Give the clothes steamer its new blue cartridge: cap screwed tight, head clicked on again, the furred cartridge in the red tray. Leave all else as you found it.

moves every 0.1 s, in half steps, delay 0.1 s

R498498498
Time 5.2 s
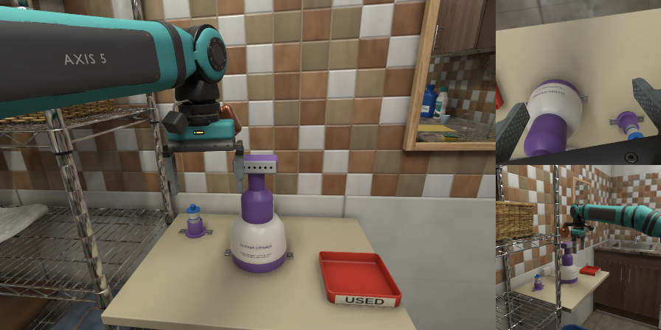C518 R480553359500600500400500502110

R504488502504500500500
R514476508512502500500
R526464517522504498500
R535460525534506497500
R539460528542508498500
R545462531546508498500
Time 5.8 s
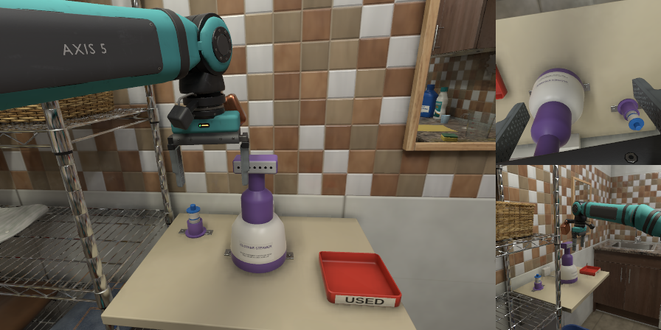C518 R484549362501600509400500503110

R546462533548508496500
R548462533548508496500
R547462533548508495500
R547464534548508495500
R548470532542508494500
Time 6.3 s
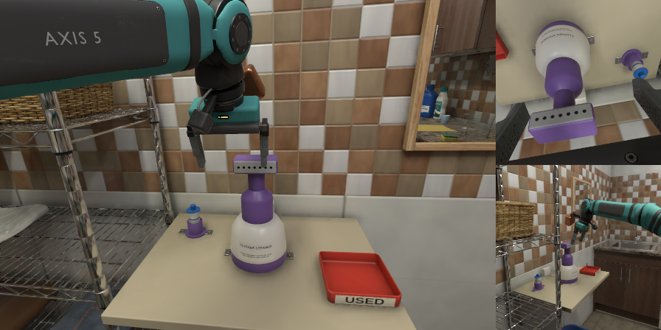C518 R493541369503592540400500509110

R546478527534506495500
R536488519524504496500
R521494511
hold
hold
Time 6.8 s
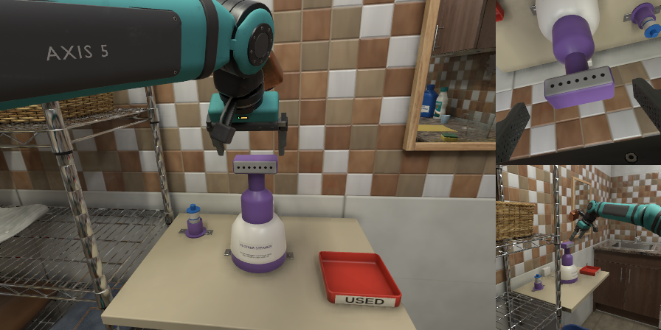C518 R502538374508580559401500513110

hold
hold
hold
R497496497
R494494496
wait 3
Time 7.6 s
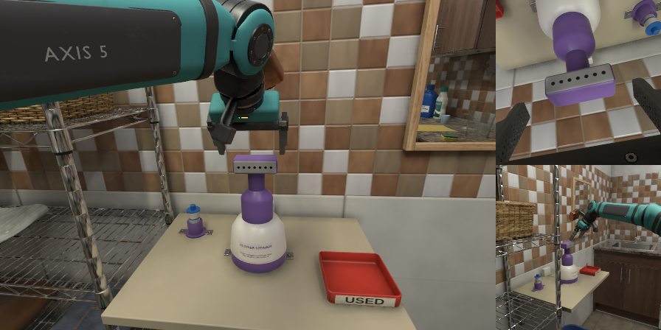C518 R502537374508580559401500513110

hold
R501510513
R502526532
R506546556
R508558570
R509564577500498500500
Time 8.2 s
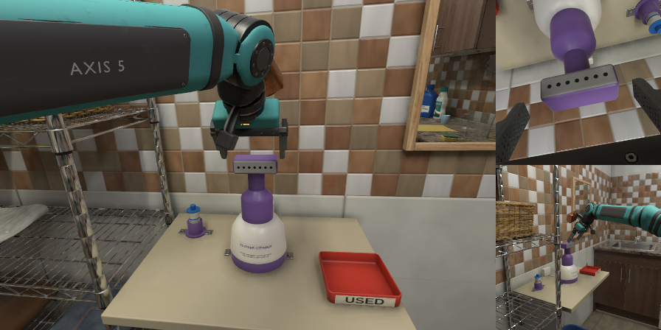C518 R503542380508580559401500513110

R507562573
R506554560
R504540546
R500522526
R500508511
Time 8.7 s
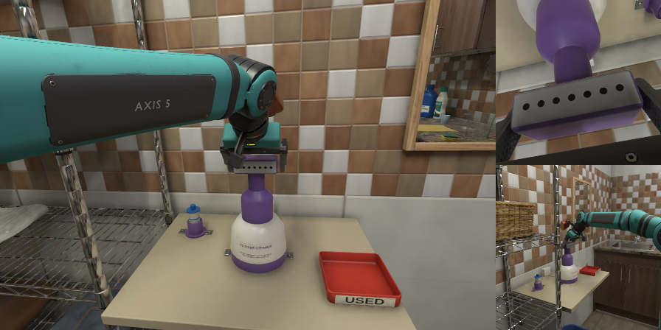C518 R504554393507580559401500512110

hold
R499498498500500500476
hold
hold
hold
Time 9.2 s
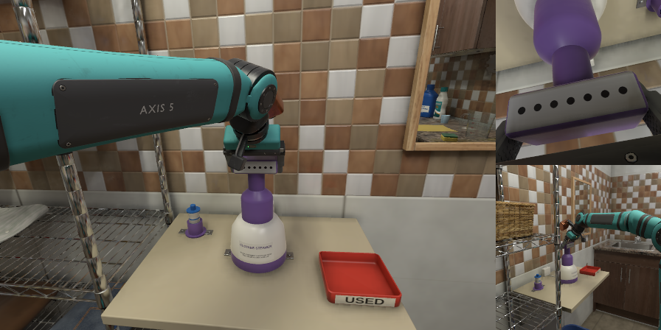C518 R504554394507580559401500512099

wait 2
R497484499
R497464499
R497430499
R499392498
R508390503
R519398509
R541434522
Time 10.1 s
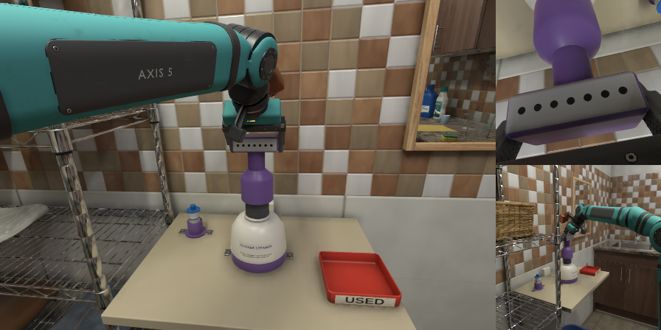C518 R505540394507580559401500512099

R562476535
R577526546
R583560550
R580584547
R578596544
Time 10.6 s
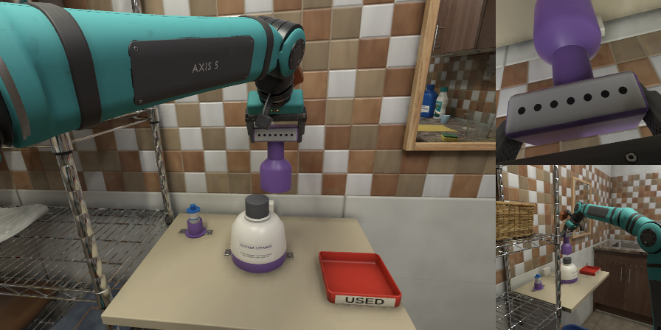C518 R518540402507580559401500512099

R571604540
R567608537
R562612535
R556614531
R546616527
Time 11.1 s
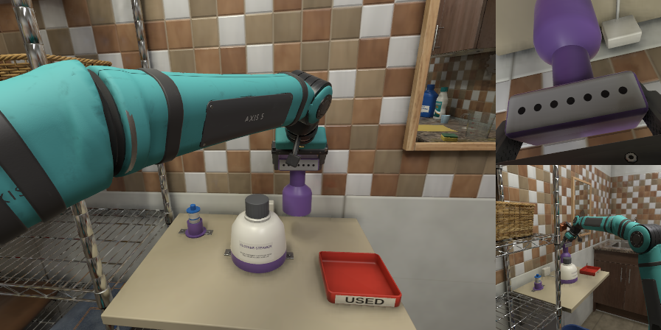C518 R533562411507580559401500512099

R534612519
R519594509
R508568503
R502538499
hold
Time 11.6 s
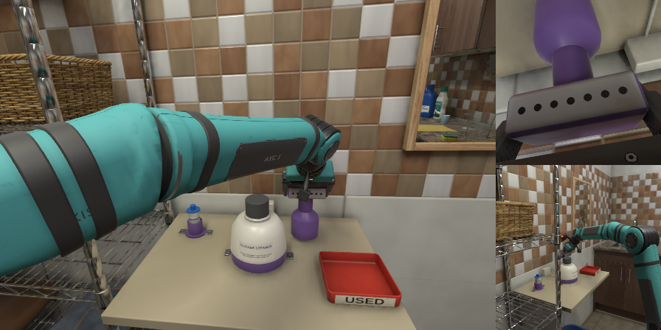C518 R539582414507580559401500512099

hold
hold
hold
R497498499500500500511
hold
hold
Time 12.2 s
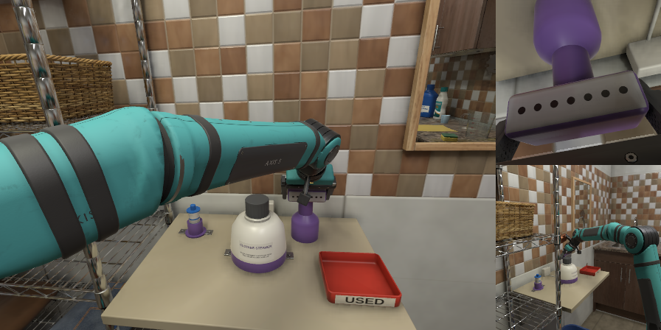C518 R539583414507580559401500512110

hold
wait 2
R499466498
R499438498
R498410496500504500500
R498406494498510501500
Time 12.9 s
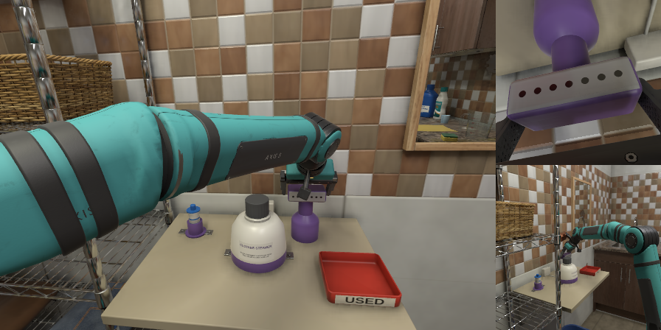C518 R539578414507580559401500512110

R497416493494536502500
R494432487488562503466
R486452480485586505500
R479466473483598507500
R473476467484604509500
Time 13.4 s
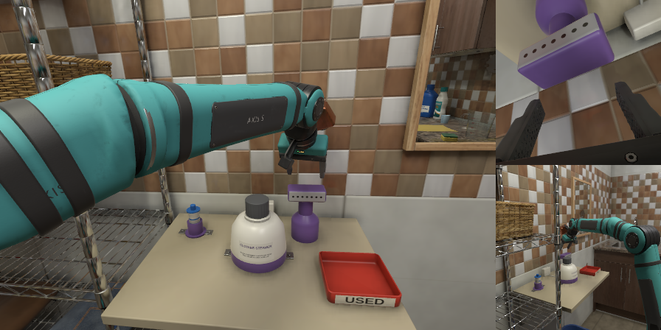C518 R538565412523584549410499544076

R468482461484610512500
R463488460486616517500
R455492458489622519500
R451494456491628522500
R447498455495630523500
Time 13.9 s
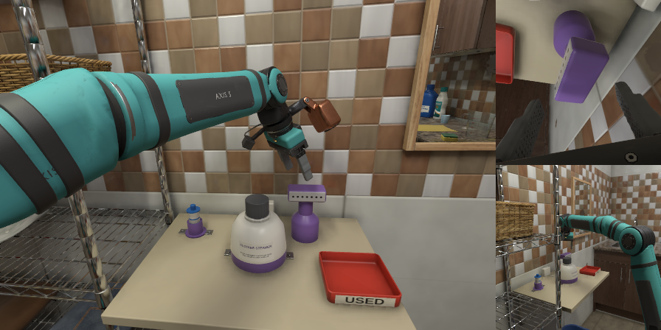C518 R531562405538591515467498595076

R444500459498630526500
R443502460503630526500
R442504462507630525500
R439504464511630524500
R438506467515628521500
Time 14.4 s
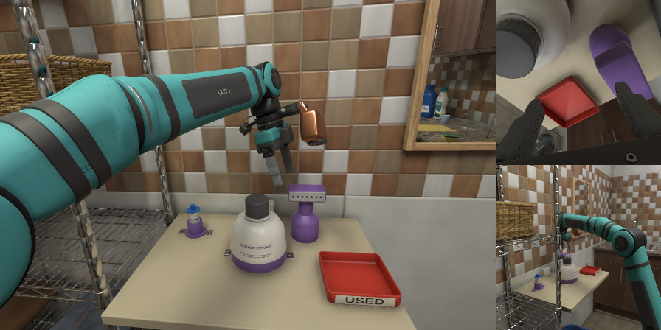C518 R521563398522597488554498584076

R440506469520628517500
R443508473522628514500
R446510474524630510500
R449512477523620506500
R453516477520598503500
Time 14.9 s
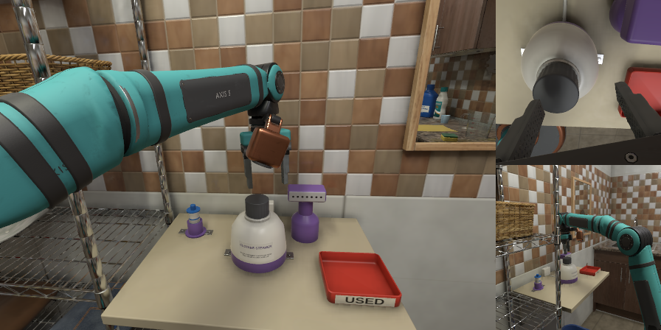C518 R510565392502600493599498510076

R460516480514570502500
R474512485508540501500
hold
hold
hold
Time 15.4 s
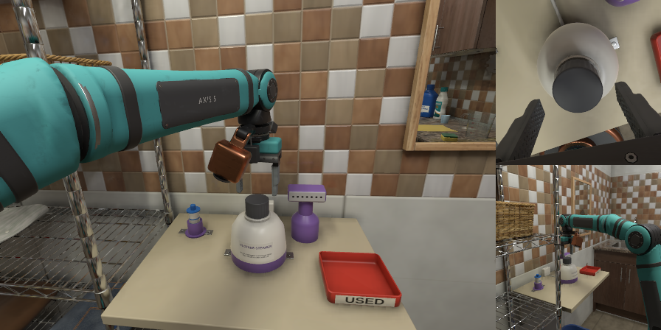C518 R504568389500600500596500471076

hold
R497524499
R498548499
R498566499
R498564499
R497544497
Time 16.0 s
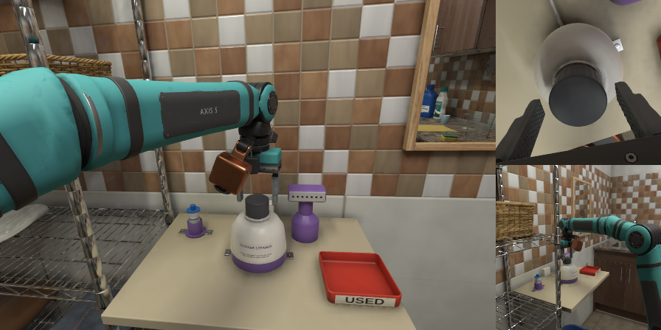C518 R504575390500600500596500471076

hold
hold
R498498499500500500467
hold
hold
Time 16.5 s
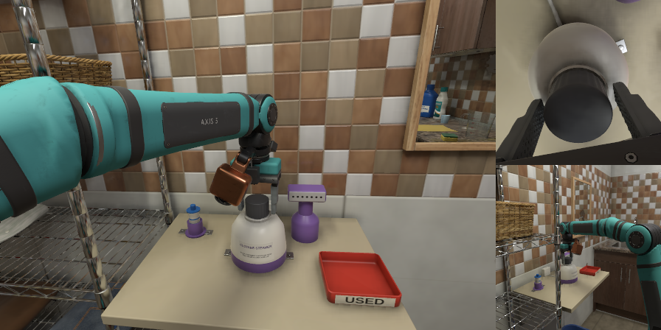C518 R504580390500600500596500471061

hold
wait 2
R498498499500456500500
R498496499500412500500
R498496499500374500500
R498496498500362500500
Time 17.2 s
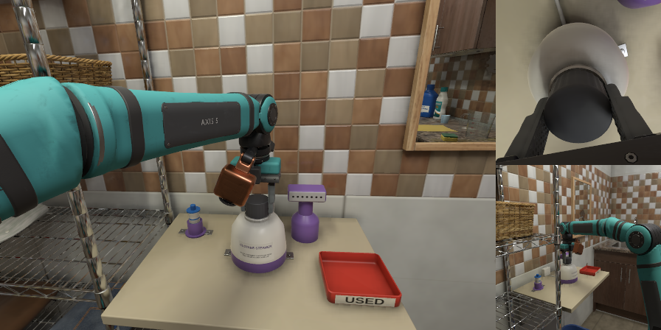C518 R504580390500600500599500487056

R498496498500360500500
R498496500500360500500
R498496499500358500500
R497496498500358500500
R496494498500358500500
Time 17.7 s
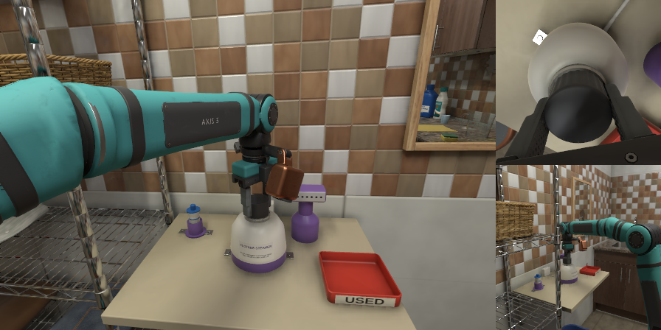C518 R504579390500600500567500574056

R496494498500360500500
R497494497500360500500
R498494498500360500500
R496494498500360500500
R497494497500358500500
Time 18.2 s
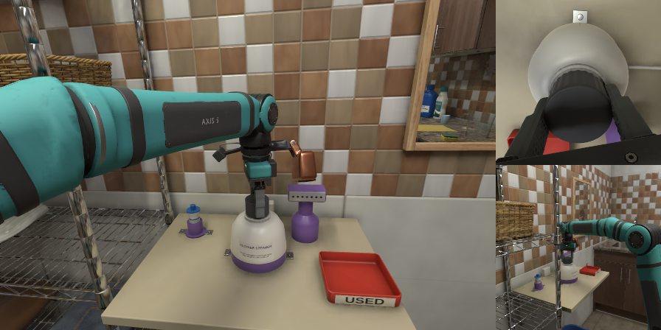C518 R504579390500600500476500597056

R497494496500358500500
R497494498500358500500
R497492497500360500500
R498492497500360500500
R497492497500360500500
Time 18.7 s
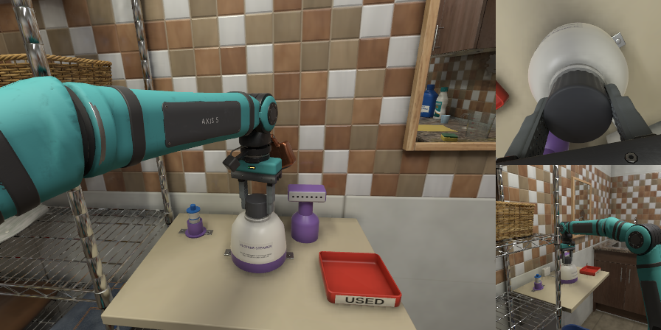C518 R504579390500600500406500534056

R497492496500360500500
R498492496500358500500
R497492497500358500500
R497492497500358500500
R498492496500360500500
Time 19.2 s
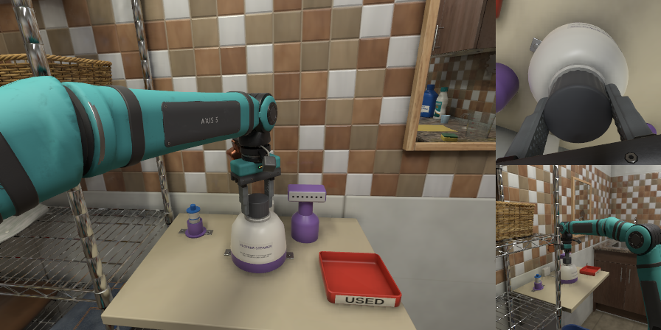C518 R504579390500600500419500441056

R497492497500360500500
R498490497500360500500
R499490496500360500500
R500490498500360500500
R498490498500358500500
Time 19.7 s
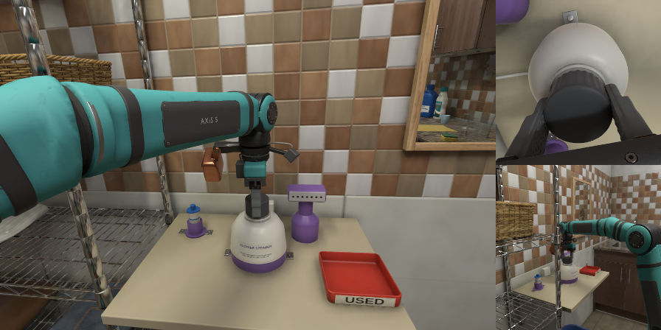C518 R504579390500600500504500400056

R499490498500366500500
R499490497500402500500
hold
R499490499500478500500
hold
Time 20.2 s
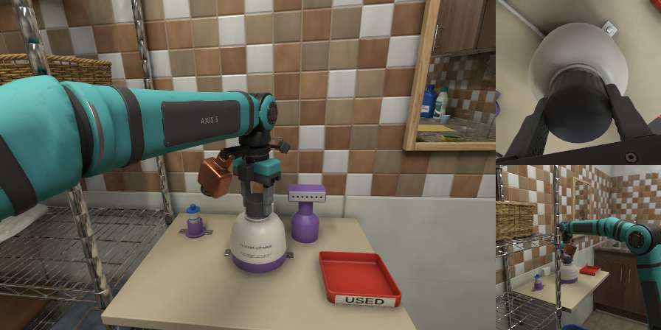C518 R504579390500600500574500433056

hold
hold
hold
R499490498500502500514
hold
hold
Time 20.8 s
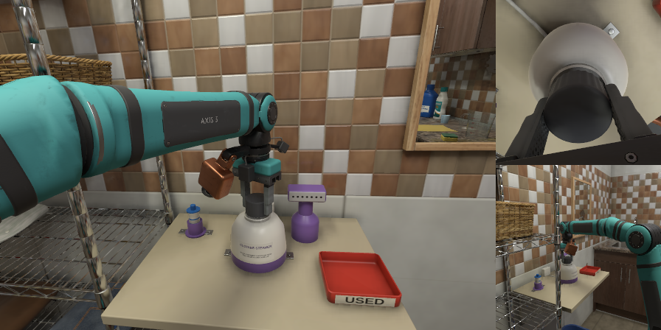C518 R504579390500600500576500435057

hold
R499500498500524500500
R497500497500568500500
R497498497500610500500
R497498497500636500500
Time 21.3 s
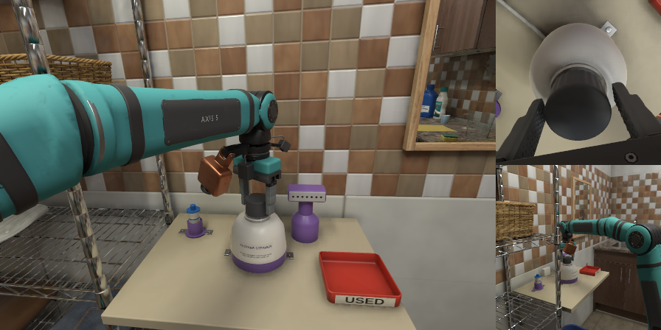C518 R504578390500600500568500427070

R498498499500644500500
R498498499500648500500
R498498500502648500500
R498498498502648500500
R497498497502648500500
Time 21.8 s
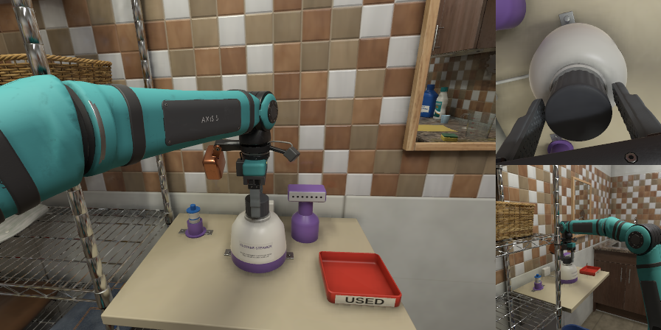C518 R504578390500600500478500403070

R498498496500648500500
R498498497500648500500
R499498499500648500500
R498498499501648498500
R498498499501648498500
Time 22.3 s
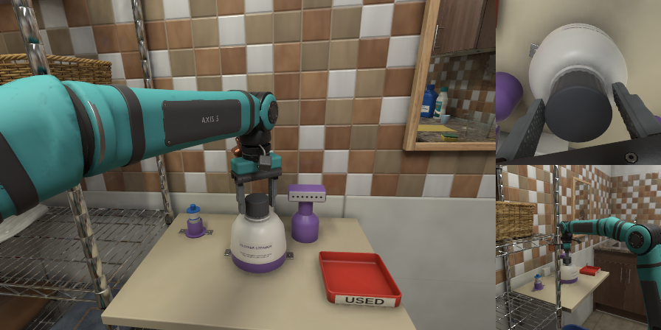C518 R504578390500600500405500469070

R498498498500648498500
R498498498500648500500
R497498497500648500500
R496498497500648500500
R497496497500648500500
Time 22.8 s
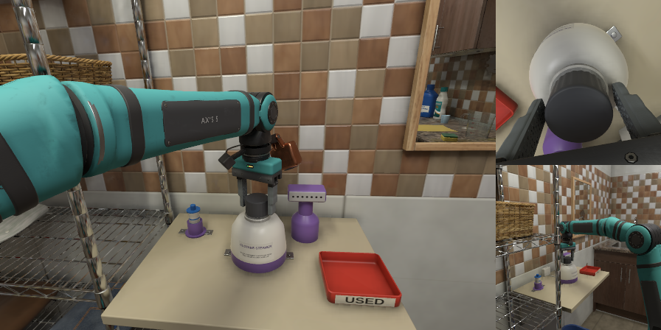C518 R504579390500600500424500565070

R498496499500648500500
R498498499500648500500
R498498500500648500500
R498498498500648500500
R498498498500648500500
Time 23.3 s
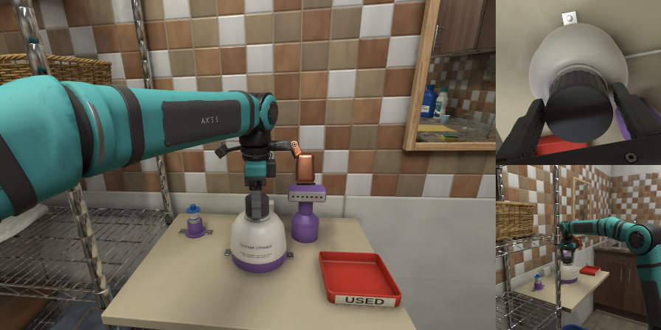C518 R504579390500600500517500599070

R497498499500648500500
R499498498500648500500
R499498499500648500500
R499498497500648500500
R497498497499632502500
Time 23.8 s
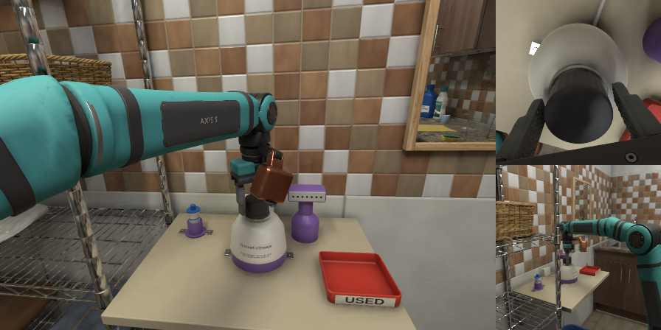C518 R504579390500600501593499536070

R498496498500604502500
R498496498500570500472
R498496498500538500500
hold
hold
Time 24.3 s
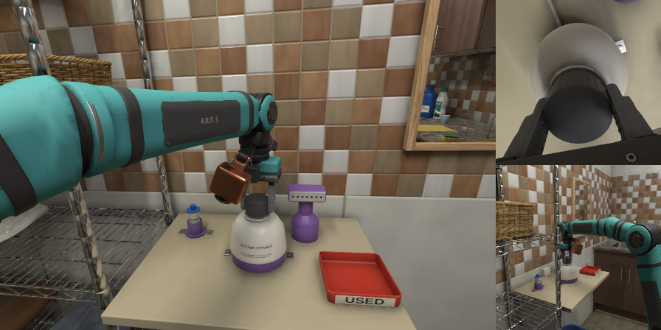C518 R504579390500600500595500468056

R497498499500476500490
R497496499500434500490
R497496499500394500490
R498496499500370500500
R498496498500362500500
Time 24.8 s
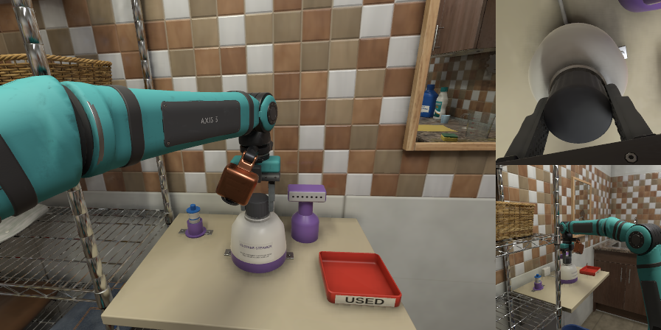C518 R504579390500600500600500493056

R498496498500358500500
R499496497500358500500
R496496498500358500500
R497494497500358500500
R498494497500358500500
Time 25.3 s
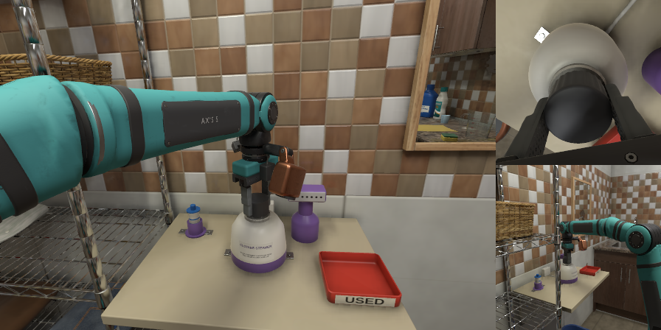C518 R504579390500600500562500578056

R496494497500358500500
R497494497499358498500
R498494498500358498500
R496494498500358500500
R497494497500358500500
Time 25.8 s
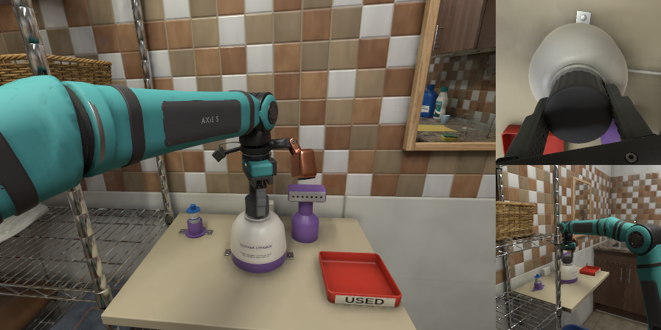C518 R504579390500600500469500595056

R497494496501358498500
R497494497501358498500
R498492497500358500500
R498492496500358500500
R497492497500358500500
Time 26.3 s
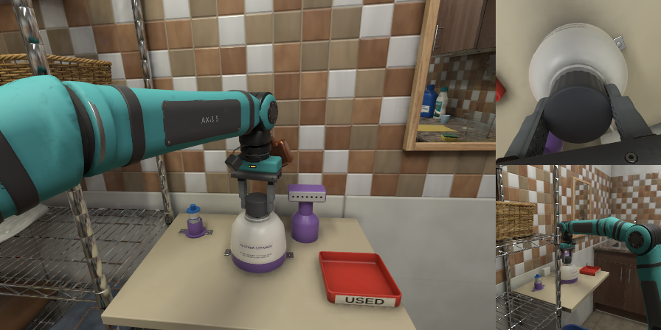C518 R504579390500600500404500527056

R498492496500358500500
R498492498500358500500
R497492497500358500500
R498492496500358500500
R497492497500358500500
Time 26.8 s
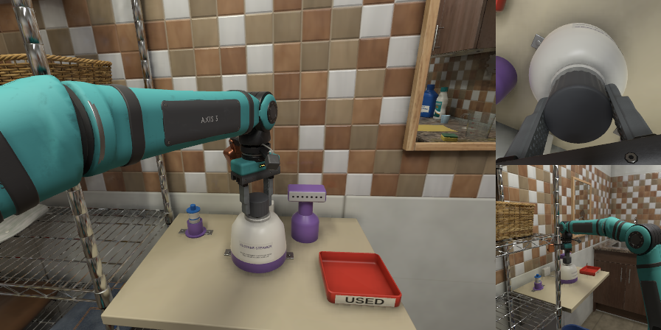C518 R504578390500600500425500434056

R498492497500358500500
R498492496500358500500
R499490498500358500500
R498490498500358500500
R498490498500358500500
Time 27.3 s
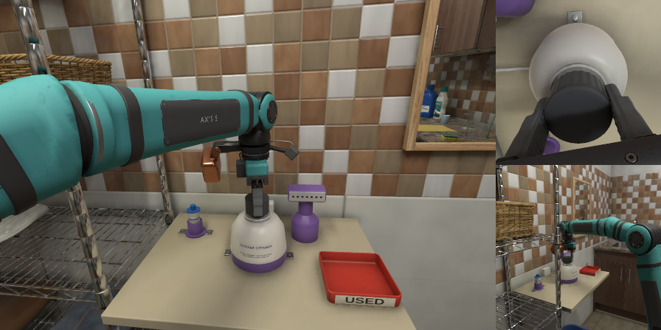C518 R504578390500600500513500401056

R499490497500382500500
R498490499500424500500
hold
hold
hold
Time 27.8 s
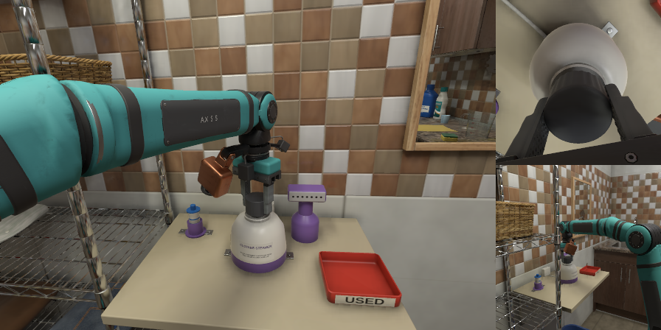C518 R504578390500600500575500434056

hold
R499490498500500500514
hold
hold
hold
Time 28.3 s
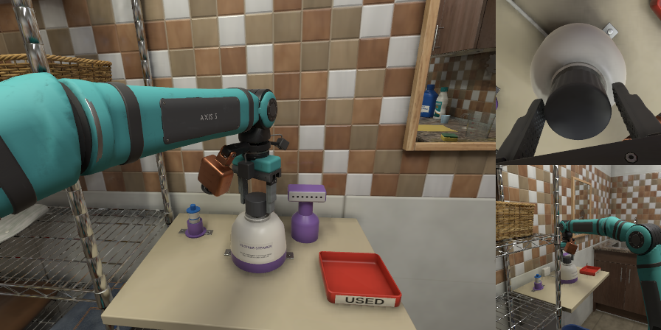C518 R504577390500600500576500435070

R497500497500506500500
R497500497500536500500
R497500497500572500500
R499500499500600500500
R498500499500612500500
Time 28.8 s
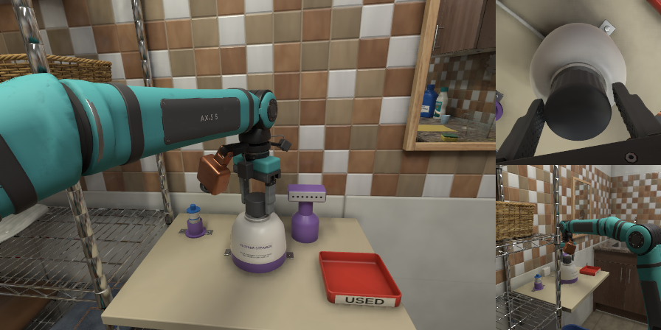C518 R504577390500600500566500424070

R498500499500614500500
R496500498502612501500
R497500497502598500500
R498498498502576500472
R498498498500548500500
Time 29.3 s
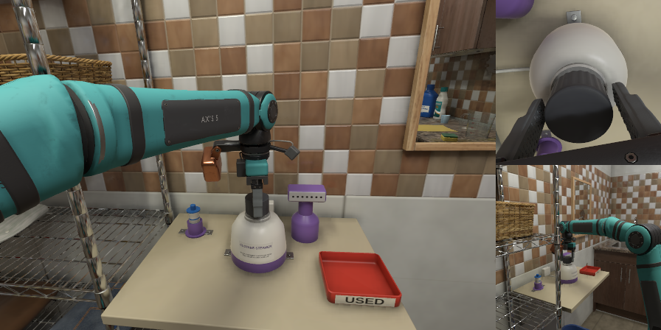C518 R504578390500600500495500400070

hold
hold
R497498497500494500490
R497496497500458500490
R497494497499418498490
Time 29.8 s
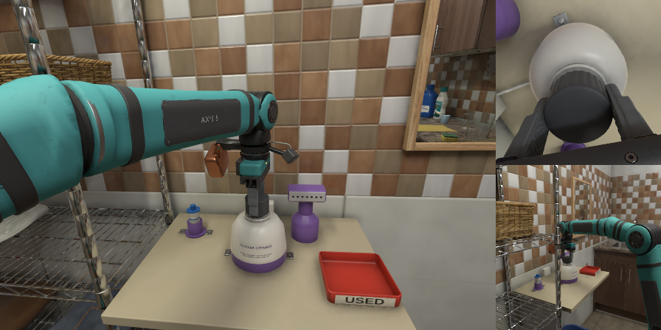C518 R504578390500600500474500403057

R497494497500386498500
R498492498500370500500
R498492498500366500500
R499490498501372498500
R499490497501406498500
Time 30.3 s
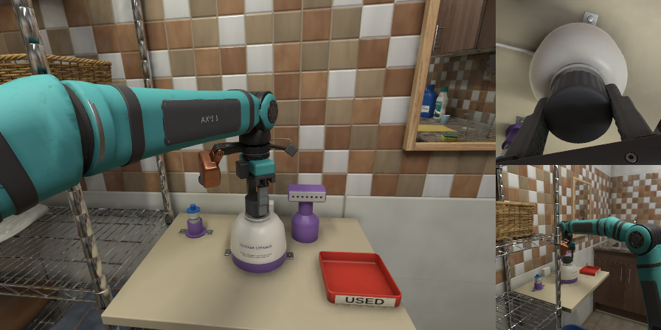C518 R504578390500600500544500410056

hold
hold
hold
hold
hold
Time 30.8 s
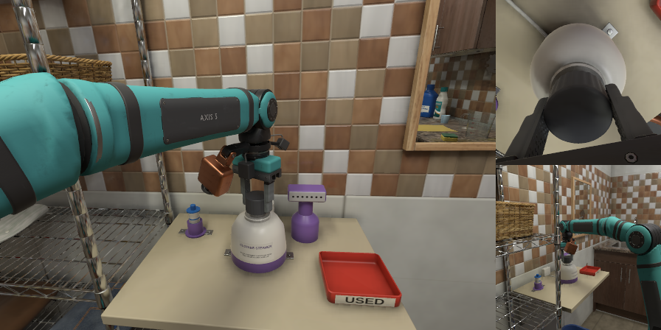C518 R504577390500600500576500435056

R497472497
R496446498
R488426495500508500500
R474428491500518500500
R446466481500538500500
R418512472500558500500
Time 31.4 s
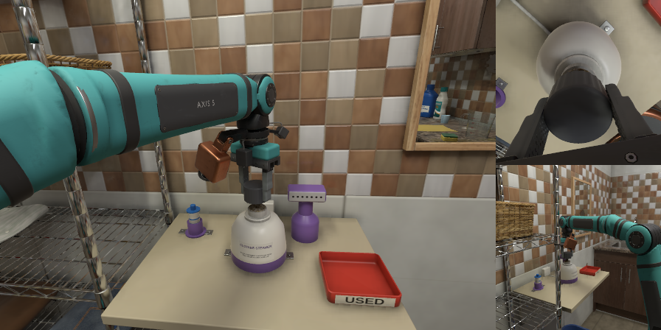C518 R503568389500600500574500432056

R399556465500582500500
R394582464502600501500
R396596465502610501500
R399604466502612501500
R401608467502602501500
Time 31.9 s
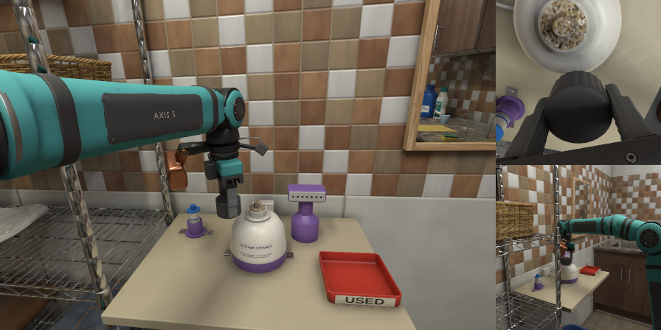C518 R485578384501600500527500404056

R405612468502586502500
R413614470500562502500
R425612472500542502500
R446596482
R469574488
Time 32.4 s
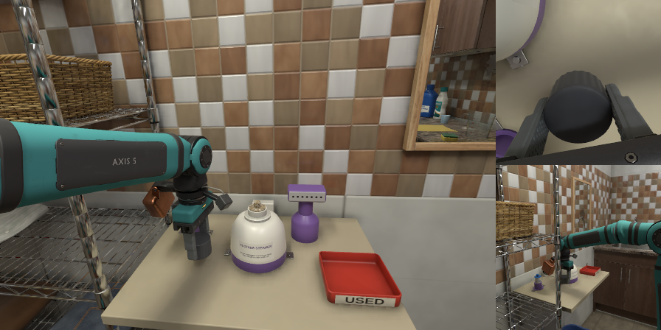C518 R467601378500600500472500404056

R487544494
R497520497500502500500
hold
hold
hold
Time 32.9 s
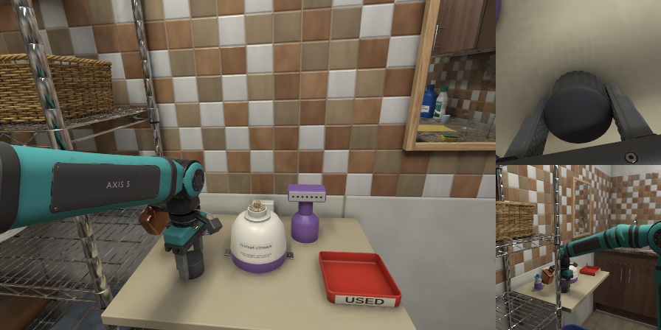C518 R463610376500600500467500406057

R499500498500500500519
hold
hold
hold
hold
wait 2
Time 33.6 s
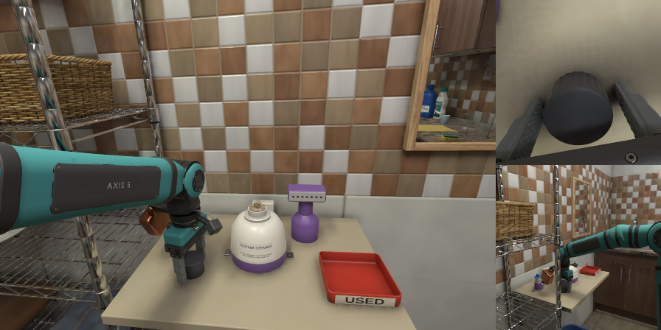C518 R463611376500600500467500406076

hold
R500498500
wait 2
R499472498
R499444498
R501412497503506501500
R506396498504516505500
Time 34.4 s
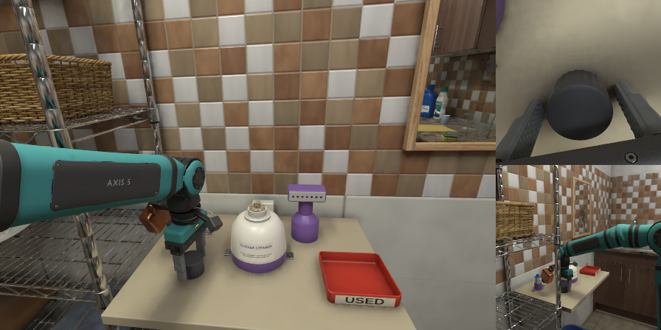C518 R463608377500600500467500406076

R513390500509542514500
R524392501513570523462
R537398505521594530500
R549402507528608530500
R563406509534612527500
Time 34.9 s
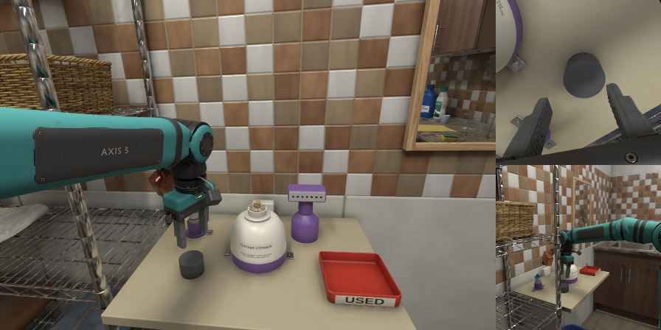C518 R467588377491599508439501421048

R572410509538614520500
R584418513542614515500
R594426515544616508500
R603436517544616499500
R609448519544612493500
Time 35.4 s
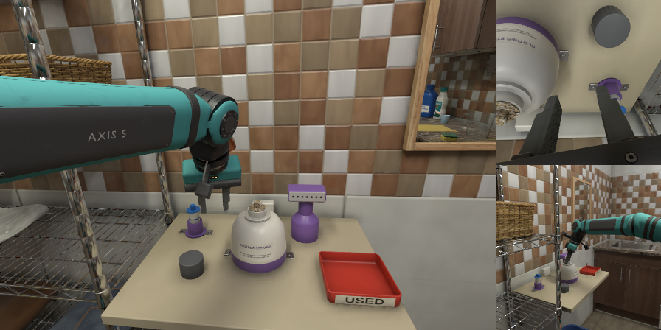C518 R482571380495592540401500488038

R597470523537592491500
R581492527528570489500
R550504522516542492500
hold
hold
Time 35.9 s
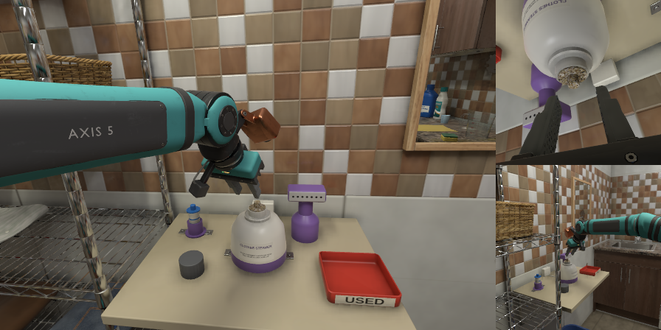C518 R500565384528580553412499547038

hold
hold
hold
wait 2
R499500496
hold
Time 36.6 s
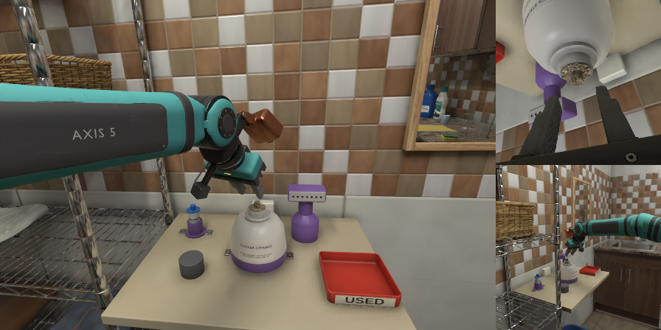C518 R501565385530579553413500550038

hold
hold
hold
R503510508
R509524517
R515538528
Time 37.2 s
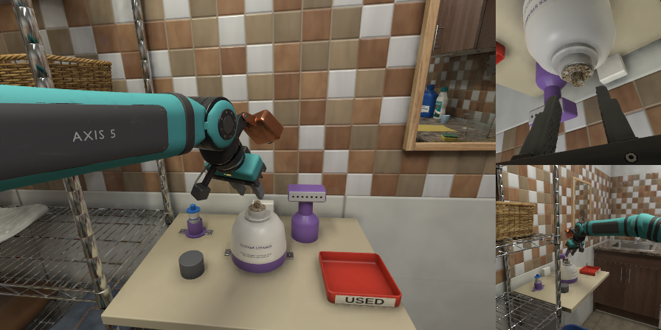C518 R501566385530579553413500550038

R516544529
R514538525
R512530520
R506516511
R501506504
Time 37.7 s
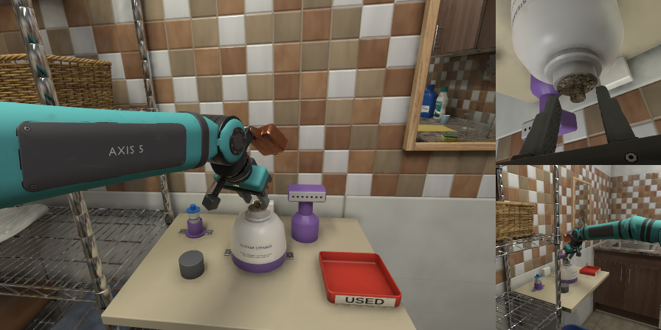C518 R505575391530579553413500550038

hold
R499498499500500500462
hold
hold
hold
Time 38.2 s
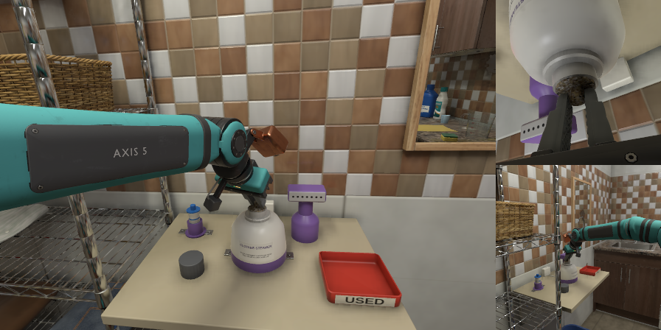C518 R505575391530579553413500550014

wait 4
R497496497
hold
hold
R497472497
R497444497
R497404497
R499378499501500499500
R503372494501502499500
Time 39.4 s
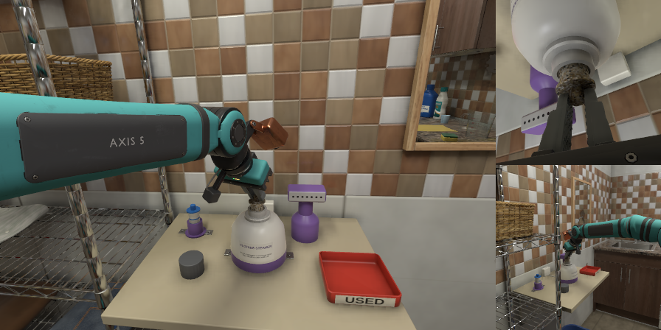C518 R505569391530579553413500550014

R511382489
R538416473501506499500
R566452455500510500500
R593496440500516500500
R606530429500520500500
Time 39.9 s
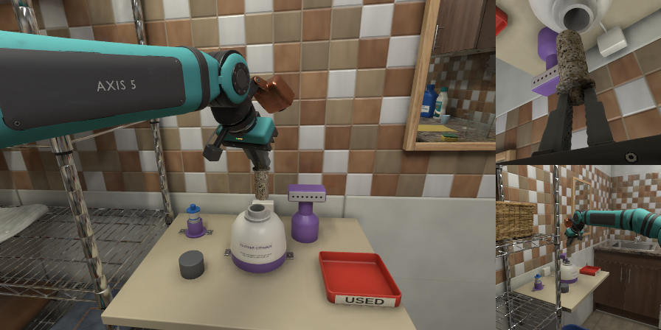C518 R509549388532579552415500552014

R612556425500524500500
R610568425501526498500
R609576426498526499500
R606582429498526499500
R603588429498522499500
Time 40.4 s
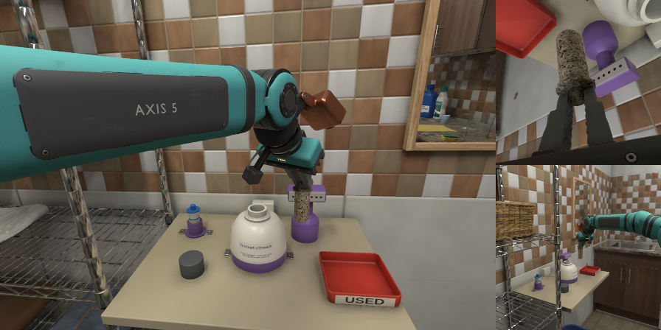C518 R531558374539579547424499565014

R598592434500518500500
R584586440501514498500
R567574453
R541550470499506497500
R520526483
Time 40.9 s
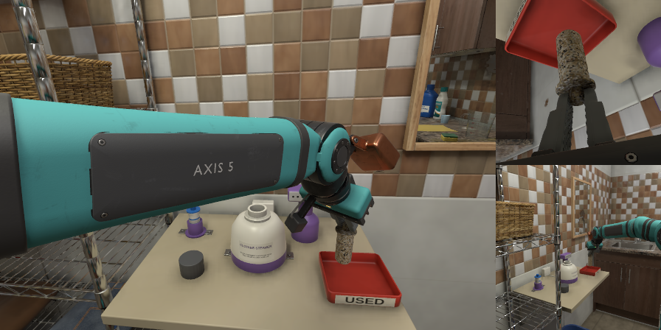C518 R550576362545579542432499573014

hold
hold
hold
hold
R511508510
R522520520
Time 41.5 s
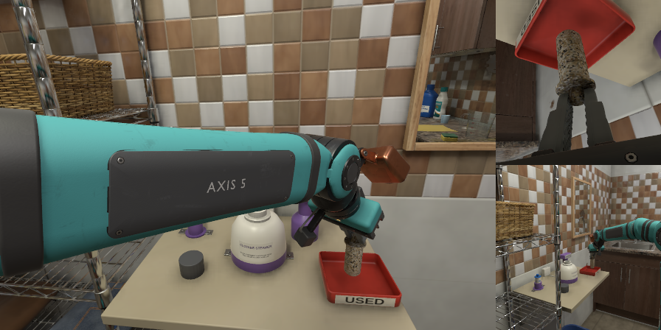C518 R553580360546579541433500574014

R529536528
R527544527
R516544517
R508540506
R502526501
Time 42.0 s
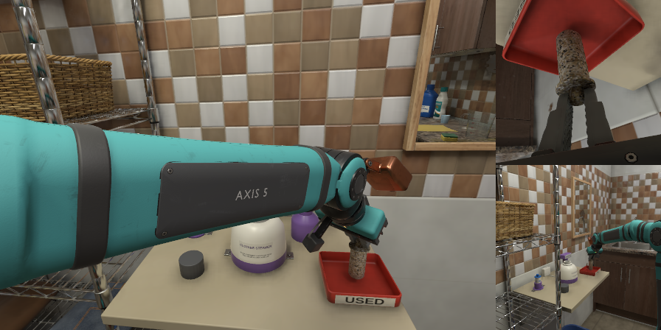C518 R558587365545579541433500574014

R499514497500500500524
hold
hold
hold
hold
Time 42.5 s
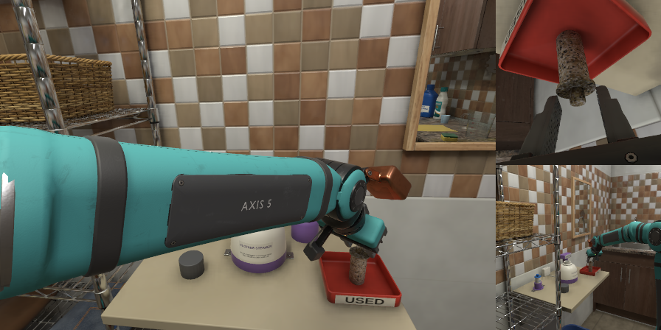C518 R558591365546579541433500574038

hold
R498470499
R496444500
R481420506500498500500
R463414513500496500500
R437420524500494500500
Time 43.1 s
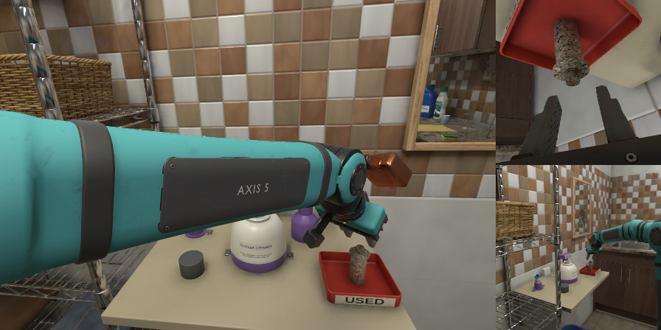C518 R557583366545579541433500574038

R415432535500490500500
R394448544500486500500
R380462552500484500500
R371472554502480501500
R366482558502476501500
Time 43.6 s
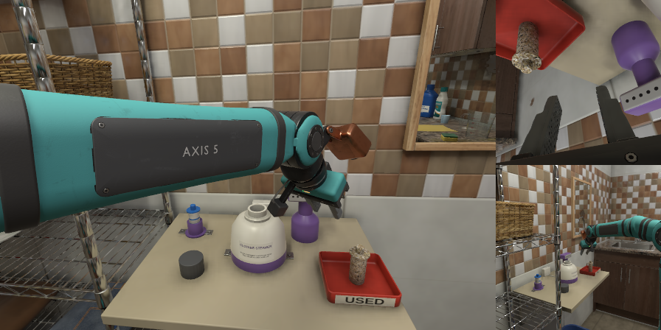C518 R539572374542579544427501568038

R365492558502472501500
R365498559500468500500
R363502559500468500500
R365506559500466500500
R364508560502466501500
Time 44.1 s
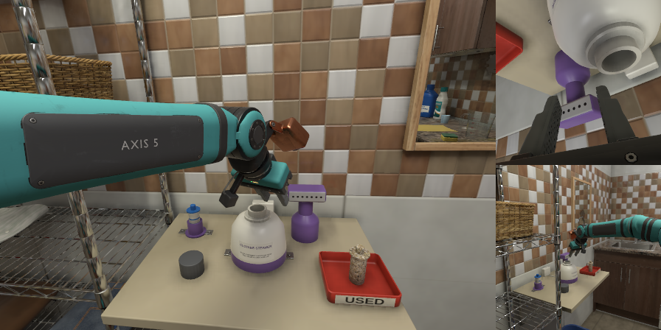C518 R512571386533579551415501553038

R363510558501466501500
R365514558501470501500
R364518558501472502500
R366520560500476503500
R367522560500478503500
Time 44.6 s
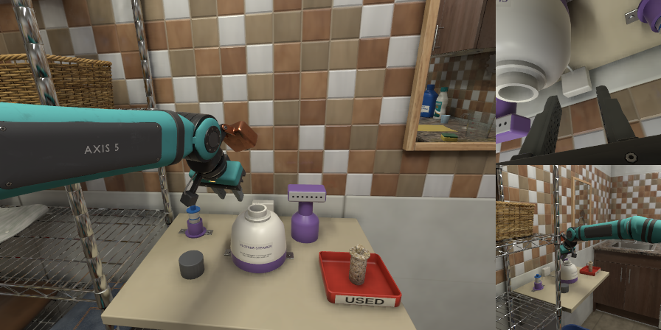C518 R486574398522579557406501534038

R369524560501482502500
R374526559501486502500
R387526553501490502500
R408524545
R439518531500496500500
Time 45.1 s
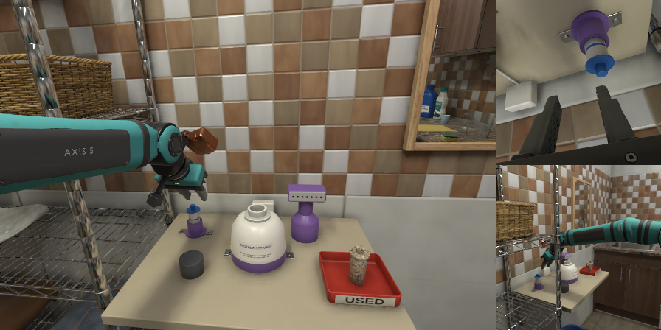C518 R461579410515579559403500524038

hold
hold
hold
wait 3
R502498499
hold
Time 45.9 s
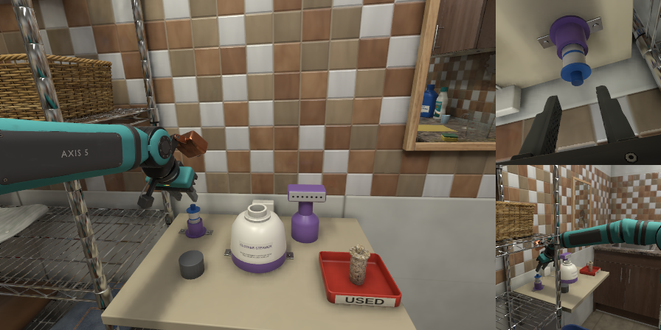C518 R455581413514579559403500523038

hold
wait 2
R502510508
R505524518
R507540528
R507546533
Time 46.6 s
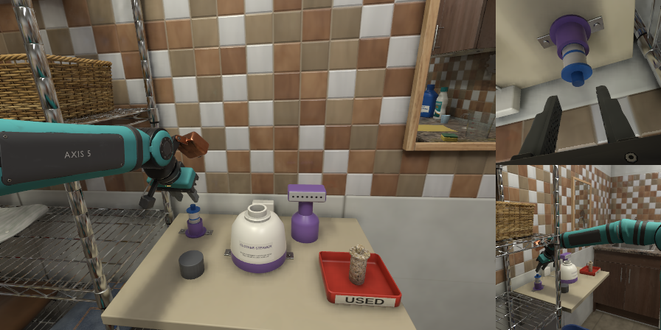C518 R456582414514579559403500523038

R505540529
R504530523
R502516512
hold
hold
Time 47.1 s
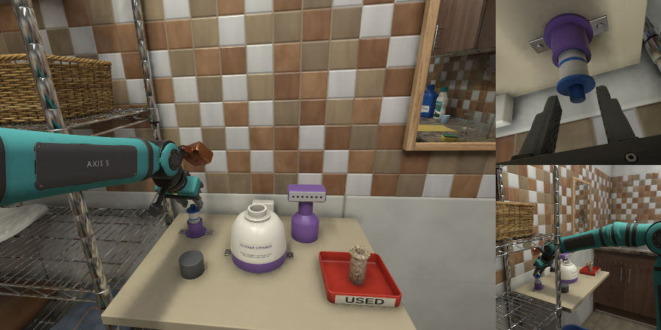C518 R457590420514579559403500523038

R499498498500500500462
R499498498
hold
hold
hold
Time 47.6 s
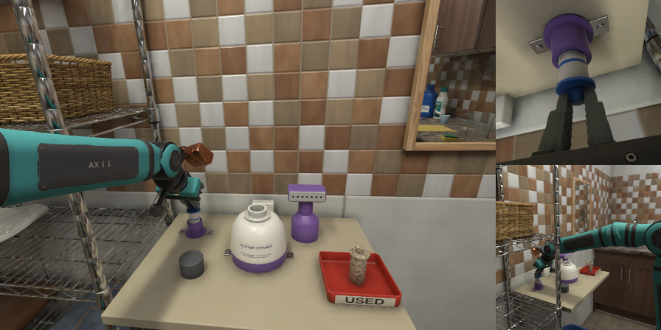C518 R457590420514579559403500523014

hold
R499474498
R499448498
R503416496
R509398491
R531396478500504500500
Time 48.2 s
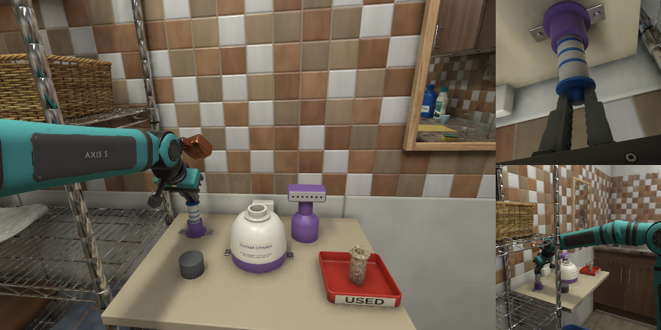C518 R458583420514580559403500523014

R556402465502508499500
R578412450502514499500
R593422440502518499500
R601432435500522500500
R606440433500526500500
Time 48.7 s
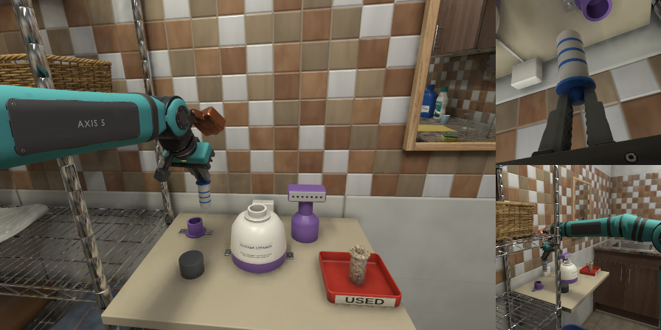C518 R470565412518579558405500530014

R608446432500526500500
R608450431500526500500
R610458429499522498500
R610464431499520498500
R595480439
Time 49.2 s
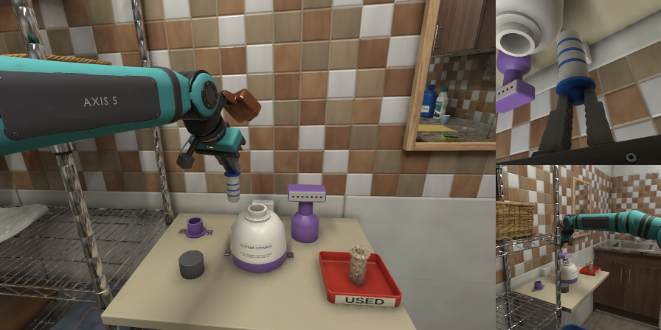C518 R492555399527579554411499545014

R576496450501510499500
R547504468
hold
hold
hold
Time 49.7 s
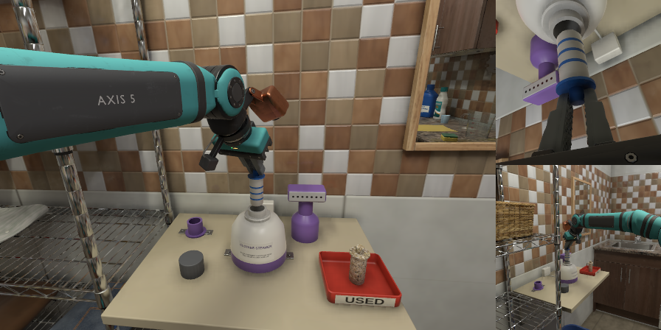C518 R505554391530579553413500550014

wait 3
R496496499
hold
hold
R497506497
R497516497
R497530497
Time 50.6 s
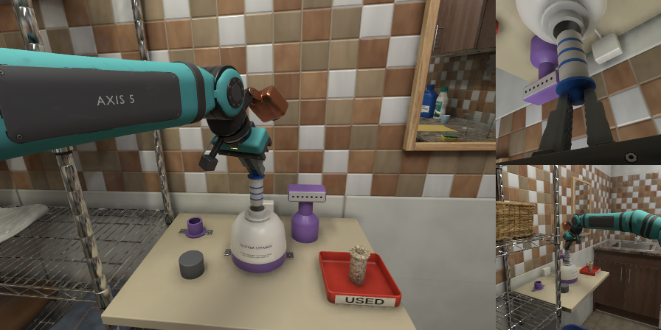C518 R505555391531579553413500550014

R497542497
R497556497
R497566497
R497572497
R499584499
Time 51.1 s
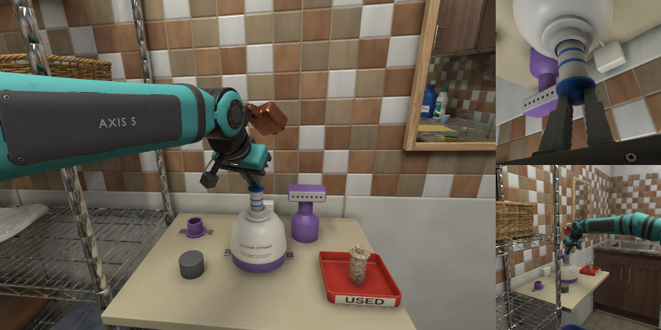C518 R504563391531578554413500550014

R500584503496500502500
R503576506
R503554506
R503534503
R500512500
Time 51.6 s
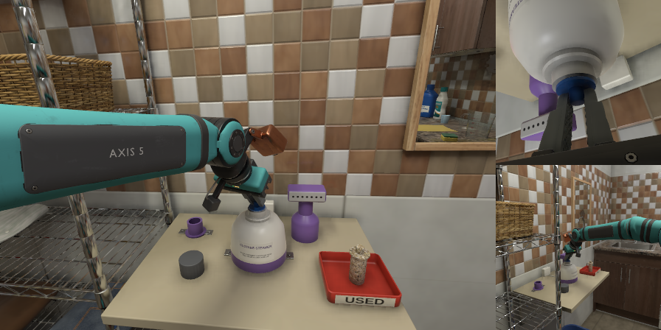C518 R505575391531579553414500550014

R498498496
hold
R498496496
hold
hold
R497496497499500501524
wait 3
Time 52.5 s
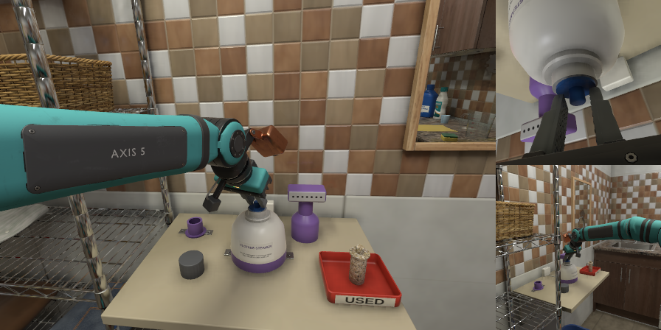C518 R505575391531579553414500550035

hold
hold
R497472497500500500540
R491448494499496501540
R467442491492476503522
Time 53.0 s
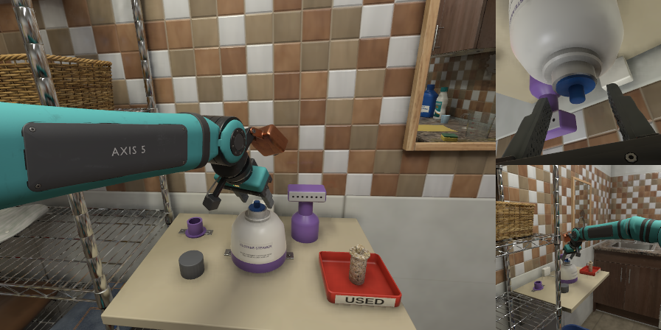C518 R504574391530579553414500550070

R439458482483452506500
R411494475472420508500
R394524468462398508500
R386550464457382504500
R388566461454376498500
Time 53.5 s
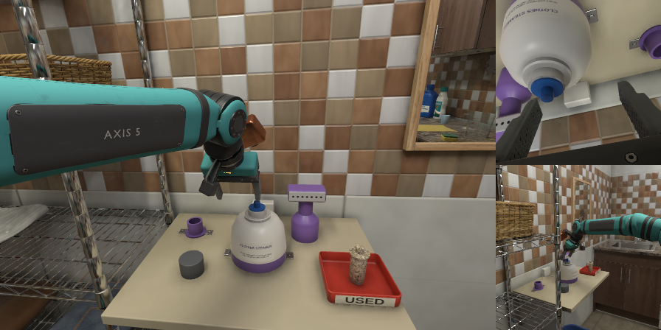C518 R491570387506588546400502510081

R395574459455372489500
R401578460456372483500
R412582461460374474500
R420584464465378470500
R434582469473396472500
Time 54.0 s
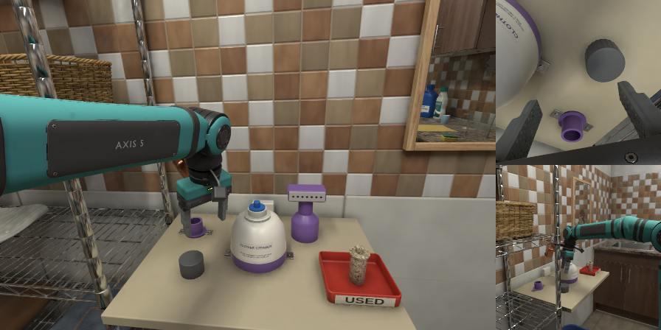C518 R471585380490599513429502430081

R449574477481420477500
R468552485490452485500
R482528491
hold
R497500497500498500500
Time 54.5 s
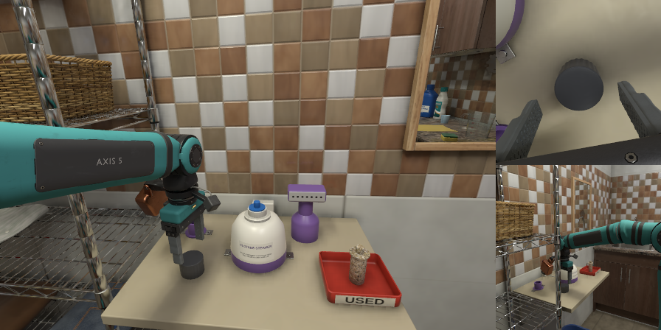C518 R463597376500600500467501406081

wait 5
R499498498
hold
hold
R500516500
R500534500
R500554500
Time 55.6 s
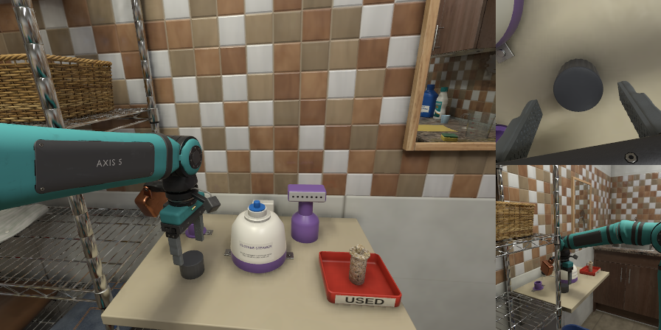C518 R463599376500600500467500406081

R499560498
R499556498
R499544496
R499526498
hold
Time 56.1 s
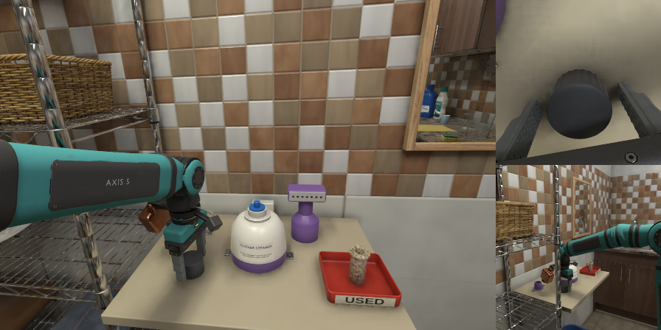C518 R463610376500600500467500406081

hold
R497498499500500500461
hold
hold
hold
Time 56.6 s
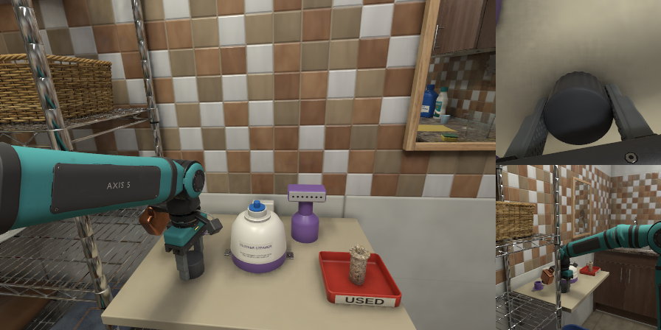C518 R463611377500600500467500406057

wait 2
R499470498
R504442499500496500500
R513408502500488500500
R525388506500474500500
R542380514500456500500
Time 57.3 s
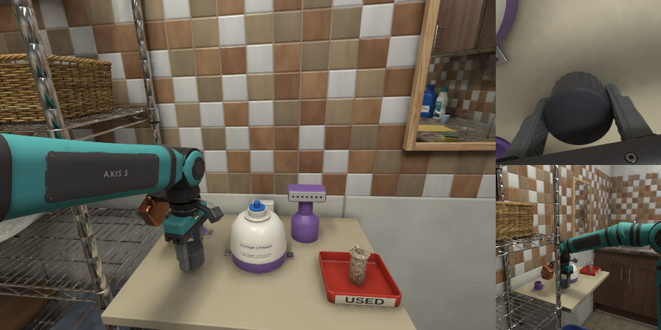C518 R464602377500600500470500404057

R557380519499438498500
R575390522500420498500
R586398525500406498500
R596410528500398500500
R605422533498398500500
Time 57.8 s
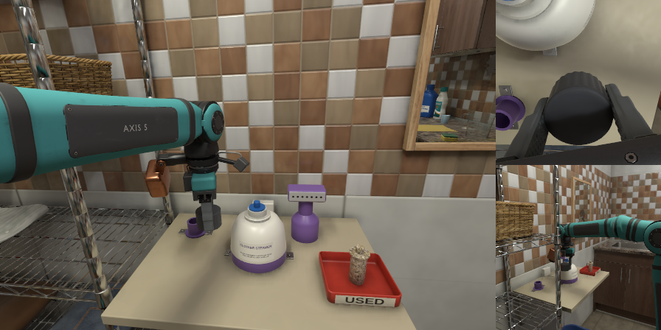C518 R477580381500600501519501402057

R613434534498408499500
R615448536499422497500
R603470531501444498500
R582492524501462498500
R550502515
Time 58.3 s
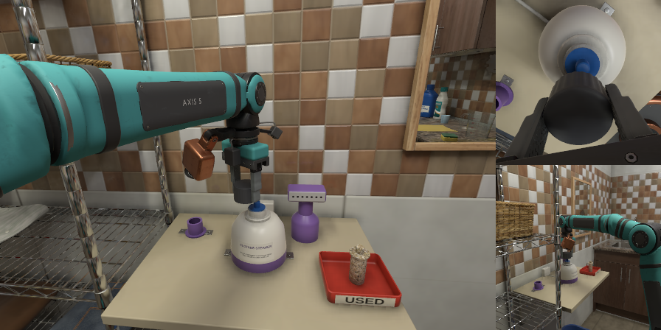C518 R499569388499600500569501427057

hold
hold
hold
hold
R499522499
R497544497
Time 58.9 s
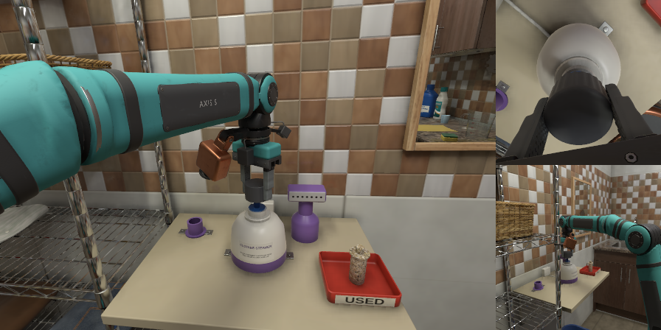C518 R504569390500600500573500431057

R497556497
R499550499500506500500
R499532499500542500500
R499516499500584500500
R499504499500620500500
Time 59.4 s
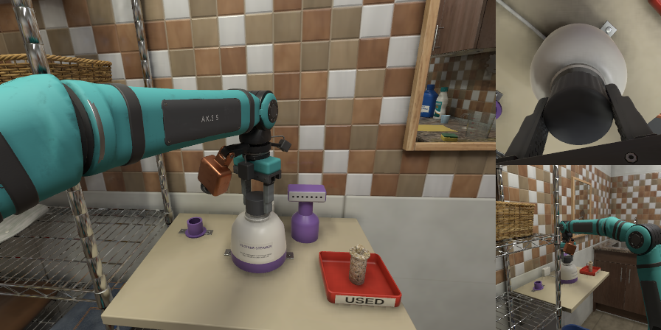C518 R504578390500600500569500428057

R498504499500636500500
R498504499500640500500
R499504498500642500500
R498504498500642500500
R498504498500642500500
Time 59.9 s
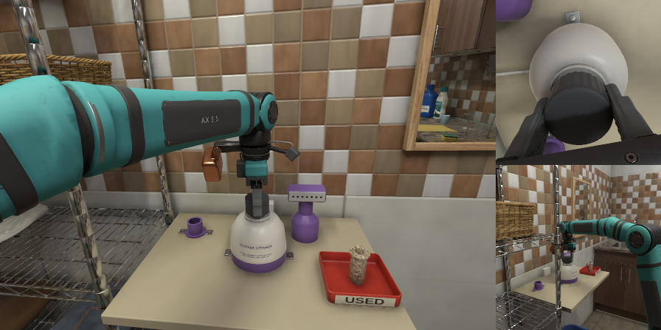C518 R504579390500600500489500401057

R497504499500642500500
R499504498500642500500
R499504498500642500500
R498504499500642500500
R498504499500642500500
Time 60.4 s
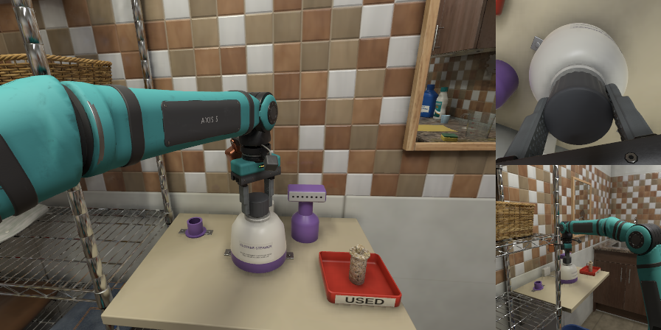C518 R504579390500600500411500454057

R498504499500642500500
R498504500500642500500
R498504500500642500500
R499504498500642500500
R499504498500642500500
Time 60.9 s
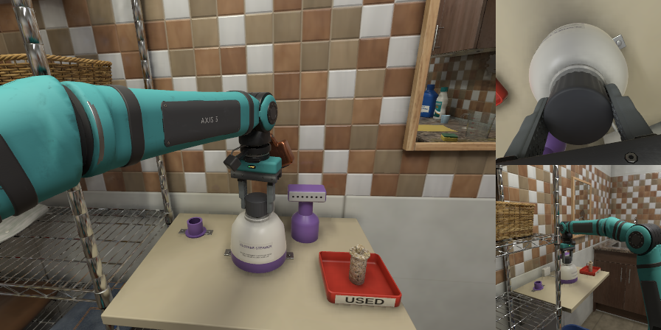C518 R504579390500600500412500548057

R499504498500642500500
R498504499500642500500
R498504499500642500500
R500504500500642500500
R500504500500642500500
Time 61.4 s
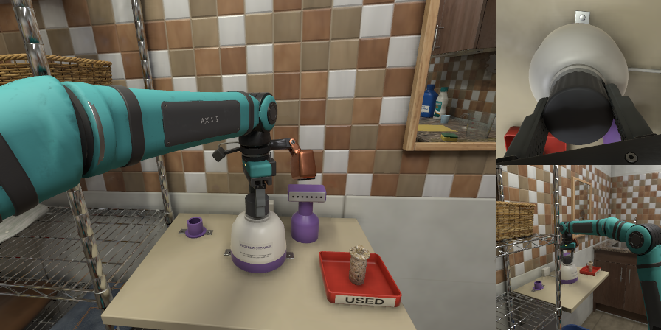C518 R504579390500600500491500600057

R500504498502642500500
R499504498502642499500
R499504498500642500500
R499504498500642500500
R498504499500642500500
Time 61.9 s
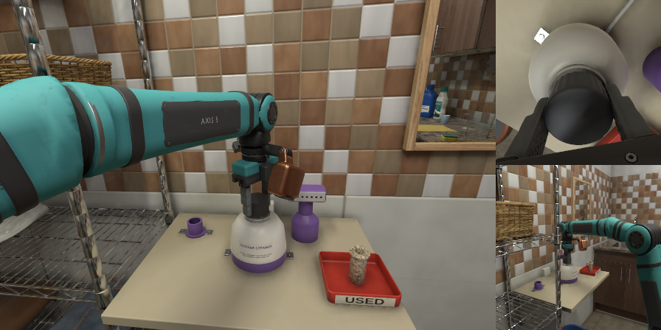C518 R504579390500600500578500563057

R499504497500642500500
R499504498500636500500
R500504498500600500500
hold
R500504498
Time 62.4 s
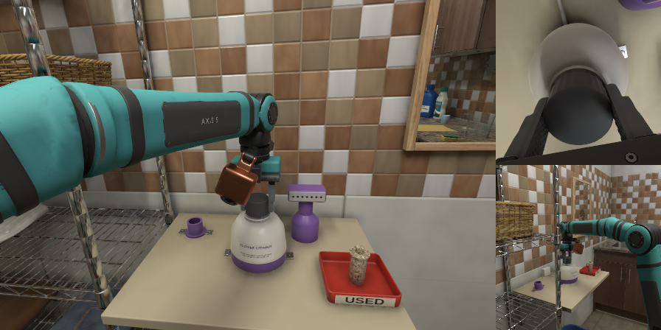C518 R504579390500600500597500476057

hold
hold
hold
R499504498500500500513
hold
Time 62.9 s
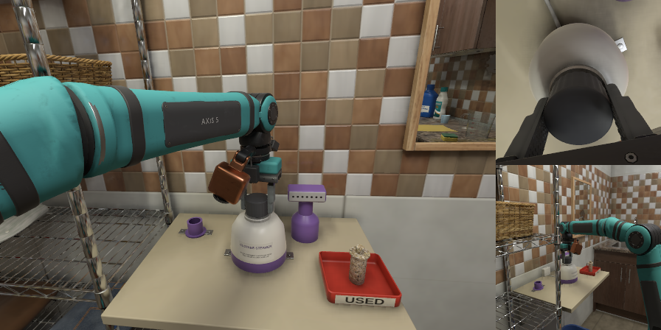C518 R504579390500600500594500467057

hold
hold
R497494497502476499500
R497496499502432499500
R497496499500390500500
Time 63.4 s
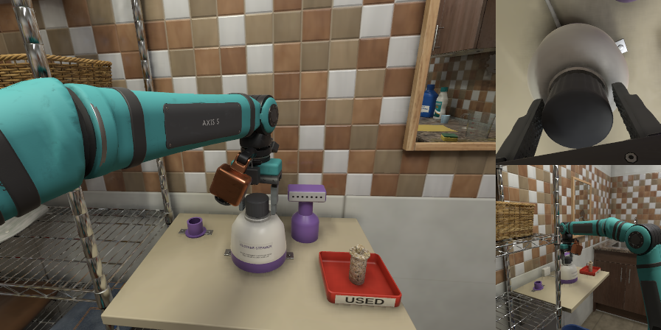C518 R504580390500600500596500472070

R498496498500364498500
R498496498500356498500
R498496498500352498500
R499496497500352500500
R498496499500352500500
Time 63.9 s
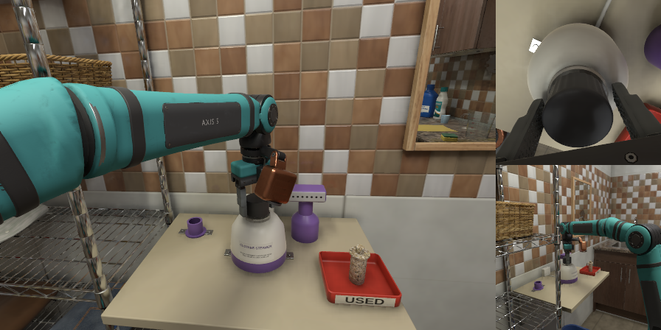C518 R504580390500600500580500560070

R499496499500352500500
R496496498502352499500
R497496497502352499500
R497496496502352500500
R498496498500352498500
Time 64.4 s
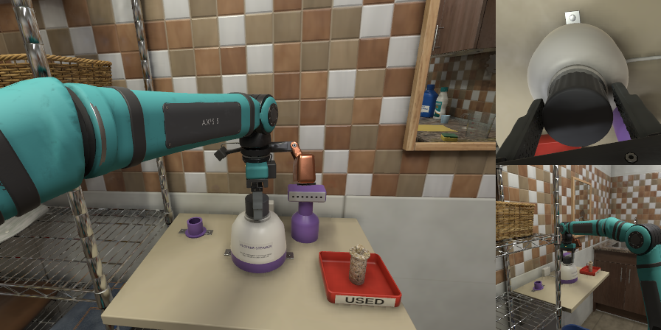C518 R504580390500600500490500599070

R498496498500352498500
R498496499501352498500
R498496499500352500500
R499496499500352500500
R499496498500352500500
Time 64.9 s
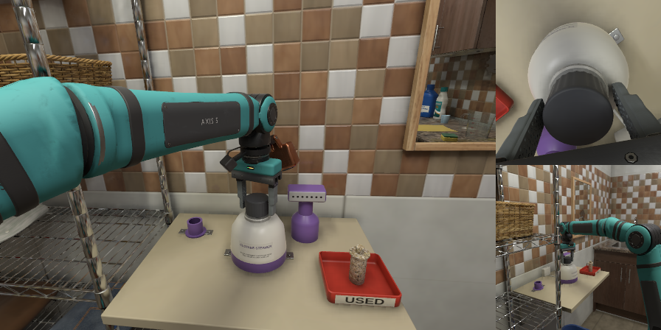C518 R504580390500600500409500542070

R499496496500352500500
R498496496500352500500
R498496498500352500500
R498496499500352500500
R498496499500352500500
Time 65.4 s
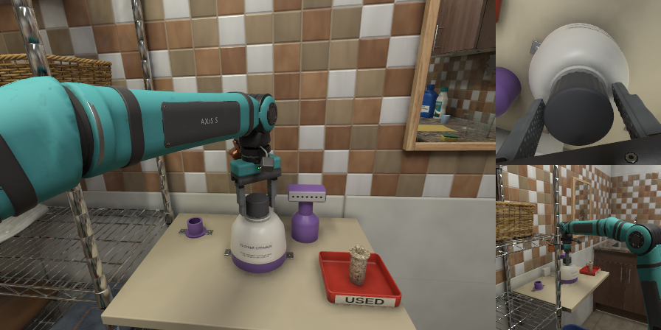C518 R504579390501600500417501444070

R498498499500354500500
R498496497500354500500
R498496496498352501500
R498496499498352501500
R498496498498352500500
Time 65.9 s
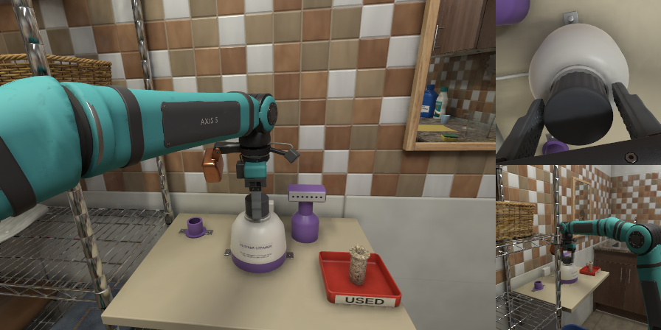C518 R504579390500600500505500400070

R498498500500368500500
R499496497500394500500
R498498499500430500473
R498498499500462500500
hold
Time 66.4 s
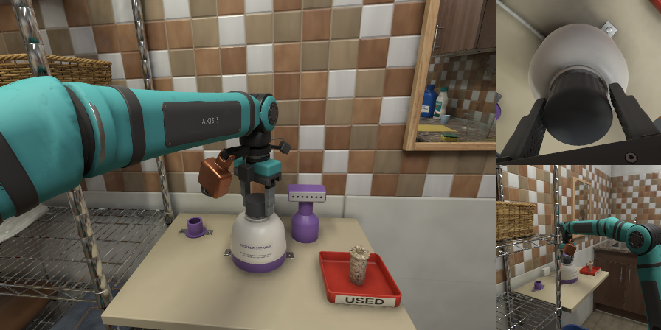C518 R504579390500600500573500432057

hold
R497498497500524500490
R497502497500566500490
R497504497500606500490
R497504497500630500500
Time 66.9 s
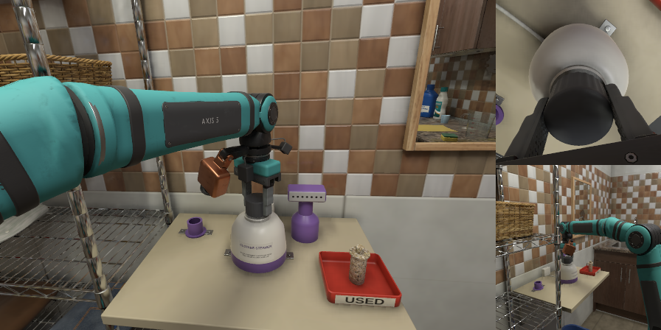C518 R504579390500600500563500422057

R497504498500640500500
R498504499500642500500
R498504498500642500500
R498502498500642500500
R498502498500644500500
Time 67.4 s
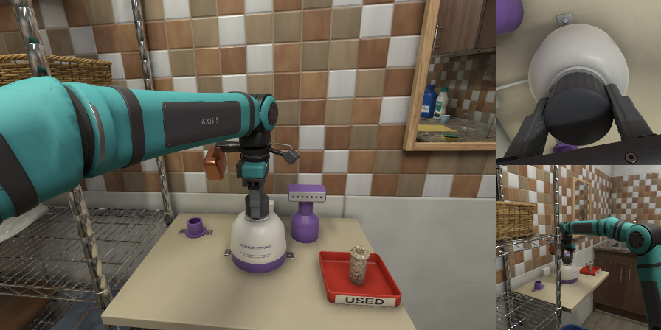C518 R504579390500600500473500404057

R497502499500644500500
R497502499500644500500
R497502500500642500500
R497502501500642500500
R498502499500642500500
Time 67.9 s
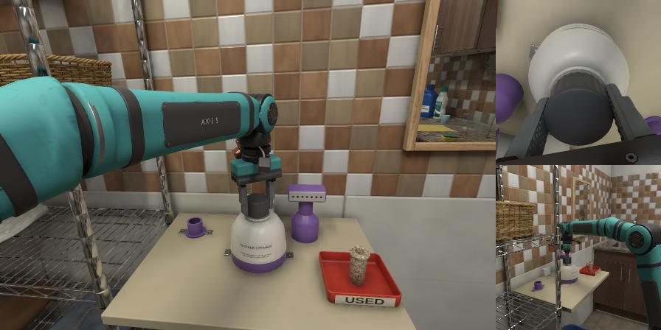C518 R504579389500600500405500470057

R498502500500644500500
R498502500502644500500
R500502500502644500500
R500502500502644499500
R500502500500644500500
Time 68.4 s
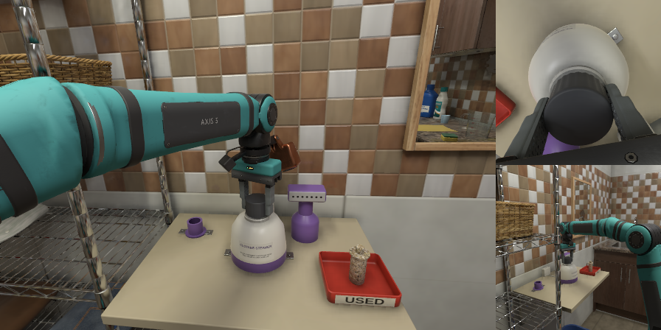C518 R504580389500600500422500563057

R500502500500644500500
R500502500500642500500
R500502500501642498500
R500500500500642500500
R500500500500644500500
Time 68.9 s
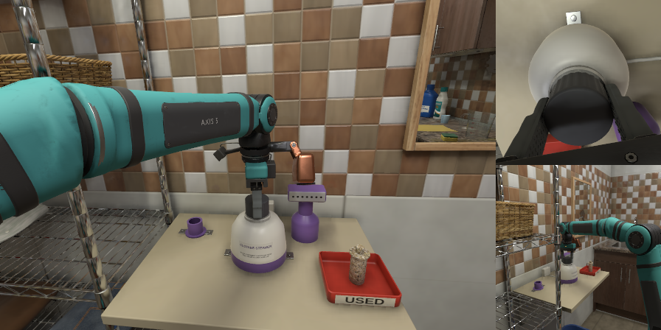C518 R504580390500600500509500600057

R500500498502644500500
R499500498502644499500
R501500497500644500500
R500500497500642500500
R499500497500642500500
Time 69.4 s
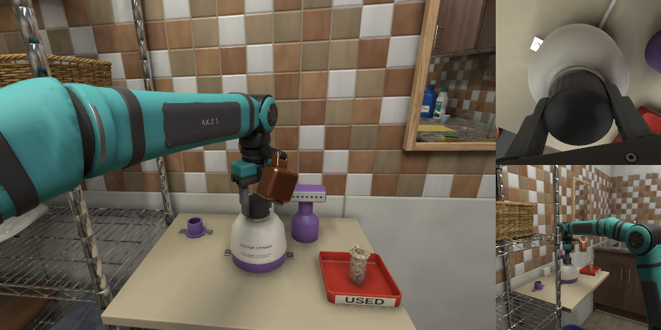C518 R504580390500600500588500547057

R499500497500642500500
R498500498500620500500
R500500498500578500500
R500500498500538500500
hold
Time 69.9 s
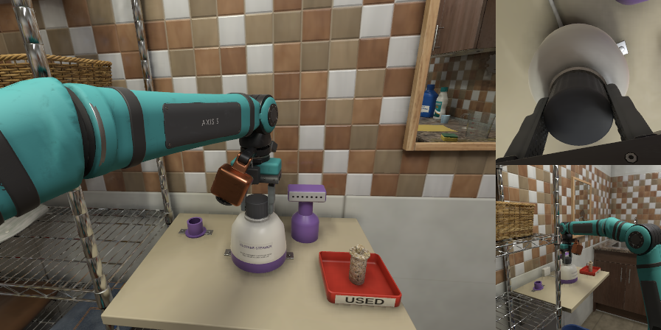C518 R504580390500600500595500469057

hold
hold
R499500496500500500513
hold
hold
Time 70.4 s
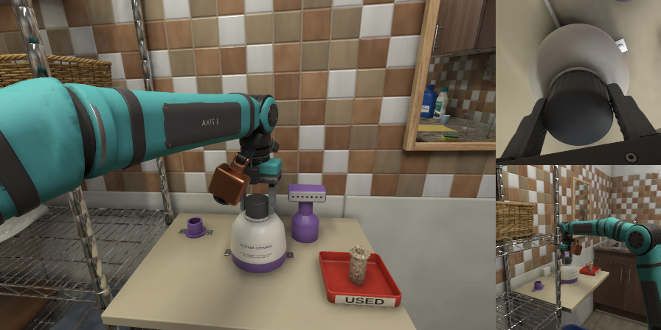C518 R504580390500600500594500466069

R497496499
R497496499499494498500
R497496499499460498500
R497496499500422500500
R498496499500390500500
R498496498500378500500
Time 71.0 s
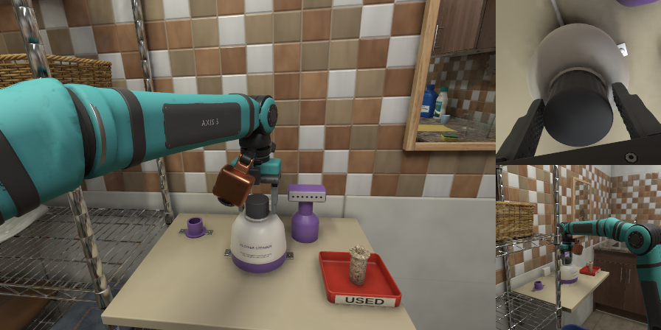C518 R504580390500600500598500483070

R498496498500374500500
R498496498500376500500
R499496497500394500500
R499496497501418498473
R497496498501450498500
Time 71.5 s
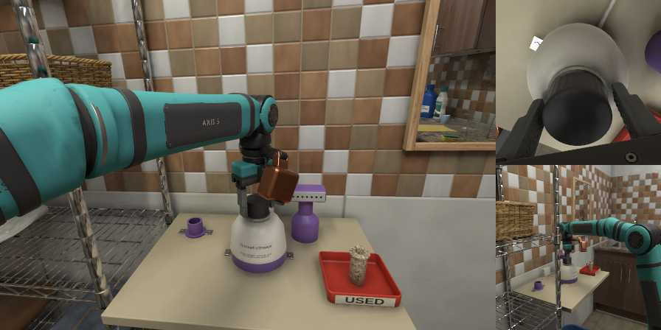C518 R504580390500600500579501562070

hold
hold
R499496498502506499490
R499498498502546499490
R499500498502590499490
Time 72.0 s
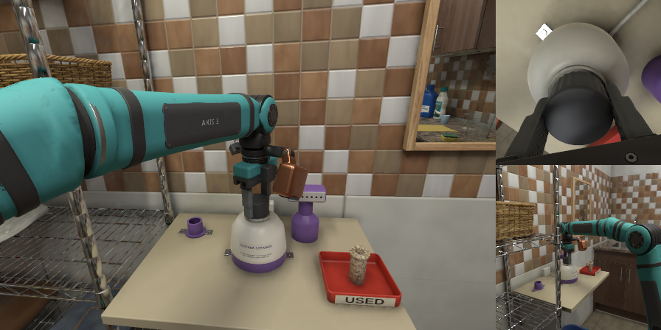C518 R504580390500600500564500577056

R499500499501626499500
R498500499501640498500
R498500499501646498500
R498498499501640498500
R500498500500602498500
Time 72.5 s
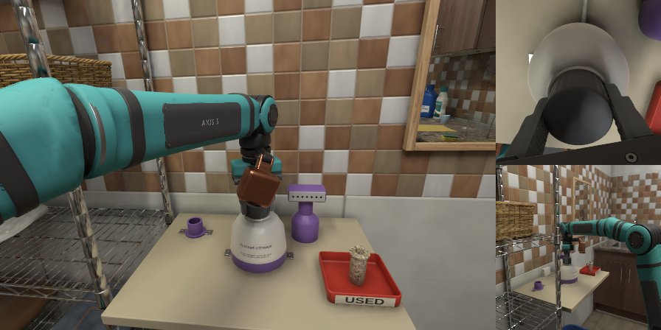C518 R504580390500600500599500511056

R500498500500558500500
R500498498502528500500
hold
hold
R497498497500512500500
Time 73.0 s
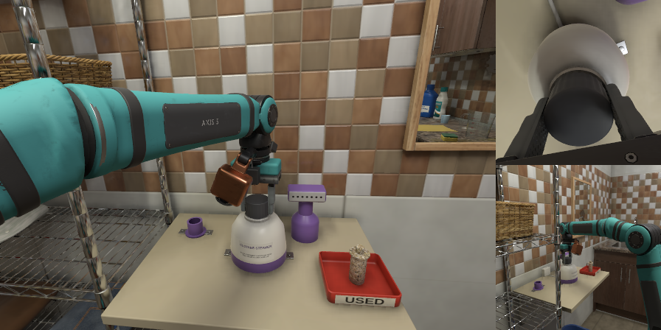C518 R504580390500600500596500471057

hold
hold
hold
R499498498500510500519
hold
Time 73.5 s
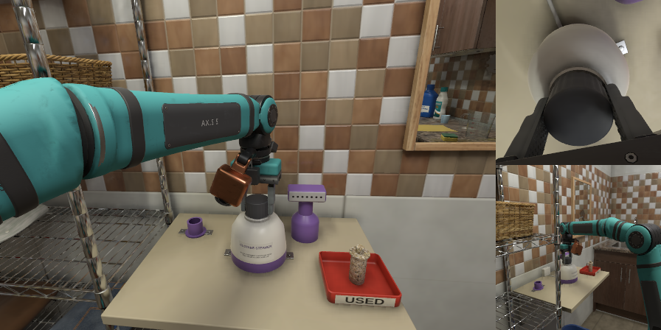C518 R504580390500600500595500470056

hold
hold
hold
hold
R497468497500500500534
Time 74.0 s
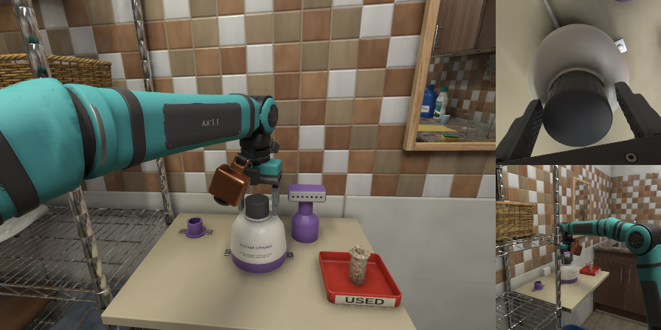C518 R504580390500600500594500466075

R497442497500498500500
R503426497500494500500
R509430495498484501500
R519448493492456501500
R528462489485424501500
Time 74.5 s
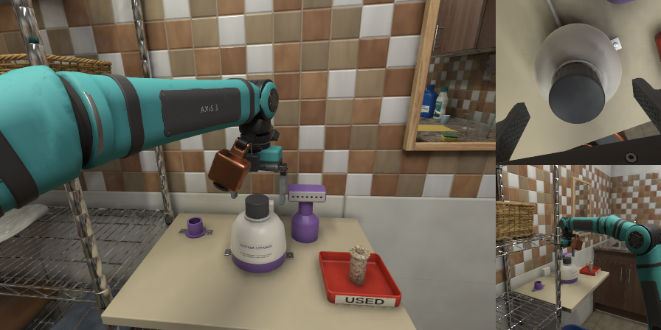C518 R505571390500600500595500469109

R534474489479396500500
R540480487477382496500
R544484489476376493500
R546486488477374489500
R546486491479372486500
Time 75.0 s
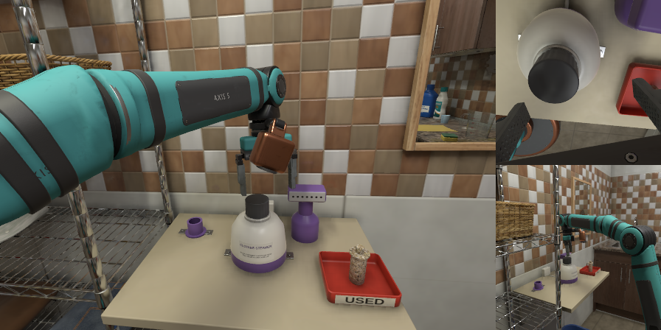C518 R512566388505599488594499534109

R547488494483372481500
R550490498486372478500
R550492501488372475500
R548492504495372474500
R547494508500372473500
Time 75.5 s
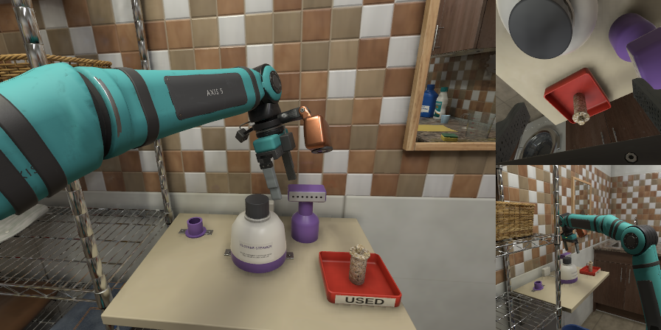C518 R522564387527596490533500594109

R543494511504372473500
R540496512508376475500
R536498515513382476500
R532500516516388481500
R526500517519394483500
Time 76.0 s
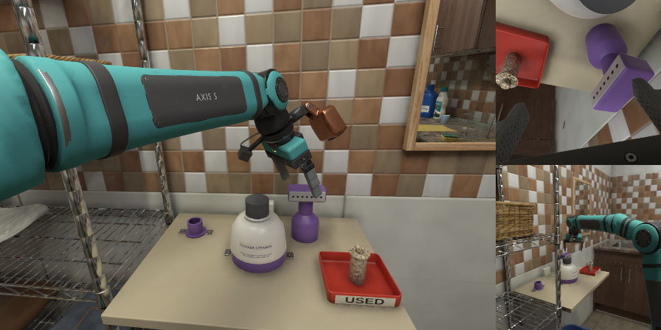C518 R531564390538590522449500586109

R522504518520400488500
R518504520520404490500
R514508521518414492500
R511512525516430494500
R506510520512452497500
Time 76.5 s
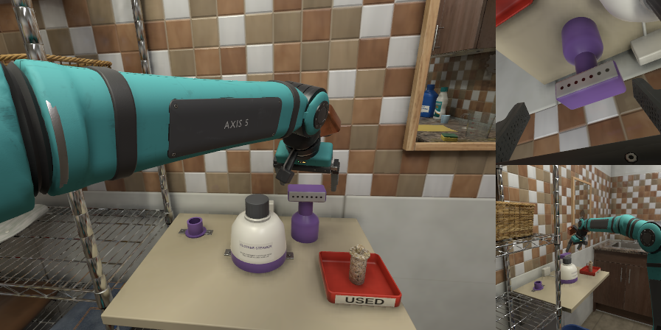C518 R535566394518583553406500533109

R502506512
hold
hold
hold
hold
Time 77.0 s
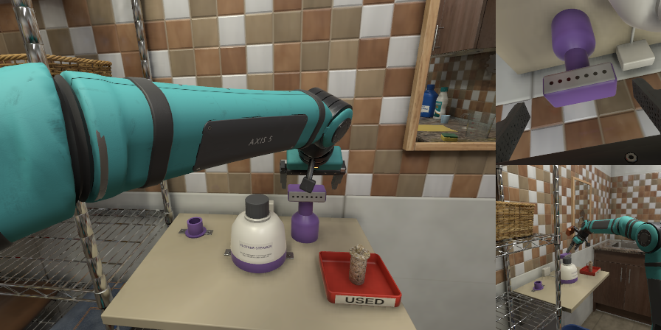C518 R536567397508580560401500512109

R501510513
R501524528
R504544550
R507556562
R507560569
R507558564
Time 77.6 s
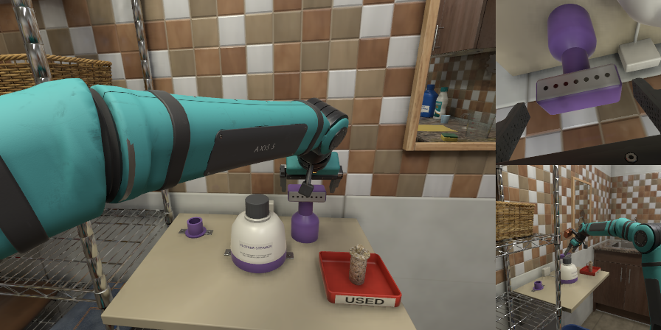C518 R537573403508580559401500512109

R503548555
R502534542
R501518523
R500506511
hold
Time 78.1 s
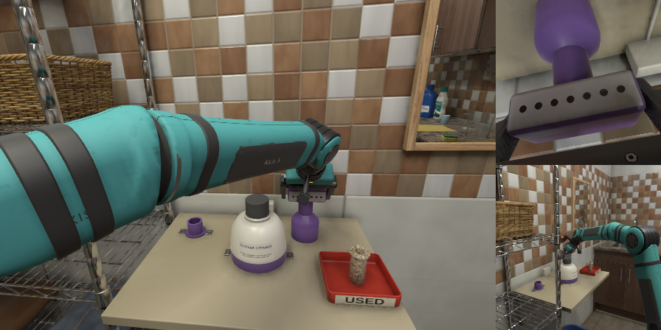C518 R538583414508580559401500512109

R499498498500500500476
hold
hold
hold
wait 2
R497468499
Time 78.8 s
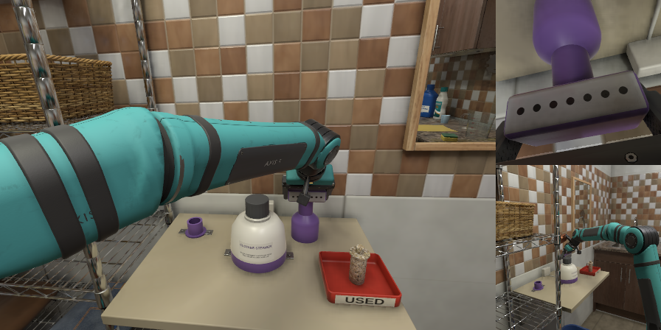C518 R539583414507580559401500512099

R497438497
R491398495
R485374491
R477360486
R467358479
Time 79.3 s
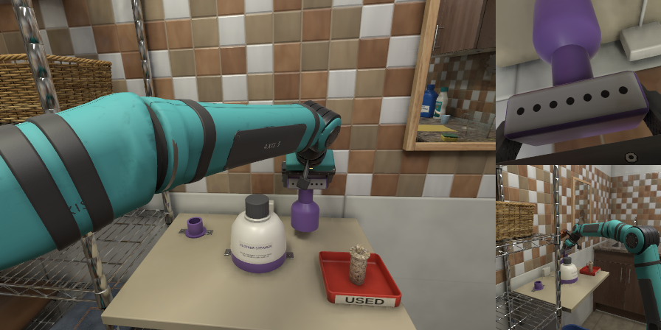C518 R538571414508580559401500512099

R453364470
R436374462
R417392452
R403410443
R391436435
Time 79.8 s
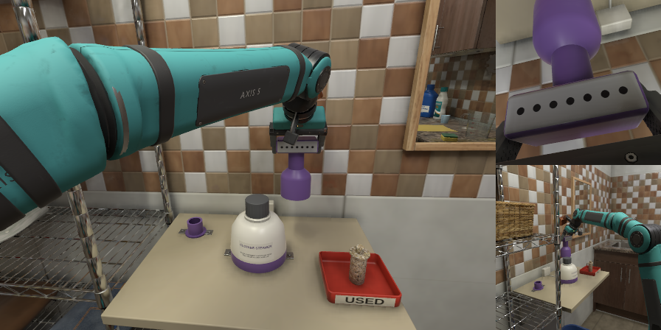C518 R529546408508580559401500512099

R386462431
R393492437
R412510446
R442514466
R471508482
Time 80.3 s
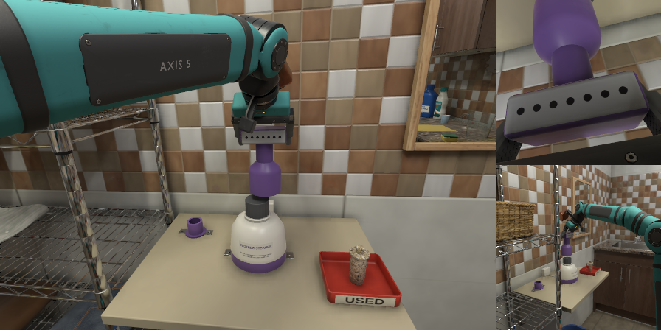C518 R508539396508580560401500513099

hold
R496498495
hold
hold
hold
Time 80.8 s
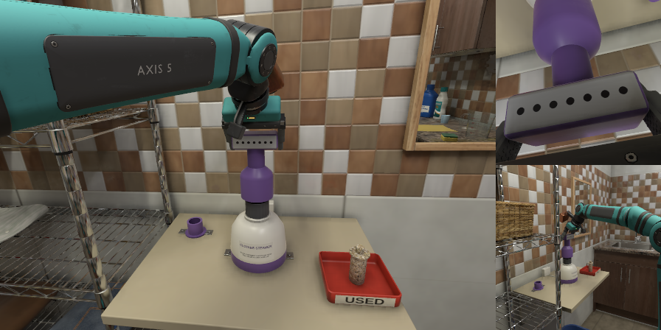C518 R504540394508580559401500512099

hold
R497496497
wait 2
R497508497
R497522499
R497540499
R499552498
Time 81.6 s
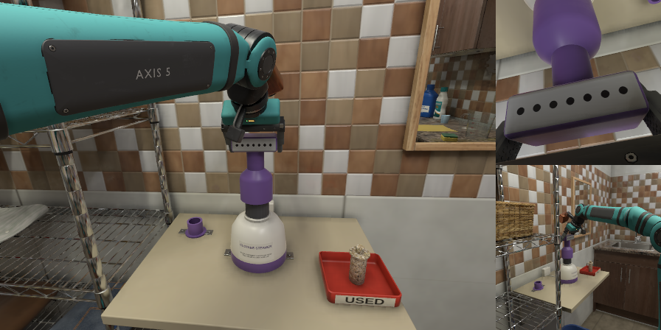C518 R504543394507580559401500512099

R498554496
R498550496
R497542499
R498538501
R500540504
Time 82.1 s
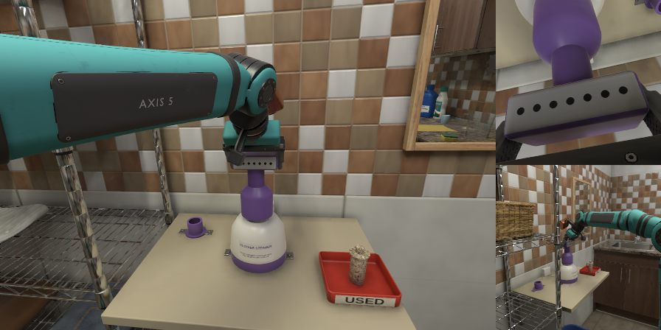C518 R504553394508580559401500512099

R499540507
R499540509
R499536509
R499516503
R498496496
R498492494
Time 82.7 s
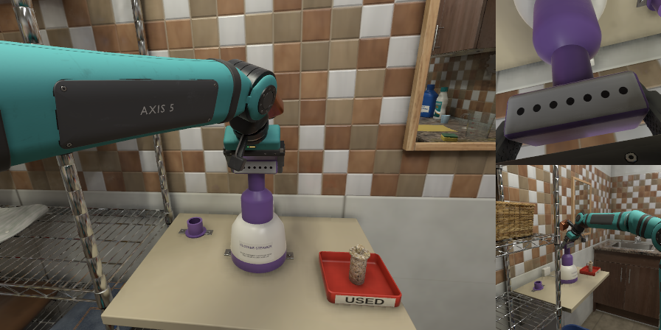C518 R504555394508580560401500512099

hold
hold
hold
R497494497
R497496497500500500511
hold
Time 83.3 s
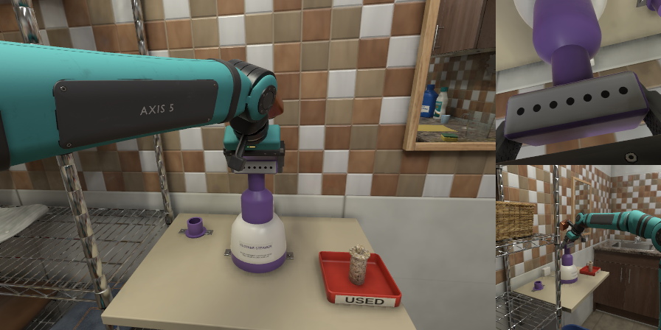C518 R504555394508580560401500512099

hold
hold
R498496496
R496484480
R492466460
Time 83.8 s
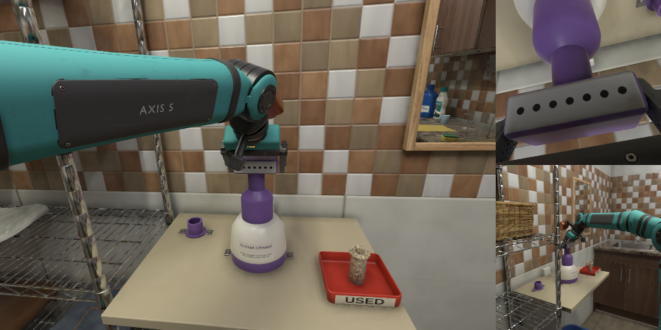C518 R504554394508580560401500512110

R489442433
R486422410
R485410398
R485410396
R486422410
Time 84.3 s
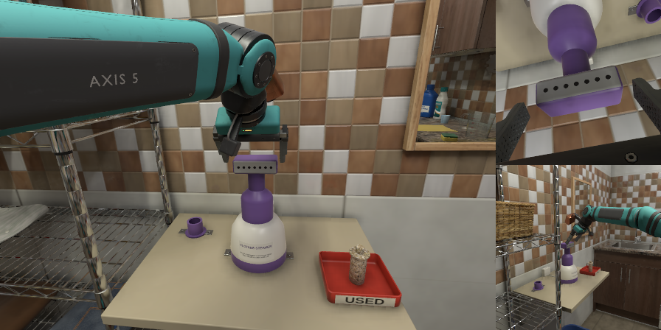C518 R503542379508580560401500512110

R488440431
R493462457
hold
hold
hold
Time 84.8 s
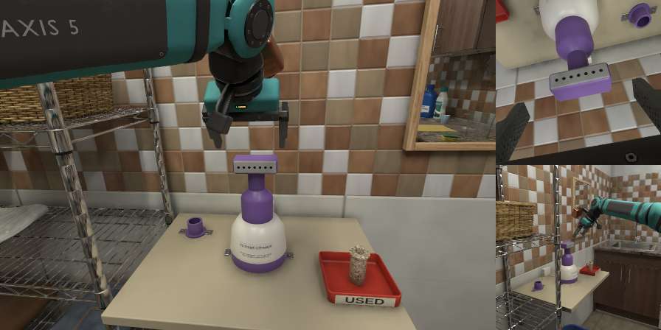C518 R501533369508580560401500512110

hold
R498498496
hold
hold
hold
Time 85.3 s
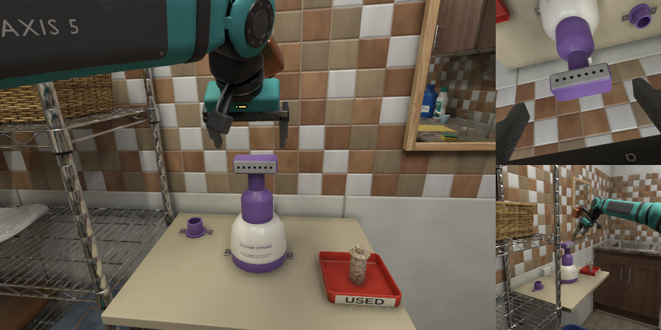C518 R501533369508580560401500512110

hold
hold
hold
hold
hold
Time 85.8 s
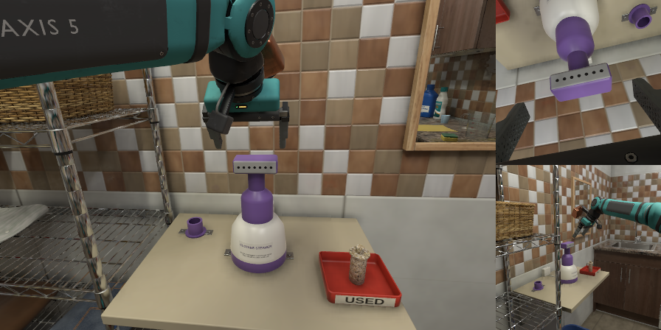C518 R501533369508580560401500512110

done
